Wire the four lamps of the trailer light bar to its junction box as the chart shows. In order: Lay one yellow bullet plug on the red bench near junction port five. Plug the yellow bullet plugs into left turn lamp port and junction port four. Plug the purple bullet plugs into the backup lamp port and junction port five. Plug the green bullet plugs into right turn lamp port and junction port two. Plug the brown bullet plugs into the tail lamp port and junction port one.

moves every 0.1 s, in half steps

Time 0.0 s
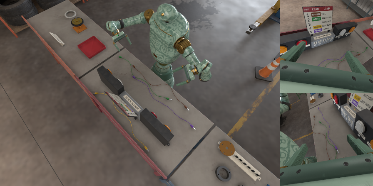C562 R471771506554552433419510443110e452786600 L567751415414550488486501599110e640787441

hold
R501494502e499490506 L501494502
R501480502e499468513 L501480502e507480503
R501464502e501444516 L504464502e510462505
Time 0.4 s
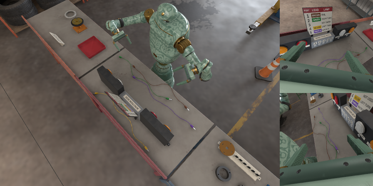C562 R471768506554552433419510443110e452783601 L567748415414550488486500599110e640785441

R502450503e502432515 L504452502e513448506
R502442503e502430511 L502444503e511442502
R500450500e503438508 L500450500e508448502
R499458498e504446507 L499456498e507454503
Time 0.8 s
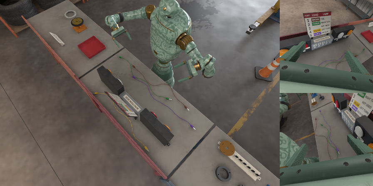C562 R471757506554552433419510443110e452769603 L568737415414550488486500599110e642774442

R500460500e505448508 L499460498e508456505
R501458502e505448508 L501458502e508456505
R500458500e504448507 L501458502e505456504
R500468500e505452508 L500468500e506464506
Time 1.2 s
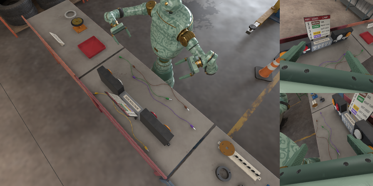C562 R471748506554552433419510443110e453758604 L567728415414550488486501599110e643764442

R497484499e504466510 L499484498e504478507
hold
hold
hold
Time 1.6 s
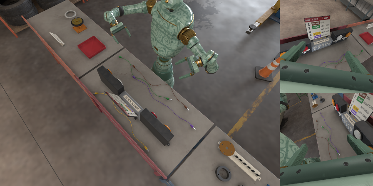C562 R471748506554552433419510443110e454753606 L567728415414550488486500599110e644761443

L500496500
hold
L499498503
L495498503499502503500
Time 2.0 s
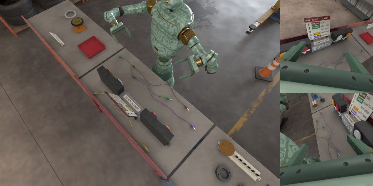C562 R471747506554552433419510443110e454753606 L567727415414550488486500599110e644761443

L489494505500504504500
L481492507500508507500
L474488512499512510500
L467486516500516514500
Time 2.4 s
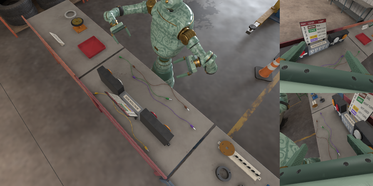C562 R471747506554552433419510443110e454753605 L562726417411545494494500600110e643761442

L461480520502518518500
L454474525504520521500e475508487
L449468528504524526500
L445462533505524530500
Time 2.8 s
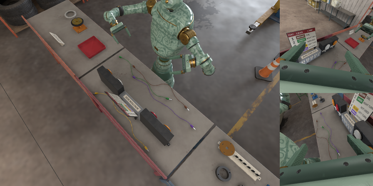C562 R471747506554552433419510443110e454753605 L552720422405530510510498599110e639762440

L443454537509526532500
L444446538511526536500
L445438540515526538500
L445430540520526539500e460502483
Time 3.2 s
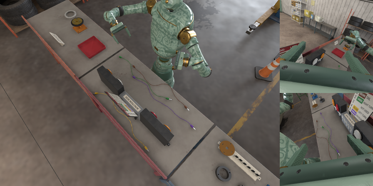C562 R471747506553552433419510443110e454753605 L540708430405504530530494595110e631763437

L446424539525524539500e460494483
L449420535529522538500e458492482
L450416529534520538500e453490482
L450418518538518533500e453486482
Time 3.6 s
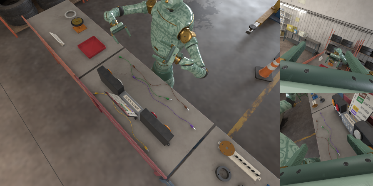C562 R471747506554552433419510443110e454753606 L531693437413476542546485587110e623760433

L449422509542514528500e456480483
L445428499546510523500e457478485
L440436491547506518500e460468485
L433446481549502509500e461464487
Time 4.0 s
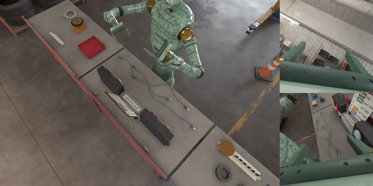C562 R471747506554552433419510443110e454753606 L517676437423447537559465573110e613755429

L428460472549496502500e462462489
L424476466549492495500e466458491
L421492462546486487500e474452493
L423508457543482482500
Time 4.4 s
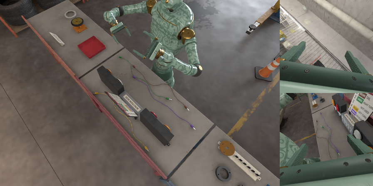C562 R471747506554552433419510443110e454753606 L500672430418444513552439560110e606746427

L428522454539478480500e482448497
L433534448538474474500e483446499
L443546444533472470500e488448500
Re500498500 L456556442529470467500e493446504
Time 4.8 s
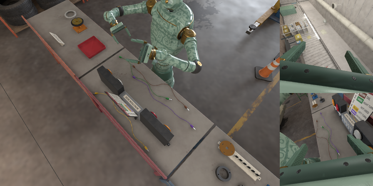C562 R471747506554552433419510443110e454753605 L486680419409461485528417549110e602735427

L472558442526468467500e494446506
L486562440523466466500e500450507
L497560440520466468500e503454508
L510558441518468469500e505456508
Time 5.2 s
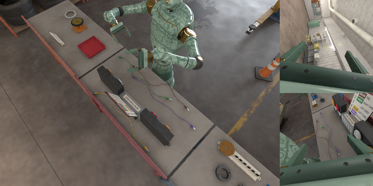C562 R471747506554552433419510443110e454753606 L483693407410487459497407538110e601725428

L519554445517470470500e505462508
L529548448513470473500e506462510
L530540455510472475500e506466510
L532532461508476479500e505474508
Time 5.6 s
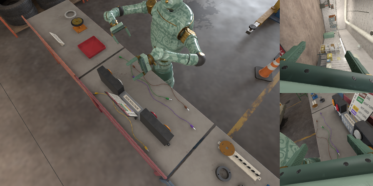C562 R471747506554552433419510443110e454753606 L488703396420508441472408526110e603717430

L530528469508480483500e504480507
L529522475508484486500e506482506
L523514481505488490500e503484505
L517510487502490492500
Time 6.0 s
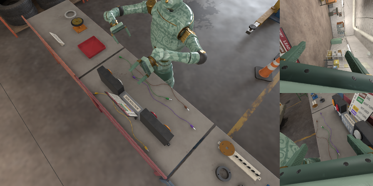C562 R471747506554552433419510443110e454753606 L493707390428518433461410519110e604714431

L510506494501494494500
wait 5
L501498502
hold
hold
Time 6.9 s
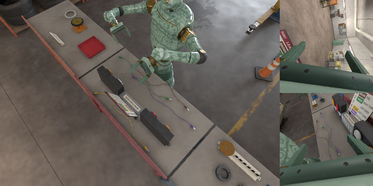C562 R471747506554552433419510443110e454753606 L494708390429519432459411518110e604713431

L511510502502498496460
L521526503505494490460
L538548507508488483460
L550566511511484476480
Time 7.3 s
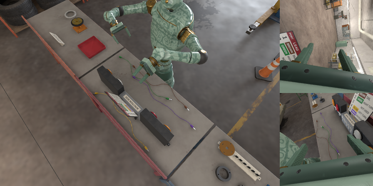C562 R471747506554552433419510443110e454753606 L498713391434526430452413513070e606714431

L557576511515484471500
L561580514517484470500e518498503
L562580512518484469500
L564582514518482469500
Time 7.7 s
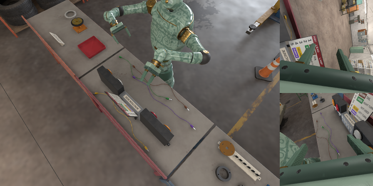C562 R471747506554552433419510443110e454753606 L509728392447543427437423500060e611714431

L565584516519484471500
L565584516521486470500
L567586516524486471500
L566584517524486471500
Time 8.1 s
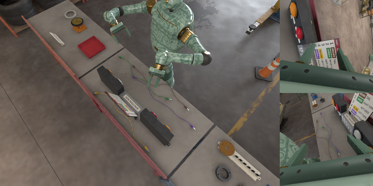C562 R471747506554552433419510443110e454753606 L524747395469565430421441480060e614717431

L567586519524486471500e512508500
L567586519525488472500e513514499
L569586520526490474500e518532495
L569586520527490476500e518534495
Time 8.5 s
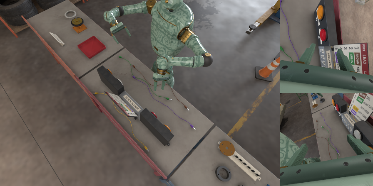C562 R471747506554552433419510443110e454753606 L538766399489580441414463465060e617721431

L569586520529490475500e517532496
L571588521529492475500e519536497
L569586523528494477500e519530500
L566582522528494480500e520526502
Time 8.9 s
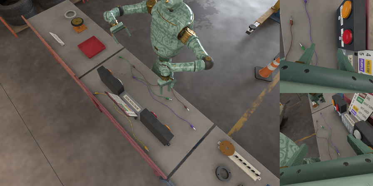C562 R471747506554552433419510443110e454753606 L553785403508591459412487455060e621728430

L551560517522496486500e513522501
L535540511515498490500e512524500
L516518506508498495500
hold
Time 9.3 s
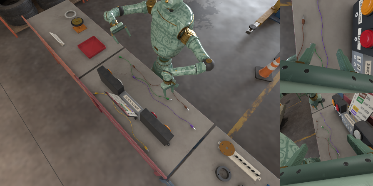C562 R471747506554552433419510443110e454753606 L561794405516594470412500452060e624733430

L500500500
hold
hold
B500502499
B500506496
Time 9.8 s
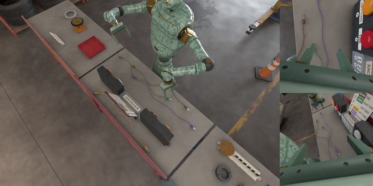C562 R471747506554552433419510443110e454753606 L561794405516594470412500452060e624733430

B499512493
L502500499 B499517491
B499521489
B499525486
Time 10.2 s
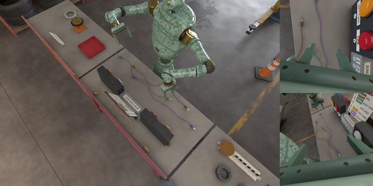C562 R474747504552552432417510445110e459753603 L561794400515594470411500454060e624733424

B498529483
B498533481
B498537479
B498540478
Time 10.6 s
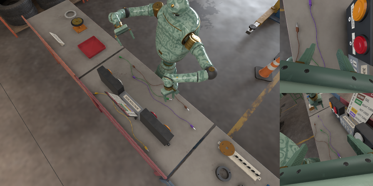C562 R478747499549552430415510449110e470753599 L560794392514594469409500459060e625733410

B498544476
B498546474
B498549472
B498550472
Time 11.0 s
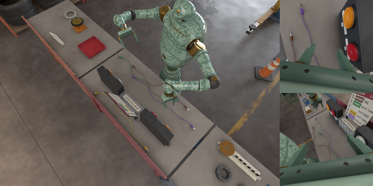C562 R487747490542552426411510456110e485753591 L559794377511594468406500466060e625733391

B498553471
B498554470
B497554469
B497555469
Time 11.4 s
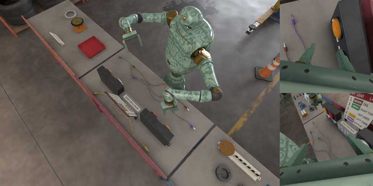C562 R494747480536552422407510464110e502753580 L557794360508594467403500475060e624733369

B498555469
B498555469
B498553470
B498552471
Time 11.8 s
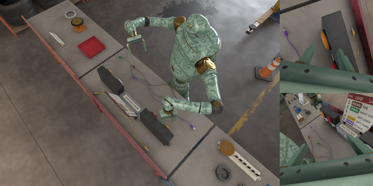C562 R501747470529552420405510472110e518753568 L553794346506594467402500483060e620733347

B498551472
B498549473
B498547474
B498544475
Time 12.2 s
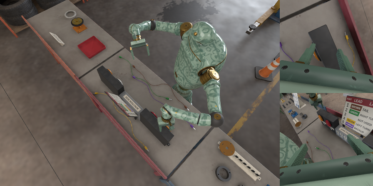C562 R506747459523552418403510479110e531753556 L548794331503594466400500491060e615733327

B498540477
B498536480
B498532482
B498528484
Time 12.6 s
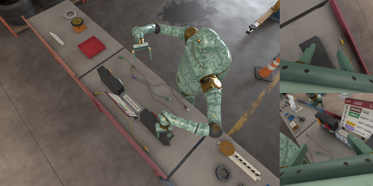C562 R510747450517552416401510487110e541753546 L543794319501594466400500498060e611733312

B499524486
B499521488
B499516491
B499511494
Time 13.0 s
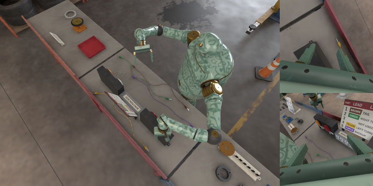C562 R512747445514552416401510490110e546753540 L540794313499594466400500501060e607733304

hold
hold
hold
hold
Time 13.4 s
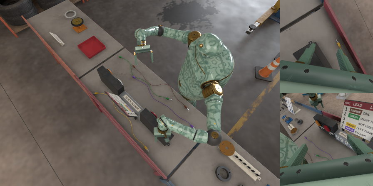C562 R512747445513552416401510491110e547753539 L540794313499594466400500502060e607733303

hold
hold
hold
hold
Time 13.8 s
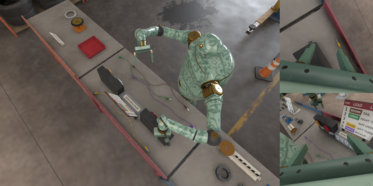C562 R512747444513552416401510490110e547753539 L540794312499594466400500502060e607733303

E501499
E516493
E543481
E570469
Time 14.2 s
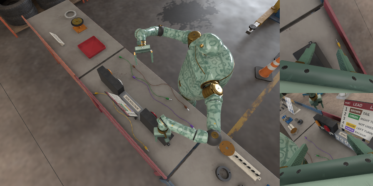C562 R512747444513552416401510491110e547753539 L540794312499594466400500502060e607733303

E581464
E568470
hold
hold
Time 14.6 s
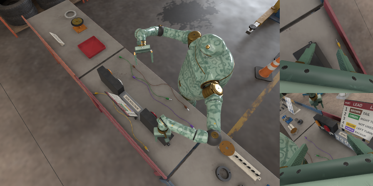C562 R512747444513552416401510491110e547753539 L540794312499594466400500502060e607733303

hold
hold
hold
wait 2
L494506500500496500478
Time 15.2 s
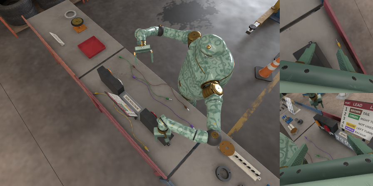C562 R512747444513552416401510491110e547753539 L540794312499594466400500502060e607733303

L487516498501490502500
L476532494500480503500
L466544495500472506500
L461550494500468506500
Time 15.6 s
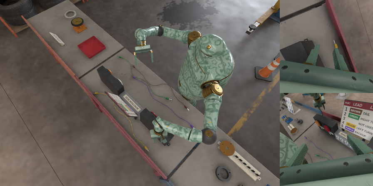C562 R512747444513552416401510491110e547753539 L534802312503594467401498485038e600733305

L457552493500468506500
L457554493500468506500
L457554493501466507500
L457554493501466507500
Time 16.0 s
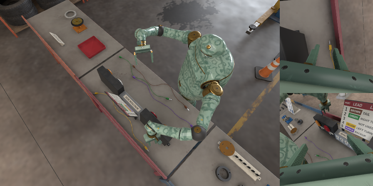C562 R512747444513552416401510491110e547753539 L525814310508595469408495462038e588735310

L457552493498468507500
L457556493498468507500
L459560493498468507500
L468568493498474507500
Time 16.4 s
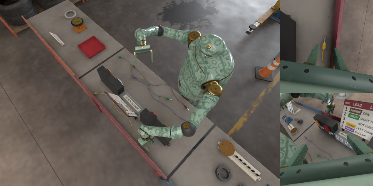C562 R512747444513552416401510491110e547753539 L516827309512595471420492441038e576742317

L478572496498482504500
L487560498e475534529
L494540500500498503500
L500518500
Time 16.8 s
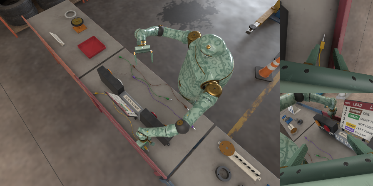C562 R512747444513552416401510491110e547753539 L513838309512595472423491437038e570750323

hold
hold
hold
L503508503500498500492
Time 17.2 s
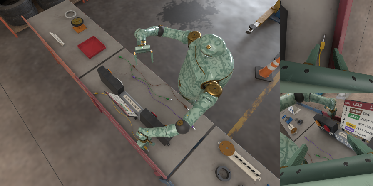C562 R512747444513552416401510491110e547753539 L513839309512595472423491437038e570750323

L507520505
L508536506
L507544505498500501500
L503548503
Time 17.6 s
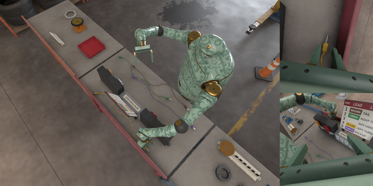C562 R512747444513552416401510491110e547753539 L515847310512595471424490436030e570754325

L500544500
L499536498
L500526500
L502514499
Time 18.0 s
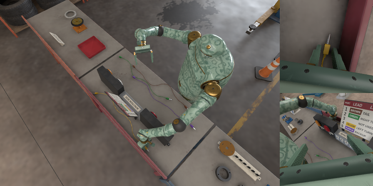C562 R512747444513552416401510491110e547753539 L514854310512595472424490436030e568760329

L500506500
hold
hold
L500498500500500500470
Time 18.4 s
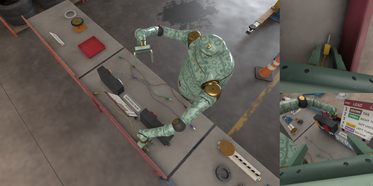C562 R512747444513552416401510491110e547753539 L514855310512595472424490436030e568761329

hold
hold
hold
L503498500
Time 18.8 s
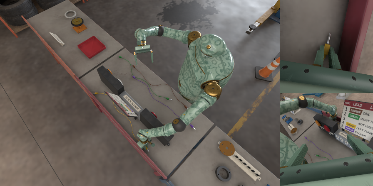C562 R512747444513552416401510490110e547753539 L514854310512595472424490436014e568761329

L503490500
L504478502
L505462506
L507452508e507458478
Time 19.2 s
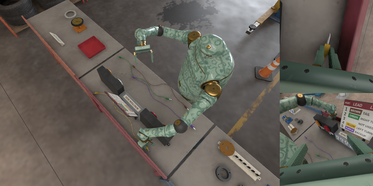C562 R512747444513552416401510490110e547753539 L515849311511595471424490436014e569757326

L507452508
L508460506
L505478506
hold
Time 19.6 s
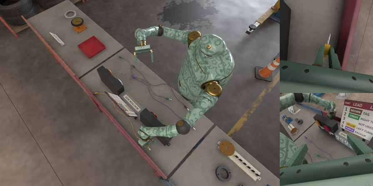C562 R512747444513552416401510490110e547753539 L516842312512595471424490436014e571751322

hold
hold
hold
L502482499
L500460500
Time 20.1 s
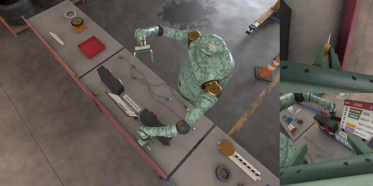C562 R512747444513552416401510490110e547753539 L516841312512595471424490436014e571750322

L501430502
L501408502
L501394502
L503388500500500497500e517442486
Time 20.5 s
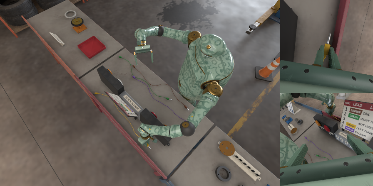C562 R512747444513552416401510490110e547753539 L516823312511595471424489436014e576740318

L505386496499502496500e519440489
L506386495499504496500
L510386494498508494500
L513386491493512492500
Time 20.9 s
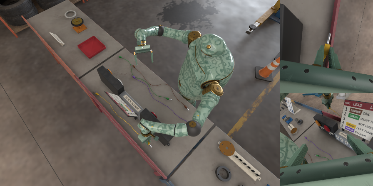C562 R512747444513552416401510490110e547753539 L517799311512594469421490439014e580729315

L517388486492514491500
L518384482489516491500
L521386479488520489500
L524388476487524488500e523452502
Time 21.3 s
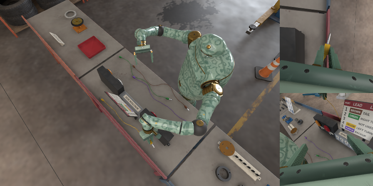C562 R512747444513552416401510490110e547753539 L521775307513591460414490450014e585720314

L526388472484526487500
L528388471481526487500
L528388471480528489500
L528388471481528490500
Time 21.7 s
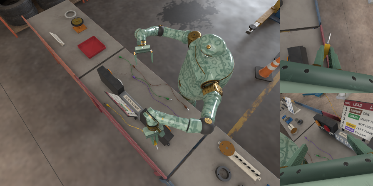C562 R512747444513552416401510490110e547753539 L526752301510584447405492469014e592711314

L526388469481528490500
L526388469479528491500
L526390469478528493500
L526390472479528494500
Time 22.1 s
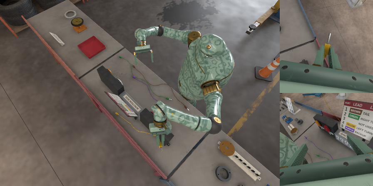C562 R512747444513552416401510490110e547753539 L531731295503576435401494488014e599706313

L526390472480528496500
L525388471479528497500
L525390471477526498500
L523390472477526498500e519496497
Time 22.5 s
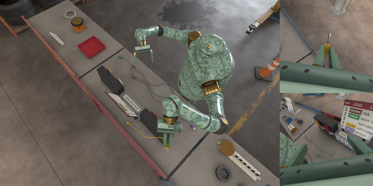C562 R512747444513552416401510490110e547753539 L536708289490565425401497510014e605704312

L523390472479528500500e516500497
L522390473479528503500
L522392473480526504500
L520398475480524504500
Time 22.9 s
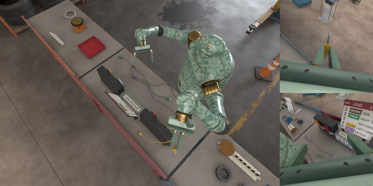C562 R512747444513552416401510491110e547753539 L542681282473552419405499532014e607704311

L516422481484520503500
L509448489489512502500
L502474496494506502500
hold
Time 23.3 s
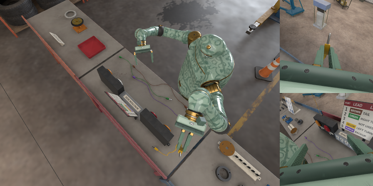C562 R512747444513552416401510490110e547753539 L544669280464544418409500541014e607703312

L500500500
hold
hold
hold
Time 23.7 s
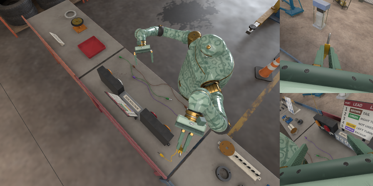C562 R512747444513552416401510490110e547753539 L544669280463544418409500541014e607703312

hold
B500497504
B501489513
B501480525
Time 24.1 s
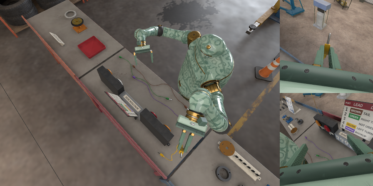C562 R512747444515552416401510489110e545753540 L546670279465544418408500540014e608703313

L499496508497500500500 B502471536
B503463546
B504455555
B505450562
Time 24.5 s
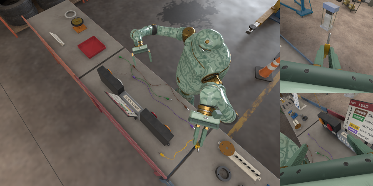C562 R510747444525552418403510476110e530753543 L565670285476543413404501527014e622703327

B505446567
B506443571
B506441573
B506442572
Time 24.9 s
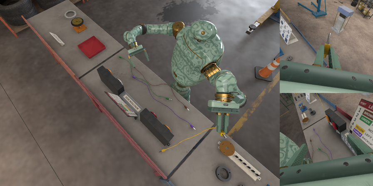C562 R506747443540552424409510459110e505753544 L589669297491543410400501510014e640703351

B506443570
B506446567
B505450562
B504456554
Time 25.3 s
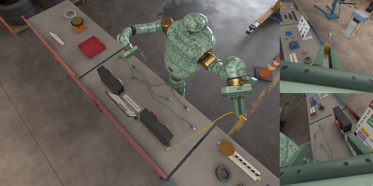C562 R502747442555552435420510440110e482753540 L614669318511543411401501488014e651703377

B503463546
B502472536
B501481525
B500489514
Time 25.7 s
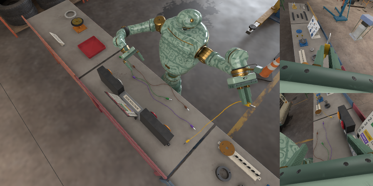C562 R500747441562552441427510432110e469753536 L625669329521543412403501477014e656703393

hold
hold
hold
hold
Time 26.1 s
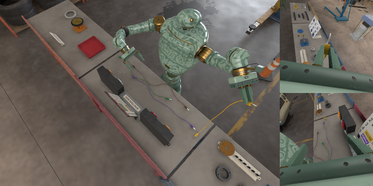C562 R500747440563552442428510431110e468753536 L627669330522543413403501476014e656703394

L500498502
hold
hold
hold
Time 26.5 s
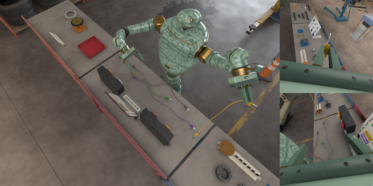C562 R500747440563552442428510431110e468753536 L627669330522543413403501476014e656703394

E497501
E480504
E450510
E415517
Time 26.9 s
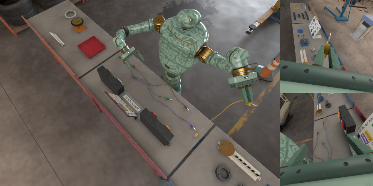C562 R500747440563552442428510431110e468753536 L627669330522543413403501476014e656703394

E388522
E376524
E382523
E406518
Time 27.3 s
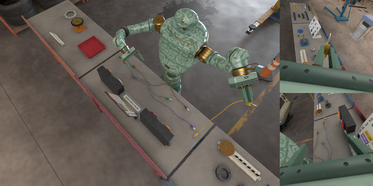C562 R500747440563552442428510431110e468753536 L627669330522543413403501476014e656703394

E441512
hold
hold
hold
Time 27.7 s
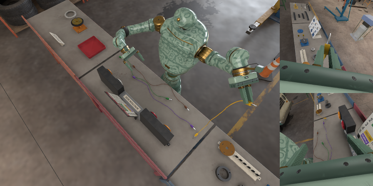C562 R500747440563552442428510431110e468753536 L627669330522543413403501476014e656703394

hold
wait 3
R501500501
R504500501497500497500e499498507
R508502500493500493500e499500513
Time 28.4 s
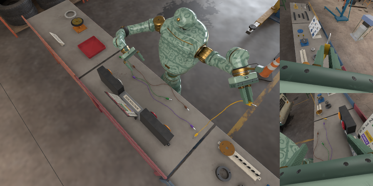C562 R500747440564550441428510431110e468753536 L627669330522543413403501476014e656703394

R511502500491500489500e499504518
R514504500488500486500e498502526
R513504498485504480500e498500534
R510504498485508475500e498498540
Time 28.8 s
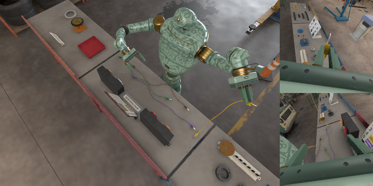C562 R503748439567539437429512431110e468753542 L627669330522543413403501476014e656703394

R504506498487514471500e499500544
R493510496488522466500e501500551
R477516495491532461500e503498555
R458526498495542459500e505498561
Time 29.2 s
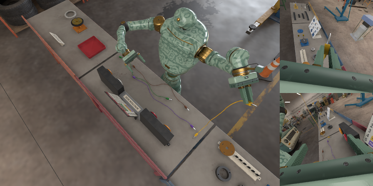C562 R501751439563517425423525441110e468753552 L627669330522543413403501476014e656703394

R438542501501550459500e508498561
R421562507510558460500e511500561
R408586520519564460500e513496562
R400608537526568464500e515496562
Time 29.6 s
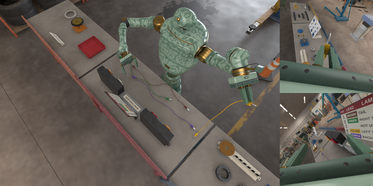C562 R483767441526510404418555484110e470752565 L627669330522543413403501476014e656703394

R402628559535568470500e517492558
R411640581543566472500e518490556
R424646602548562476500e519490552
R446648617553554479500e519490546
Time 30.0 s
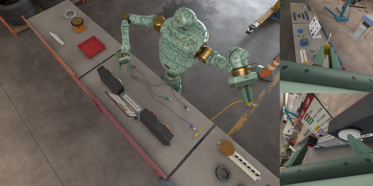C562 R465796459486539409435565538110e474751577 L627669330522543413403501476014e656703394

R466636622552548481500
R484618621549540481500
R495594609542530485500
R503574595537522488500
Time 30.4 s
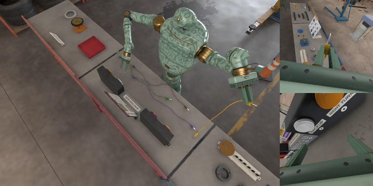C562 R462818481472566430455555570110e478749585 L627669330522543413403501476014e656703394

R509552572528516491500
R508530544517510494500
R503512517508504497500
R500502503
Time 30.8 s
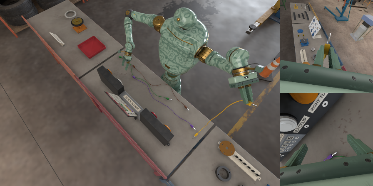C562 R463826492470577443464546581110e479749587 L627669330522543413403501476014e656703394

hold
hold
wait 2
L486498506501506501500
L468498511503512500500
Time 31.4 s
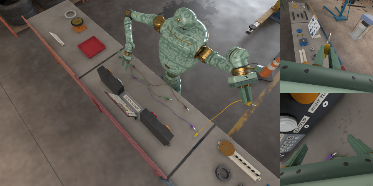C562 R463826492470577443464546581110e479749587 L625669331520544412402500478014e656703394

L442496520504522501500
L421494524509530503500
L410494530509534503500
L403498535510536501500
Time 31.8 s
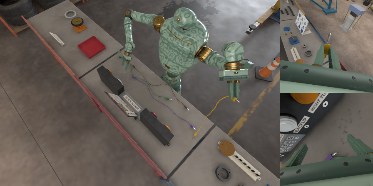C562 R463826492470577443464546581110e479749587 L611669336504548412400501496014e652700395

L402506542511536500500
L401514549513534501500
L401522557513532501500
L407530563513530498500
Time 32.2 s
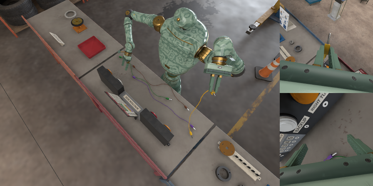C562 R463826492470577443464546581110e479749587 L587673348481556420403500524014e646697395

L415538565514526497500
L421546568514524497500e487490505
L425552569514520497500
L431554572513518495500
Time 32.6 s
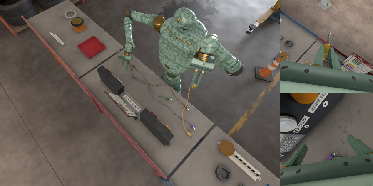C562 R463826492470577443464546581110e479749587 L571683362470564429408501539014e643695395

L429556574513518495500
L431558572513518495500
L435560571513518495500
L436562569511516494500
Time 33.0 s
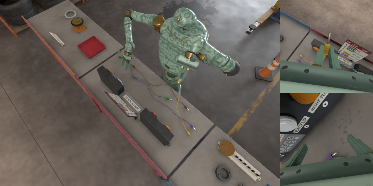C562 R463826492470577443464546581110e479749587 L558694376465570438413500549014e638694395

L438564571510516496500
L439568569510516496500
L441572568508516494500
L443572565508516494500
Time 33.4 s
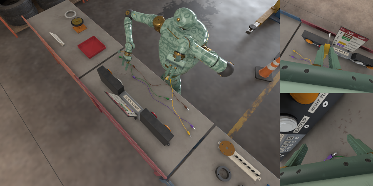C562 R463826492470577443464546581110e479749587 L545709391462576447419501559014e629695394

L445574563508516494500
L448578563508514494500
L452580562508514494500
L453582560507514496500
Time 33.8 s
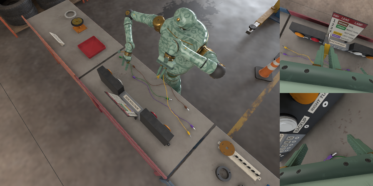C562 R463826492470577443464546581110e479749587 L533728406460581457427500568014e618698393

L455586559506514494500
L456586557506514494500
L456586557506514494500
L455586559506514494500
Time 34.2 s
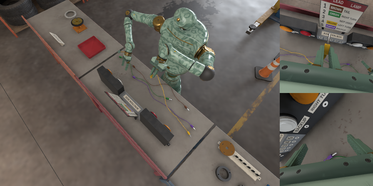C562 R463826492470577443464546581110e479749587 L525745416460584463433501574014e605704393

L456584557504514496500
L457586556504514496500
L457588556506514494500
L457588556506512494500
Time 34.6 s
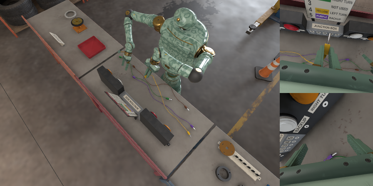C562 R463826492470577443464546581110e479749587 L515765430461587471442501581014e591713395

L460590553504512496500
L461592549503514494500
L466594545504514493500
L471598539504512493500
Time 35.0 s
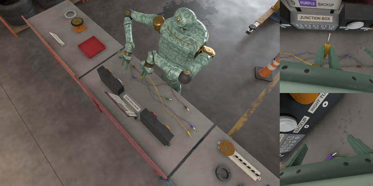C562 R463826492470577443464546581110e479749587 L507785441463590478449501586014e578726400

L477604533503512494500
L479606527503512494500
L483608523503512494500
L489610517503512494500
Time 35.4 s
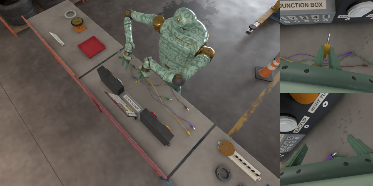C562 R463826492470577443464546581110e479749587 L502807447466592483457501590014e572742404

L492610511503512494500
L496612507501512493500
L497610506501510493500
L499610504503510494500
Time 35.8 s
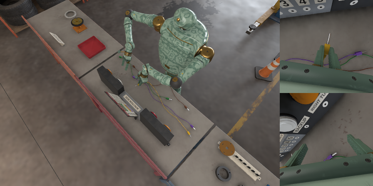C562 R463826492470577443464546581110e479749587 L501831450470594488464501593014e570758409

L497610503503510494500
L499604501501510496500
L500580500500506497500
L501558496
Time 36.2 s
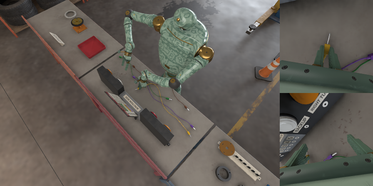C562 R463826492470577443464546581110e479749587 L500850451472596491469500595014e571771415

L501538496
L501528496500500500500
L503518497
hold
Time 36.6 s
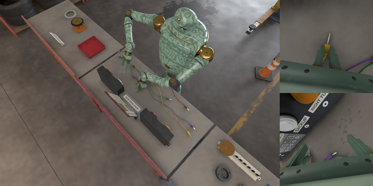C562 R464826492470577443464546581110e479749587 L500853451471595490469500595014e571774417

L503518497500500497500
hold
L503518497500500497522
hold
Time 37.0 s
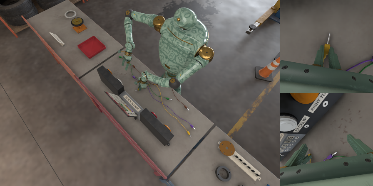C562 R463826492470577443464546581110e479749587 L500854451472595491470500595028e571774417

hold
hold
R499500501500500500460 L497506500
R500502500500500500460 L496494501
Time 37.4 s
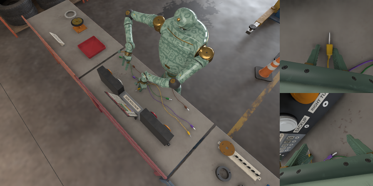C562 R463826492470577443464546581092e479749587 L500854450472596491470500595036e571774417

R501502496501498501460 L496476502
R507502493501498501483 L501450496499496501500
R511500488503498503500 L512436487499492501524
R515502484504496504500 L528442468499484504500
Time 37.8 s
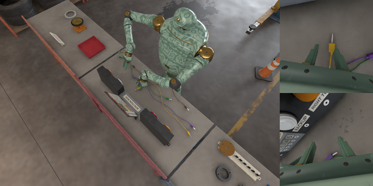C562 R465826490470577444462544581060e478750586 L502844449472595489466501594056e571769413

R518504481504494504500 L546460450497474506500
R522506477506494506500 L560478438496468507500
R525506474506494506500 L566492431496464507500
R526506473507492507500 L568498429494464506500e550488454
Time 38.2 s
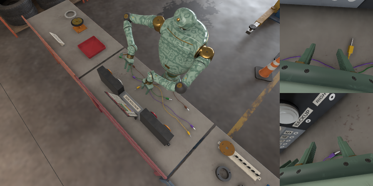C562 R469827486470578445457540581060e476752580 L512840437470594481448500585060e580765402

R526508473507492507500 L566498431494464506500e549488458
R528508471507492507500 L568498432494464506500
R528508471507494507500 L569500434493464504500
R526506470507494507500 L569498431493464504500
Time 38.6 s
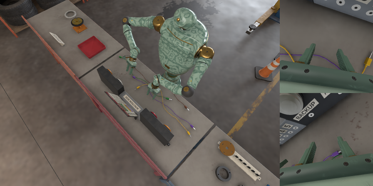C562 R475829479468579448450533581060e473756572 L528840421473591469425501566060e591763393

R525506471507492507500 L568498432493464504500
R525506471507492507500e488508452 L569498431492464503500
R526508473507492507500 L569498434492464503500
R528508471507492507500 L571498432492464503500
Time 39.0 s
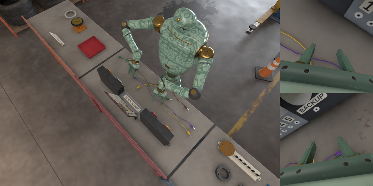C562 R480831473467580451444526579060e470758562 L542839406480589458410501544060e603762387

R528508471507494507500 L571498432492464503500
R526506470507494507500 L571498435490464502500
R526506470507492507500 L571498435490464502500
R525506471504492507500 L571498435492464500500
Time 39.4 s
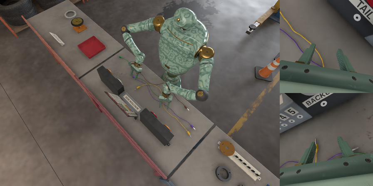C562 R485832467466581453440519577060e470762552 L554839393489586450402501522060e615761384

R526508473506492508500 L572498433492464500500
R526508473506492508500 L571496435492464500500
R526506470507494507500 L571496435492464500500
R526506470507494507500 L571496435490464499500e538484495
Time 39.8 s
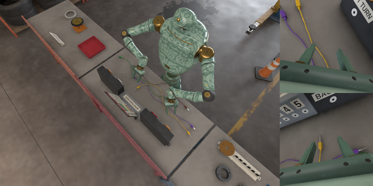C562 R491834460463581455434511575060e471765541 L571839377505582444400501492060e626759382

R525506471506492508500 L572498436490466499500
R526508473504492507500 L571496438490466499500
R526508473504494507500 L572496436491464497500
R526508473506494508500 L572496436491464497500
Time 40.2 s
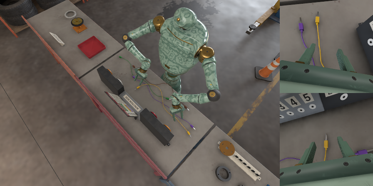C562 R497836454461581456430505571060e473768531 L586838363521579442406501467060e634757382

R522510474506494508500 L574496438490464496500
R517514480503494506500 L572496439491464495500
R512520487503496503500 L571496441493464496500
R508520494 L570500442493464496500
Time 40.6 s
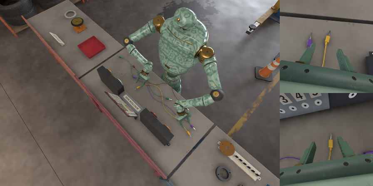C562 R500839450459581457428500569060e476771524 L599838352537575445416501446060e639756382

R504516498 L565506446493468496500
R500512500 L545516465494480497500
R500506500 L521524484497490497500
L504518496
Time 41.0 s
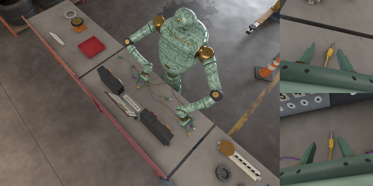C562 R500842450459581457428500569060e477772524 L609843343548572450427502432060e639758383

R500500500
L499500501
hold
R500500503500500500490 L501500501499502501490
R499500501500502500500 L499500499500504500500e499494499
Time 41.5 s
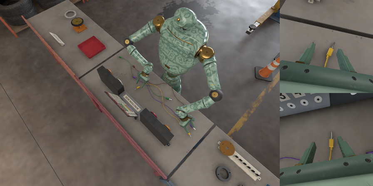C562 R500842450459581457428500569054e477772524 L608843343547572449426501433054e639758383

R497502503500508500500 L498502496500508500500
R496506504499514501500 L496504490501516501500
R493510507499520501484 L494508486501524501484
R493514507500526500500 L493510485501530501500
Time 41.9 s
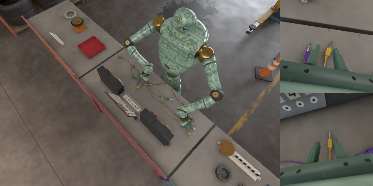C562 R499843450456580460433500574036e478774523 L608844342543573446421501439036e640758383

R492520506500526500500 L493514485501530501500
R493534504500518500500 L494528486500522500500
R497542503 L496542493499512501500
R500538503500502500500 L499540499
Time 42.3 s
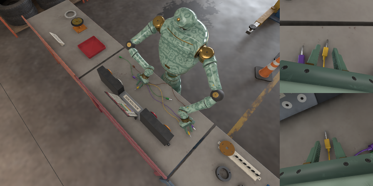C562 R498850451451581467445500583034e481779521 L606850339531573439411500454034e641760383

R499526501 L500528500500502500500
R501514501 L500514500
R500504500
Re500494494
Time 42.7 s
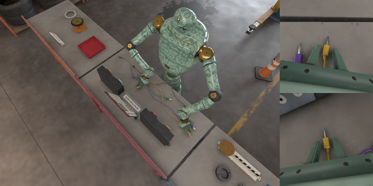C562 R498854451451581467445500583034e483781521 L606854339531573439411501455034e639762384

L501500501
hold
R501500501500500500466 L500500500500500500466
hold
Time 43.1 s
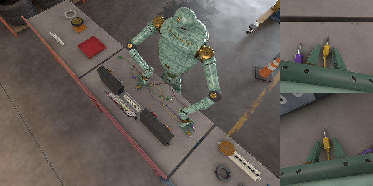C562 R498854451450580467445500583028e482780521 L606854339531573439411501455022e639762384

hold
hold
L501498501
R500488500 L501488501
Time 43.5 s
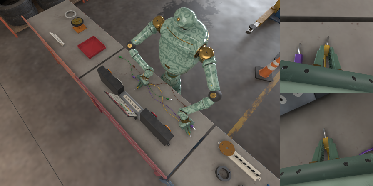C562 R498854451451581467445500583014e482780521 L606854339531573439411501455014e639762384

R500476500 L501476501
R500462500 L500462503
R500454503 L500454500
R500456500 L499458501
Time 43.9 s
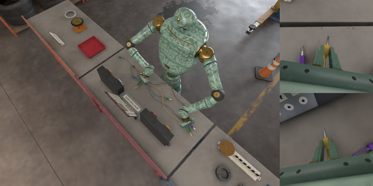C562 R498845452451580467445500583014e480777521 L606846339531573439410500455015e643758383

R500468500 L500470500
R500484500 L500484500
hold
hold
hold
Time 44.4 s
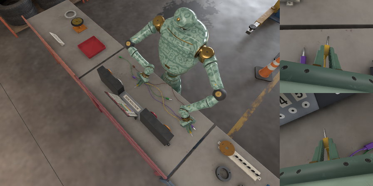C562 R498842451450580467445500583014e479776522 L606843339531573439411500455014e644757383

R501498499 L497496500499504501500
R501498496 L492494500500510503500
R503496491500498500500 L483490500499520504500
R503496486500496500500 L477486500497530506500
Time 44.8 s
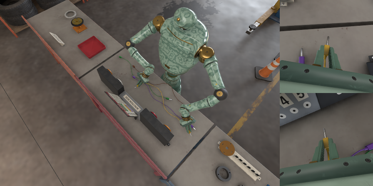C562 R498842450451581467444500583014e480776521 L603841339522573435406498465014e646756384

R505494480500496500500 L473484502499534507500
R507492476499494499500 L472484503500534508500
R506492470499492499500 L472484503500536508500
R505490466499492499500 L470486505499536507500
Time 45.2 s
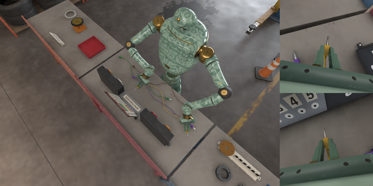C562 R499841444453581464440501580014e480775518 L597838339501573432401492490014e653753385

R506490462497492500500 L469488506499536507500e523484505
R508488460497492500500 L470490508502536507500
R506490462499492499500 L471492511503536508500
R506490462499492499500 L471496513503534508500
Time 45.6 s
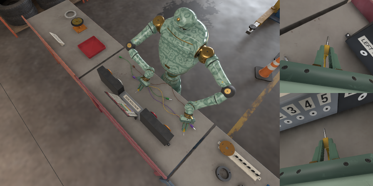C562 R500839436455581461436502577014e482773513 L591836341480573434402487516014e658751386

R505494463500492500500 L471498513502534507500
R502496463500492500500 L471498516503536508500
R498502468499494499500 L472500518503536508500
R497506472499496499500 L471502519504536507500
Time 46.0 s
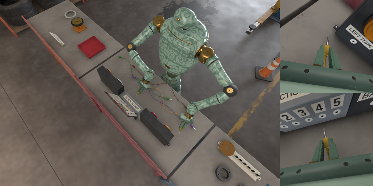C562 R500839428458581459432502574014e484772508 L584836344460572443410481540014e661750388

R492512476499496499500 L471504522504536507500
R492514479 L471504522504534507500
R490516485500498500500 L472504520506534506500
R490514487 L469508518506534506500
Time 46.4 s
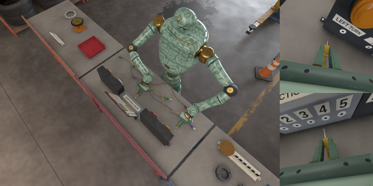C562 R498842424459581458431503572014e486773506 L578837349444571458424476561014e662749388

R493512490 L465522505506528506500
R493510493 L462536494504520504500
R493508496 L469538486501512501500
R496506496 L480530486
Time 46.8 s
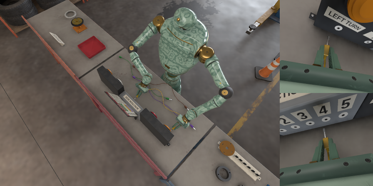C562 R497844423459581458431503572014e487774505 L572843348437571468433472569014e655754386

L491514492
hold
hold
hold
R496500502 L492498500
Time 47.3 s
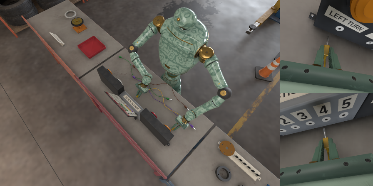C562 R497844422459581458431503572014e487774505 L570845347437571467433473569014e653755385

R490500502 L480496500500500503500
R483500500 L468494502499502504500
R482500499497502500500 L459492505499502504500
R484500499 L465494505500502503500
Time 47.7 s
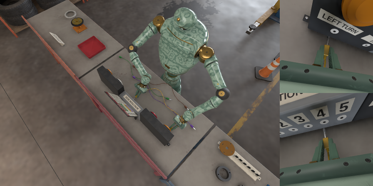C562 R494845422459580457431503573014e486774506 L564844347435569468434471570014e650757385

R489500500 L473496505500502503500
R494498500 L487496502
hold
hold
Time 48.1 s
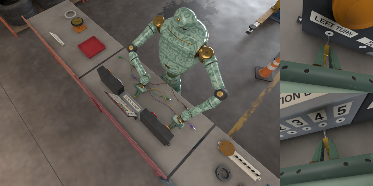C562 R492845422458580457432503573014e486773506 L561844347434568468435471570014e648757384

hold
R499500499 L497500500501500501500
R496498496 L496500499500500503500
R493498493 L493498496
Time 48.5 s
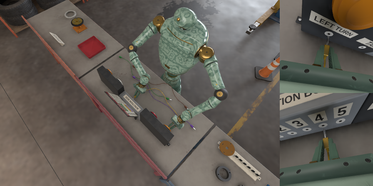C562 R492845421458580457432504573014e486773506 L560844347434568468436470570014e648758384

R490498490 L491498492
R488500489 L488498489
R487500488 L487500488
R481498485 L484498485
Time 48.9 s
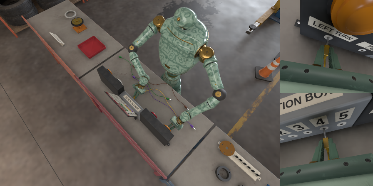C562 R490844420459580457432504573014e487773505 L558844345433568468436470570014e645758384

R474500478499500501500 L480500481
R470504471499500501500 L473500474499500501500
R475502476497500503500 L474500475
R475502476 L475500476499498501500
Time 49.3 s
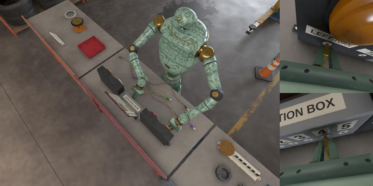C562 R486844416458580457432503573014e488772503 L554844342433568469436470571014e640758383

R474502475 L474500475
R480502481 L478500479
R483502483 L481500482
R487502488 L487500488
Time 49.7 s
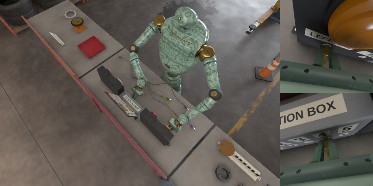C562 R485844415458580457432503573014e489772502 L553844341434568469436470570014e637758383

R493502493499500501500 L493500493499498501500
R497502497500500500500 L499500499
R501502501 L501500501500500500500
R501502501 L501500501
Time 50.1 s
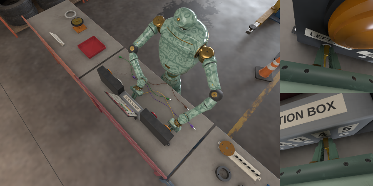C562 R485844415458580457432503573014e488772502 L553844341434568469436470571014e638758382

hold
hold
hold
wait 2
L503502503
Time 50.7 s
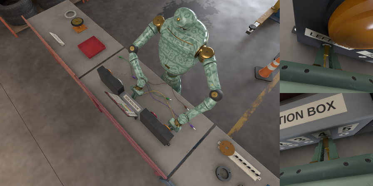C562 R485844415458580457432503573014e488772502 L553844341433568469436470570014e639758382

hold
hold
R501502501501500499522 L503502503501500499522
hold
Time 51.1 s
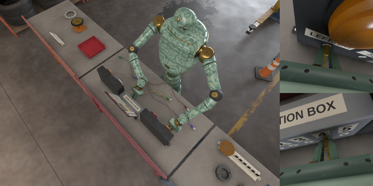C562 R485844415458580457432503573016e488772502 L553844341433568469436470570014e639758383

hold
R501498501
R503496503 L501496501
R507486507e490488502 L507486507
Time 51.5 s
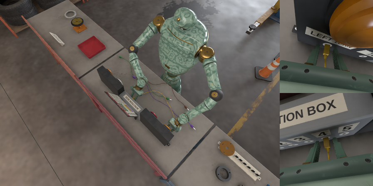C562 R485845415458580457432503573036e488772502 L554844341434568469436469570036e639758383

R513476515 L514474514
R522462526500502500500 L526460522500496500500
R526452536500506500524 L536452526500492500524
R521458548499518501500 L546460525500482497500
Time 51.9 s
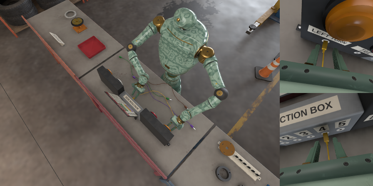C562 R489837420457580458433503574038e484769505 L559836345435568467434470569036e647751383

R511472555499528501500 L551476516498472493500
R500490555500534503500 L550492509498466493500
R493498554500536503500 L545500505498466493500
R493502554500538503500 L547502503500464492500
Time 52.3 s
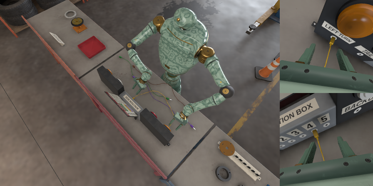C562 R490834430449579466448503586060e482770509 L568833347445570455420473554060e654748384

R493504554500536503500 L547502503500464492500
R493504554500536503500 L547502503500464492500
R494502552500536503500 L545502505501466493500
R494502552502538504500 L547502506501464493500
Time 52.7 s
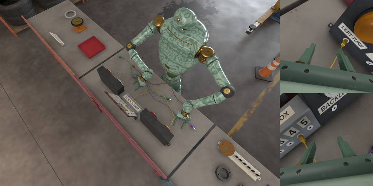C562 R489834443440578482476503597060e483773511 L579834348465574442407479529060e656749385

R494502552502536504500 L547504506503464491500
R495504554503536503500 L547504506503464491500
R494502555501536501500 L547502506503464491500e494496497
R494502555500536503500 L547502506503464491500e490496496
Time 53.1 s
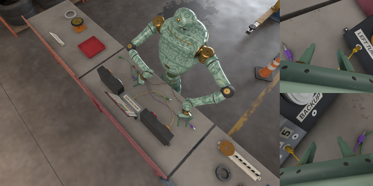C562 R487835454436577499502502600060e483775513 L590835349486577437401484503060e656749385

R497502555502536504500 L545500508504464493500
R498504554503538503500 L547502509504464493500
R497502552503538503500 L550502509504464493500
R495502554503536503500e489468492 L548504510506464494500
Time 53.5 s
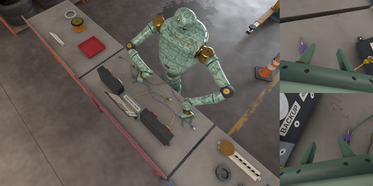C562 R487836464436576515525502597060e482774514 L598836350504579438403489480060e655749385

R497502555501536501500e484456488 L547502509506464494500
R498500554501538501500 L545502510506464494500
R498502554503536503500 L547502512507464496500
R500506552503536503500 L547506512507466496500
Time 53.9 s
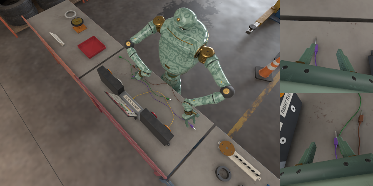C562 R486836477442574534552502586060e479767512 L609837352525581447413495452060e655749385

R501512548503532500500 L543510510507468496500
R501522531501522499500 L527522507503478497500
R500530514 L511528503501490499500
R499520504500502500500 L504520501
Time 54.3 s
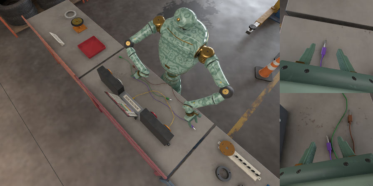C562 R486841483448574544565501576060e479768514 L615841353534582454421499438060e653750385

hold
hold
hold
R500500500
hold
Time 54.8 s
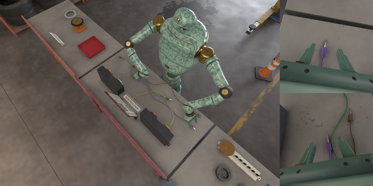C562 R486842484448574544565501576060e479769514 L616842354534582455421499438060e653751384

hold
L499498499
hold
hold
hold
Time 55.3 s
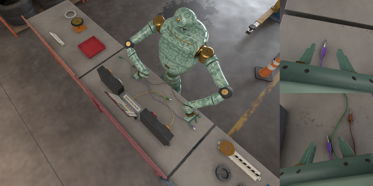C562 R486842483448574544565501576060e479769514 L615842353534582455421499438060e653751384

R501510501500500500491 L501510501500500500491
R503522500501502501474 L503524503500500500474
R503538500 L503542503
R503548500501500499500e520542505 L501552501e469520495
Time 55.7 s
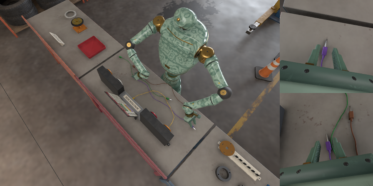C562 R486846483448573545566500575034e481772513 L616847354535582455421499438034e651753384

R500542500e519540510 L501544501
R500528500 L499528501
R501514501 L500514503
L501506501
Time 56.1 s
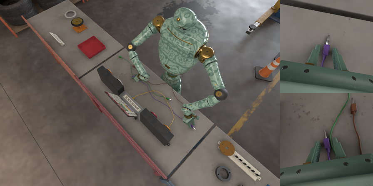C562 R486853483449573545566500575034e484778515 L616854354535582455422499438034e646756384

R500500500
R500500500
hold
R501500501500500500466 L500498500500498500466
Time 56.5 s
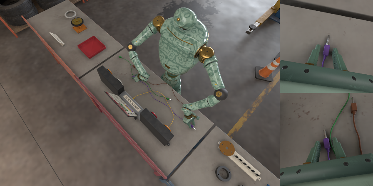C562 R486853483449573545566500576034e484778515 L616854354535582455422499438034e647756384

hold
hold
hold
hold
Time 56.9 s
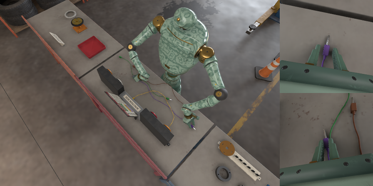C562 R486853483449573545566500576014e484778515 L616854354535582455422499437034e646756384

hold
hold
hold
R500496500
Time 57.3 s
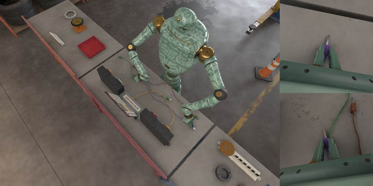C562 R486853483449573545566500576014e484778515 L616854354535582455422499437014e646756384

R500488500 L500488500
R499478501 L499476501
R499462501 L500462503
R501452501 L500454503
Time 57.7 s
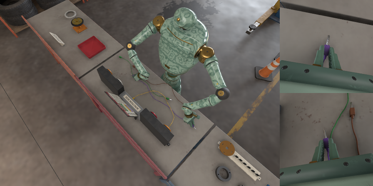C562 R486847483448573544565500576014e482775515 L616848354535582455422499437014e649754384

R500456500 L501458501
R500468500 L501470501
R501484501 L500484500
hold
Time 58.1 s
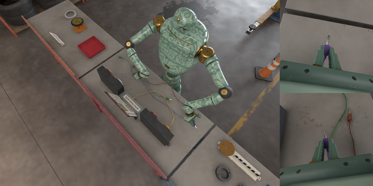C562 R486842483449573545565500576014e480769514 L616843354535582455422499438014e652751384

hold
hold
R497498497499496501500 L484494493499506501500
R494496494499490501500 L464486485499512501500
R490496490497484503500 L437476476497520503500
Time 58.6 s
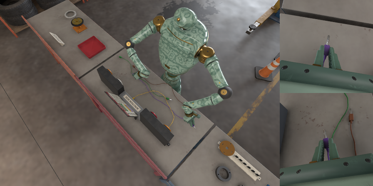C562 R486842483447573543564500577014e479769514 L614842353533582454420498440014e651751384

R487496488497478503500 L410470472496528504500
R484494485494472503500 L395470477496534507500
R484492485494470503500e493514527 L389472488495536509500e455492490
R483492483494468503500 L386474507496538510500
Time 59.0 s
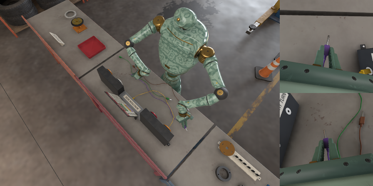C562 R483840480439573530547504588014e478771518 L592836348517582445408493461014e643750382

R483492483494468503500 L384478522497536509500
R484494482494470503500 L390484539497536509500
R485494480494470503500 L396490553497534509500
R485492480493470502500 L404494566500532508500
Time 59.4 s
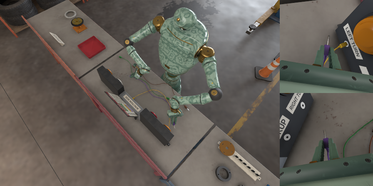C562 R480839476433573515529508595014e477773524 L571832354500581441402487483014e632750380

R487492482493468502500 L410498574500530508500e449508501
R487492482494468500500 L413500582500530508500e445508503
R487494482494470500500 L417500584500530506500e442510505
R487494482494470500500 L420502584500528506500e442514508
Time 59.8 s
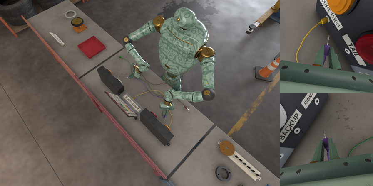C562 R476838472431572494504513599014e474771529 L550832373481580444402482508014e621752381

R487492482493470499500 L420502584502528507500e442514511
R488492483493470499500 L420502584502528507500e442516514
R490492482493468499500 L420500584502528507500e438514518
R490492482494468500500 L418502585502528507500
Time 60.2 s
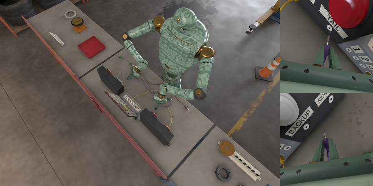C562 R474836468435572475482517597014e472766535 L534832390466579449406477527014e608755384

R490492482493470499500 L418502588502530507500
R491492483494470497500 L420502587504530507500
R490492485494470497500 L420500587504528507500
R488492483494470497500 L420500587504528507500
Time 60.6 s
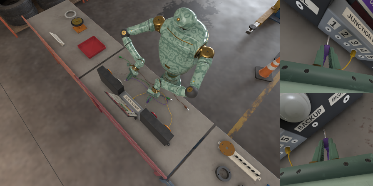C562 R471835464443571459461521590014e469761541 L517833409453578460415472545014e595759390

R491492483494470497500 L421500588503528506500
R491492483494468497500 L423500586503528506500e439504541
R491494483494470497500 L421502585504528507500
R485508480496472496500 L421506579506528506500
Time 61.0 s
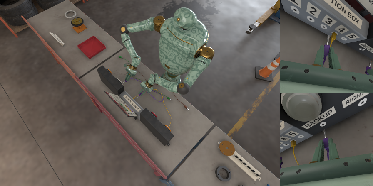C562 R469833460455570444443525578014e468756546 L500833428442577472427467560014e582761399

R481522476496476496500 L426514568504526504500
R480534475497486497500 L439530538503518503500
R481540479499494499500 L453546508503510503500
R484536485 L471546489
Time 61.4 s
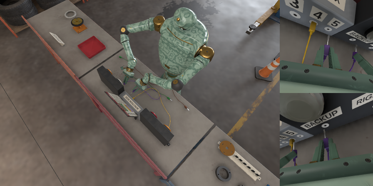C562 R465840455464570438435528570014e469758544 L486839437438576483437464569014e574765408

R490524487 L484536485
R496512496 L494520489
hold
hold
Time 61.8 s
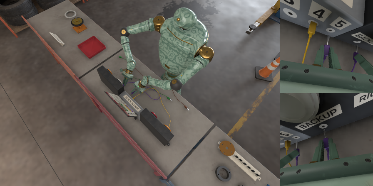C562 R463844454464570438434528570014e469760543 L484844436437576483437464569014e573768411

hold
hold
hold
R498498496501500499500 L494496494
R494498492 L487494490
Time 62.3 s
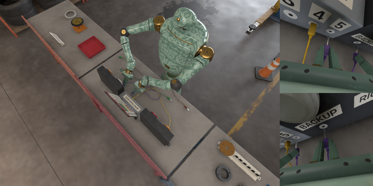C562 R463844453464570438435528570014e469760542 L483844435438576483437464569014e573768411

R491498489 L487496490
R490498490 L490498490
R490498490 L488498489
R487498488 L487498488
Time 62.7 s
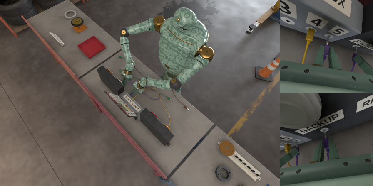C562 R461844451464570439435528570014e469759540 L480844433438576483437464569014e572767412

R484498485 L484500485
R481498482 L481500482499498501500
R478500479499500501500 L478500479497498503500
R474500475497500503500 L474500475497498503500
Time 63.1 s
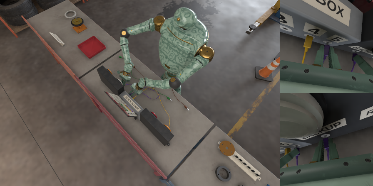C562 R457844447464570439435528570014e469759537 L477844430437576482437464569014e570768414

R473500474 L471500472
R471498472497500503500 L471500472
R477498478 L475500476
R478498479 L477500478496498504500
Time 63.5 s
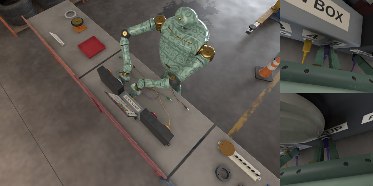C562 R456844446464570439435528570014e470759534 L476844428438577483437464569014e569767416

R484498485 L484500485
R491498492499500501500 L490500490497500503500
R497498497 L496498496
R501498499500500500500e499494501 L501498499
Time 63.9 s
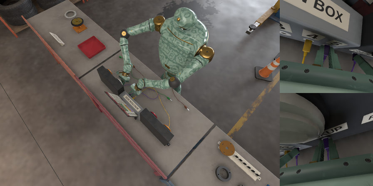C562 R456844446464570439435528570014e469759535 L476844428438577483437464569014e569767415

R503498500e499494499 L501498499500498503500
Re500496497
hold
hold
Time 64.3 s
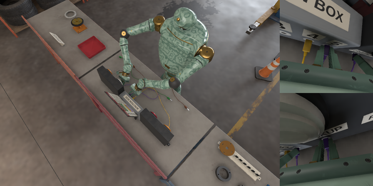C562 R456844446464571439435528570014e469758535 L476844428438576483437464569014e570767414

R503498500500498500522 L501498499499500501522
hold
hold
hold
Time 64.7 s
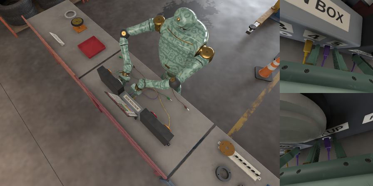C562 R456843446465571439434528570036e469758535 L476844428437576483437464569036e570767414

L500498503
R503492506 L506488508
R510482510 L516474515
R519468518499502501500 L530458521499496499500e507470473
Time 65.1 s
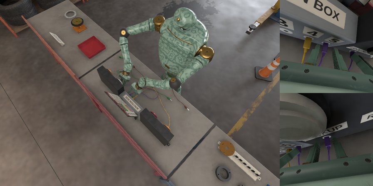C562 R457841447465571439434528570036e469757536 L478840430437576482437464569036e571766412

R520460528499504501500 L541452523499492499524
R519460541500508500500 L557462516498480496500
R514464552501512501524 L568476504497470494500
R504478565506518503500 L572490494496464493500
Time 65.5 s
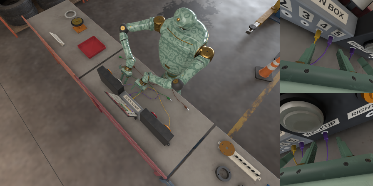C562 R461833457460570442439527575060e468753545 L490833432443577471426467558060e573761407

R493490577506524503500 L571498493496462493500
R486500581506528503500 L569502489494462492500
R485502580504530504500 L569504489494462492500
R485504580507530504500 L571504490496462493500e501504501
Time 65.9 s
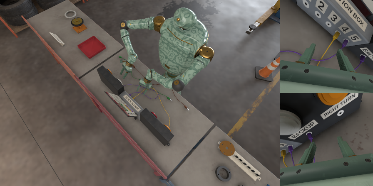C562 R458833474447571454455523586060e468753555 L505834430457579455411473537060e575763405

R486504581507530504500 L573504490497462492500
R485504582507530504500 L573502490497462492500
R486502581506528503500e506496534 L572502491498462490500
R486504584507528501500 L572502491498460490500
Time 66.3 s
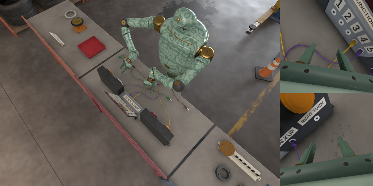C562 R455834491438572469474518595060e470753563 L520834428476580445403479512060e576764405

R486502581507530501500 L571502490498462490500
R486502581507530501500 L572502491500462492500
R488502582507530501500 L573502493500460492500
R488504582508528500500 L573502493500460492500
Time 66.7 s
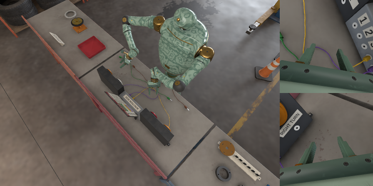C562 R452835509433573487495513599060e472753572 L534835426496581441402485485060e577763404

R489504581508528500500 L572502494501462490500
R489502584508530500500 L572504494503462491500
R489502581508530500500 L572502494503462491500
R489502581508530500500 L573502496503460491500
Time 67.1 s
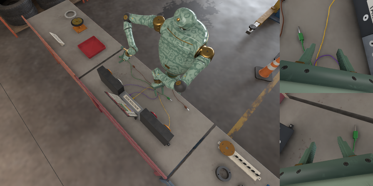C562 R449835526432573506516507599060e475752579 L549835424516581444409491460060e578759401

R489502581506528500500 L572502497504462493500
R490502582506528500500 L572504497504462493500
R493504582507530498500 L572502497504462493500
R493510574507526498500 L569504497504462493500
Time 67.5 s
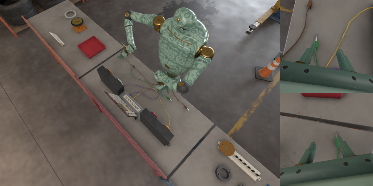C562 R447836541435573521534503594060e479750586 L562836423532582452421496439060e582756397

R493518562506522497500 L564510500506466494500
R495524537504514498500e497502494 L542522499504476496500
R499522516e493504487 L523530500
R500512500e494504489 L507522498
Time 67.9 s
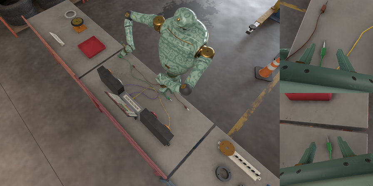C562 R446841550439573530544500590060e479750586 L572840423543582461433500426060e587758394

R500504500e497498497
L500500500500500500500
hold
R501502499500500500491 L500502500500500500491
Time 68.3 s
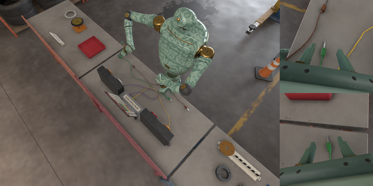C562 R446841550439573530544500590060e478750586 L572841423543582461433500426060e587759395

R501510499 L500510503
R503524500499500499474 L502524504500498500483
R503542500 L502542504
R503552500 L502554504503498500500
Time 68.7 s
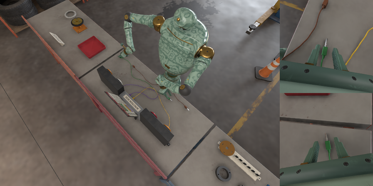C562 R447848550439574529544500590034e477752583 L572848424544582462434501425034e587763396

R503546500 L502548504
R503530500 L501532501
R501516501 L501516501
Re504508504
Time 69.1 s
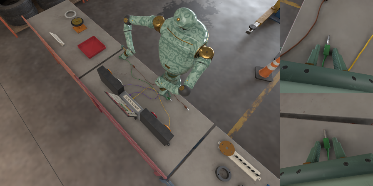C562 R447854550439574529544500590034e476756578 L572854424544582463434501425034e588769398

R500500500500502500500
L500500500
hold
R500500500500500500466 L500500500500500500466
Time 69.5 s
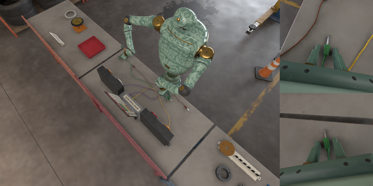C562 R447854550439574530544500590028e476757579 L572854424544582463434501425034e588769398

hold
hold
hold
R501498501 L501498501
R501488501 L501488501
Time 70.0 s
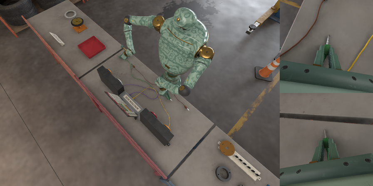C562 R447854550439574530544500590014e476757579 L572854424544582463434501425014e588769398

R500476500 L500476500e501488493
R501462499 L500462500
R500452500 L503452500
R500458500 L501458499
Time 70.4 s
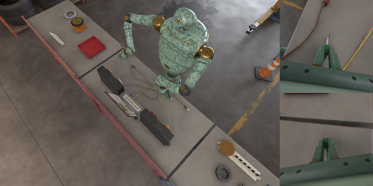C562 R447848550439574530544500590014e478753583 L572848424543582463434501425014e588764396

R501470501 L500470500
R500484500 L500484500
R500494500
hold
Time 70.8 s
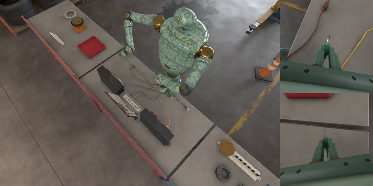C562 R447843550439574530544500590014e479752586 L572843424544582463434501425014e587761395

hold
R497498494499496501500 L496498499499506501500
R495496487499492501500 L487496493499514501500
R491492475496484502500 L477492486500524500500
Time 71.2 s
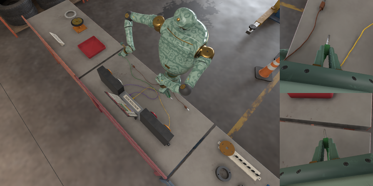C562 R446842549438573528542501591014e479752586 L571842423541582461431501428014e587761395

R485490464494478503500 L467490482500532500500
R482488458494474503500 L463490481499536501500
R482488455493472502500 L461490480499538501500e501504501
R482488452493470502500 L461488480500538500500e507508498
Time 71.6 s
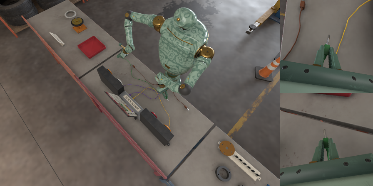C562 R443840540433573513525505597014e479751586 L563840420530582451415500448014e586760396

R482488452493470502500 L461488480500540500500e507504496
R483488454493470502500 L461490482499540501500e507502496
R483486454493470502500 L461490482499538501500
R483486451492470500500 L461490482499538501500
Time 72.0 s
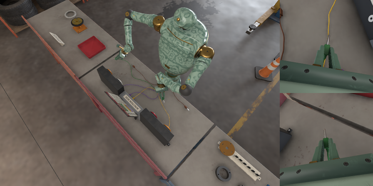C562 R438837529432573493501510599014e479750587 L554838415512582444403499477014e588761395

R485488452492470500500 L461490482500538503500
R488490452493470499500 L461488482501538501500
R489490451493470499500 L461490482500538500500
R495490448493472499500 L460490484499538501500
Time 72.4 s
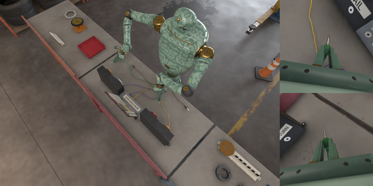C562 R436836518436572475479516597014e479749587 L545836411495582443400498505014e591761393

R499492446493472499500 L460492487500538503500
R504496443493470499500 L457494490501540501500
R510498440493470499500 L455494492500540500500
R511500439491470497500 L449496495500538500500
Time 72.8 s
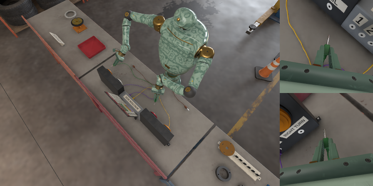C562 R437835506444571458459520589014e478749585 L535834409479582446406497533014e594761391

R516502437493472496500e484500471 L446500501501538501500
R519502437494472497500 L444502504500538503500
R521504434494470497500 L441504507500540503500
R519512437494472494500 L441506510501540501500
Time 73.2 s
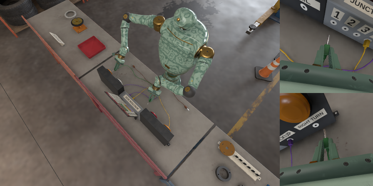C562 R440836492456570444442525577014e475750578 L523835411463581455419496558014e593761391

R510518438496476496500 L439508508501538501500
R498528448497482497500 L441522498501530501500
R488534461499490499500 L443536487501522501500
R485528475 L459538482501514501500
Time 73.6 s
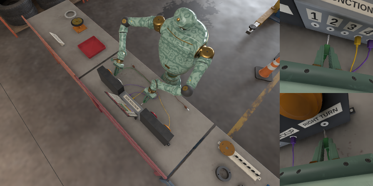C562 R439842482464570438434528570014e471754569 L510841410455581463432495573014e590762393

R488520486 L476530485
R494510494 L491518489
L498506496
hold
hold
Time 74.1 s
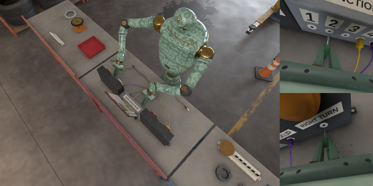C562 R438844480464570438434528570014e471756566 L508844408454581464433494574014e589764395

hold
hold
L501500501
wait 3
R494498497 L497498497
R489498495499500501500 L496498493497500500500
R489500492 L493498490
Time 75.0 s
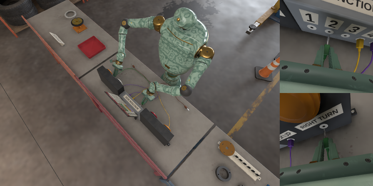C562 R437844480464570438434528570014e471756565 L508844407454581464433495574014e588764395

R490500490 L490500490
R490498487 L488498489
R487498488 L487498488
R483498486 L484498485
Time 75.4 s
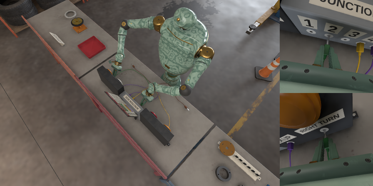C562 R435844478464570438434528570014e470756562 L505844405454581463433495574014e587764396

R478498482 L480498481
R476498479497502503500 L478498479500500503500
R475498476 L475498476499500504500
R471498475497502503500 L471498475496500504500
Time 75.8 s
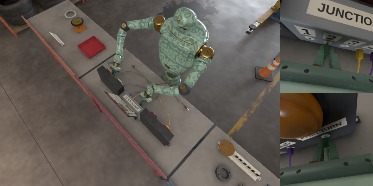C562 R431845474464570438434528570014e469757557 L502844402454581464433495574014e585764397

R470496474 L470498474
R474496478 L477498481
R477496481
R483498486 L486498486499500504500
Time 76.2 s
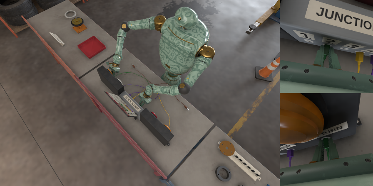C562 R430844473465570438434529570014e469756555 L501844401454581463433495574014e584764398

R490498493497502503500 L493498493
R496498499 L497498497499500501500
R500498503499500501500 L501498501
L501498501
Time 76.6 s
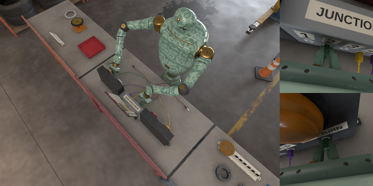C562 R430844473465570438434529570014e469756557 L501844401454581463433495574014e585764397

R500498500
L501498501500500500500
hold
hold
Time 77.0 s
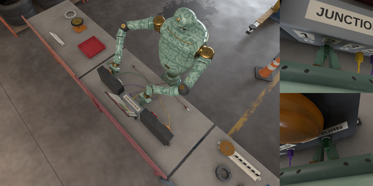C562 R430845473465570438434529570014e469756557 L501844401454581463432495574014e585764397

R501498501500500500522 L501498501500500500522
hold
R501498501
hold
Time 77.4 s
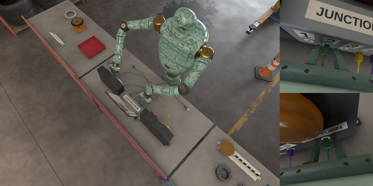C562 R430844474465570438434529570036e469756557 L501844401454581463432495574036e585764397

R501496501 L501498501
R509486508 L507490507
R516472515 L513478512
R527456526501504501500 L524464518499498501500
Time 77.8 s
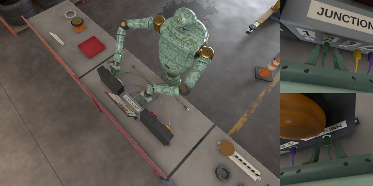C562 R432840476464570438434528570036e469754559 L503841403454581463432495574036e586763396

R537450533501510501524 L534456522499496501500
R540460536503520500500 L553458520500488500500
R540478536504530501500 L567466514500480500524e526480478
R537492533507536501500 L576484504499472501500e528490482
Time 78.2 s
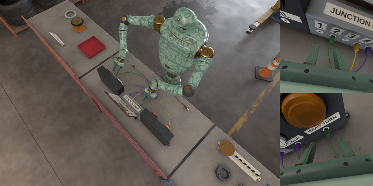C562 R441834483454571447447526581060e470749568 L515833406457580458425495566054e591758391

R533500529507538501500 L581496497497468500500
R530502529507538501500 L583502494497466500500
R532502530508538500500 L583504494497466500500
R535502530507538498500 L585504493497464500500
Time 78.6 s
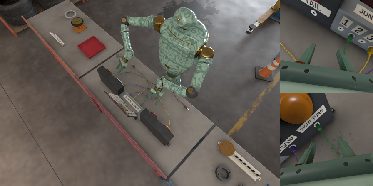C562 R447834490442574465472521593060e471751568 L532833405468580448412495547060e598759389

R535502530507538498500 L585504493496464499500
R533502529507538498500 L583504494496466499500
R535504530507538498500 L583504494497466500500
R536502532507538498500e494510466 L583502494497466500500
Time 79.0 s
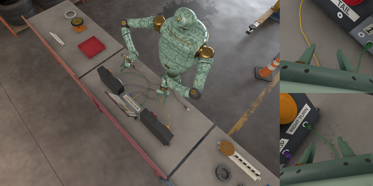C562 R455835496436576486499517598060e470754563 L549834403482578441403496524060e604762387

R536502532508538497500e495510465 L585502495496464499500e521502492
R535502530508538497500 L585504495497464497500
R536502532507538496500 L585504495497466497500
R537502530506538497500 L588504495497466497500
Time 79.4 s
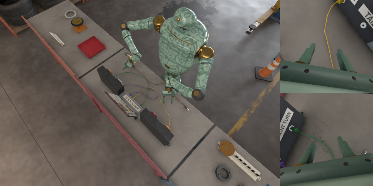C562 R462835503437578507526512596060e469757557 L566835402498578437400497500060e610762385

R540502530506538497500 L585502495496466499500
R540502530506540494500 L586502497496464499500
R540502530506538494500 L585502498497464497500
R540502530506538494500 L585502498497466497500
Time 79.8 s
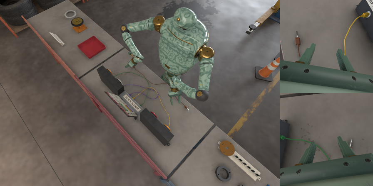C562 R471836509445579526552508585060e469759552 L584835401515576437403498474060e616762384

R540502530506538494500 L583502497497466497500
R540502530504540493500 L585502498499466499500
R542502529503540494500 L585504498499466499500
R540504527503538494500 L579510498497468497500
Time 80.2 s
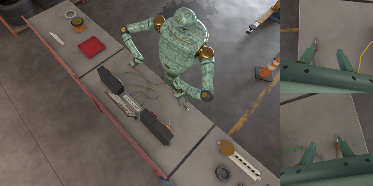C562 R480836515458580542574503567060e469759548 L602836400530575442412498452060e624760383

R539508526501534493500 L572516500498470496500
R527522518501522496500 L544522501500482497500
R514532508500512497500 L518524501
R503522503 L504516501500498500500
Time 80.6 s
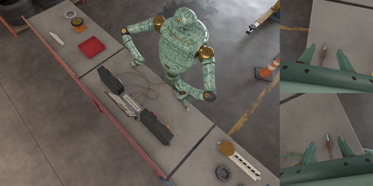C562 R485841518467581548583500556060e469761546 L610841400538575445418499442060e630762383

R500508500 L500506500
hold
hold
R501510501500500500491 L501510501500500500491
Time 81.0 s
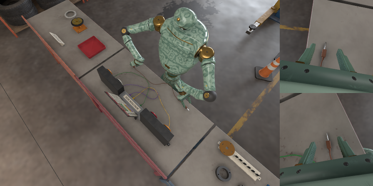C562 R484842518467582548583501556060e470762546 L609841400538575445419499442054e629762383

R501524501501500501474 L501524501500502500474
R503542500503498500500 L500542500
R504552498 L501552499
R501546499 L503546500
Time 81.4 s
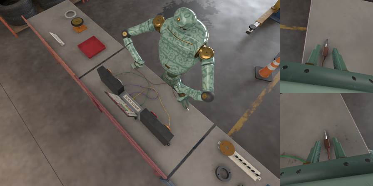C562 R485851518467581549583499556034e471767544 L610851400538574445418499442034e628767385

R500530500 L500530503e507526510
R500516500 L500516503e514520508
Le514512505
hold
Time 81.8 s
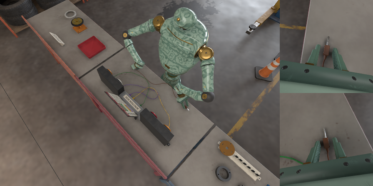C562 R485854518467581549583500556034e473770544 L610854400538575445418499442034e630771386

R500500500 L500500500
hold
R501500501500500500466 L500500500500500500466
hold
hold
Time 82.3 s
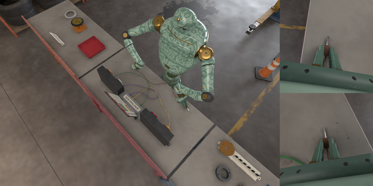C562 R485854518467581549583500556014e473770544 L610854400538575445418499442014e630772387

hold
R500494500 L500494500
R500482500 L500484500
R500468500 L501470501
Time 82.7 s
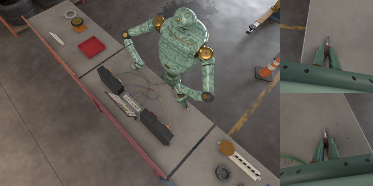C562 R485853518467581549582500557014e472769544 L609853400538575445418499442014e631771386

R500456500 L501456501
R499454501 L501452501
R500464503 L500462500
R501478501 L501476499
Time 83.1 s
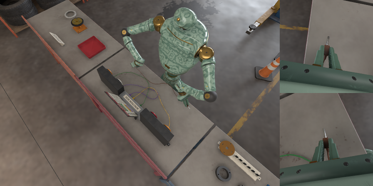C562 R485844518467581548582500557014e470763545 L610844400537575445418499443014e632766384

R500490500
hold
hold
hold
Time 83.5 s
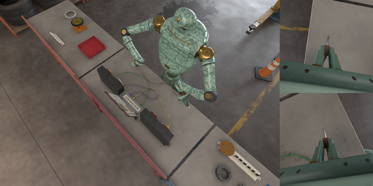C562 R485843518467581549583500557014e470763545 L610842400538575445418499442014e632765384

R491496489499494501500 L494498497500504500500
R481492474497488503500 L487496493499508501500
R465486453497480503500 L476494485497516503500
R453480436496470504500 L464492477499524504500
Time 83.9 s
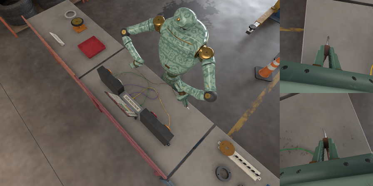C562 R479841511461581544576502565014e470762543 L606842398532574441414497450014e632765384

R450478425494466506500 L457490473499528504500
R455480420493464507500 L454488470497530506500
R462482419494464506500 L453488471497530506500
R473482419493464504500 L453488471497530506500
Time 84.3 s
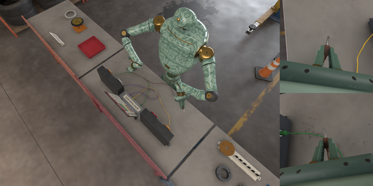C562 R470837494448580529557507582014e470761538 L596839392516574435405493469014e633763383

R480482417493464504500 L454488473499530507500
R487484415493462504500 L454488473499532507500
R497486414492462503500 L451488473499532507500
R507490415490462502500 L453490474500530506500
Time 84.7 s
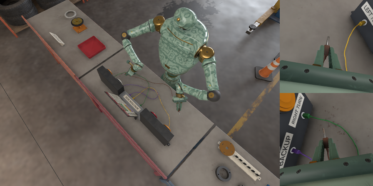C562 R468834476441580510533512594014e471762532 L586837386497574433401488491014e636760383

R517490413490462502500 L453488474500530506500
R524492415492464503500 L453488474502530507500
R532494414490464502500 L454488473502530507500e527488501
R541494411492464500500 L456490474502530507500
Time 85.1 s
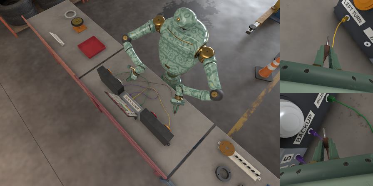C562 R474832458440579489507518598014e473763524 L576835380479574436402484513014e639756382

R552496411492464500500 L456490477502532507500
R560498411490464499500 L453488477502532507500
R568500412491464497500 L453488477502530507500
R573500415491464497500e526504447 L454488478502530507500
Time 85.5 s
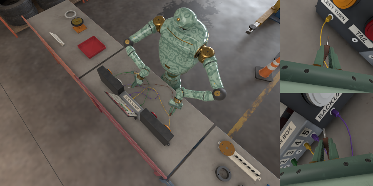C562 R486832439445578470482524595014e477765514 L565832375462572443409479534014e642753382

R579502415491464497500e530502446 L453490483503530506500
R580502416491464497500 L452494490503530506500e506496500
R579502418493466496500 L449498501503530506500e500504500
R582502418493466496500 L447502512503530506500
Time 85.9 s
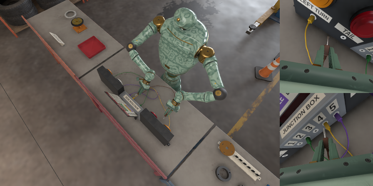C562 R502832421456577454459529587014e484766503 L555831374447571454419475553014e642751382

R582502418493466496500 L442502522504530507500
R582504418494466494500 L440508528506530506500
R573510421494468494500 L444522521504526504500
R561518425494470494500 L448536511503520503500
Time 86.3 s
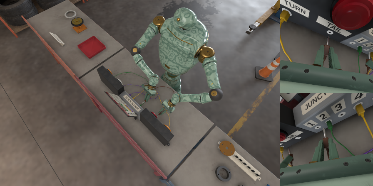C562 R518834404470576443441533574014e494768493 L543835378437570468433470568014e636752381

R533534440496478496500 L459542497501512501500
R505546457497488497500 L471542489500506500500
R491546475 L481534488
R488534486 L489524492
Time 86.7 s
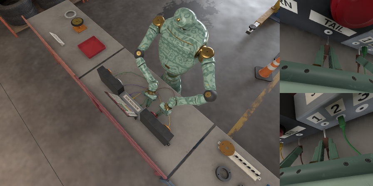C562 R519842396476576439436535568014e501771488 L537842377435570471436470570014e628758382

R491518495 L497512494
hold
hold
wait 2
R499504499 L497496497499500501500
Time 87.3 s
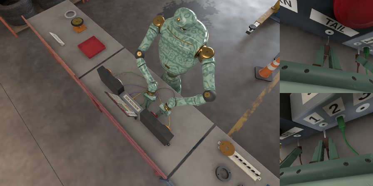C562 R518844395476576439436535568014e502772488 L536844376435570471435470570014e627759382

R494506494 L493494493500500503500
R491504492 L491496492
R489500492 L490498490
R489498492499502501500 L488498489
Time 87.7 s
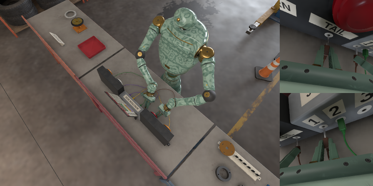C562 R517845393476576439436535569014e504773487 L535844374434570471436469570014e626759382

R486498489 L486498489
R486500486 L483498486
R480500483 L481498482
R477500481499500501500 L478498479499498501500
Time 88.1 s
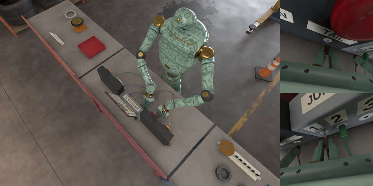C562 R514845391476575439436535569014e505772486 L532844372435570471436469570014e623758382

R473500477 L474500475496498502500
R471500475499502501500 L471498472
R474500475497502503500 L471498472497500503500
R477500481 L477498478
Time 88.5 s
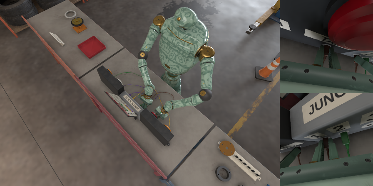C562 R511845388476576439436535569014e509772484 L529844369435570470436470570014e619758383

R480500481 L478498479
R486500486497500503500 L484498485
R491500495499500501500 L491498492499498501500
R497500500e493492502 L497498497
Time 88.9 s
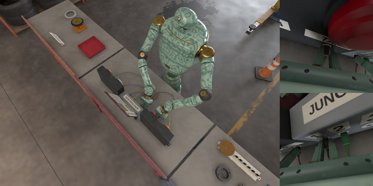C562 R511845388476576440436534569014e508772484 L529844369435570471436470570014e620758382

R500500503 L501498501500500500500
R502500504500500500500
R500500503500500500500
hold
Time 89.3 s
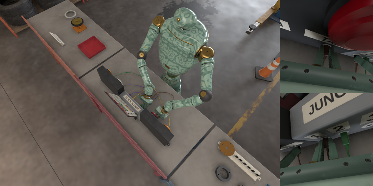C562 R511845388476576439436535568014e507771484 L529844369435570471436470570014e620758382

hold
R500500503500500500522 L500498500500498500522
hold
hold
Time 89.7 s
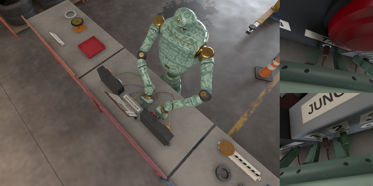C562 R511845388476575439436535568036e507771484 L529844369435570470435470570036e620758382

R501498501 L500500503
R504492504 L503494506
R510482510 L510482510
R519468518 L520468517
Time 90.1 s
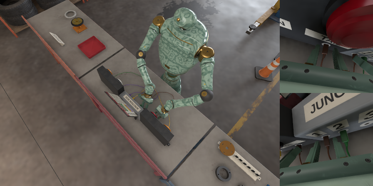C562 R512843389476576439436535568036e505770485 L529842370435570470435469570036e621757382

R526454528 L530456523
R526446542500500500524 L541446523500500500524
R525444555 L554444522
R523444566 L567444517
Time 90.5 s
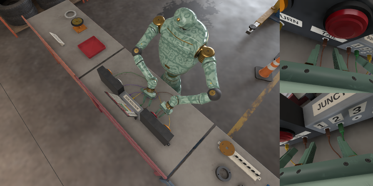C562 R517833397476575439436535568060e496766490 L538832374435570470435470570036e632750380

R519444579 L579446513
R513448585 L586448508e608474518
R512450586 L586450505e614486529
R510458573 L575458506e597490532
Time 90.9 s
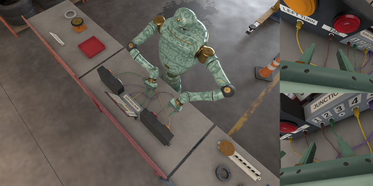C562 R520820416476575438436535568060e485760499 L558819376435570470435470570060e653745384

R507470551 L551470505e568494527
R503484528 L528484502
R500494511 L511494500
L501498499
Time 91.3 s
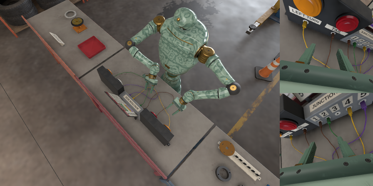C562 R521817421476575439436535568060e482758502 L563816376435569470436470571060e663744388

hold
hold
hold
hold
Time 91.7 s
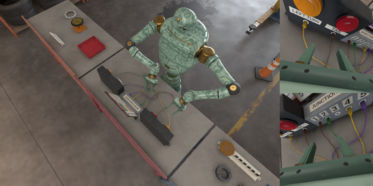C562 R521817421476575439436535568060e482758502 L563816376435570470436470571060e663744388

hold
hold
hold
hold
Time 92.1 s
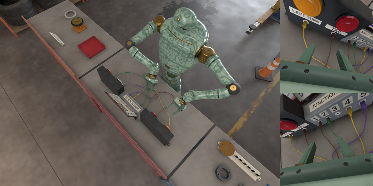C562 R521817421476575439436535568060e482758502 L563816376435570470436470570060e663744388

done
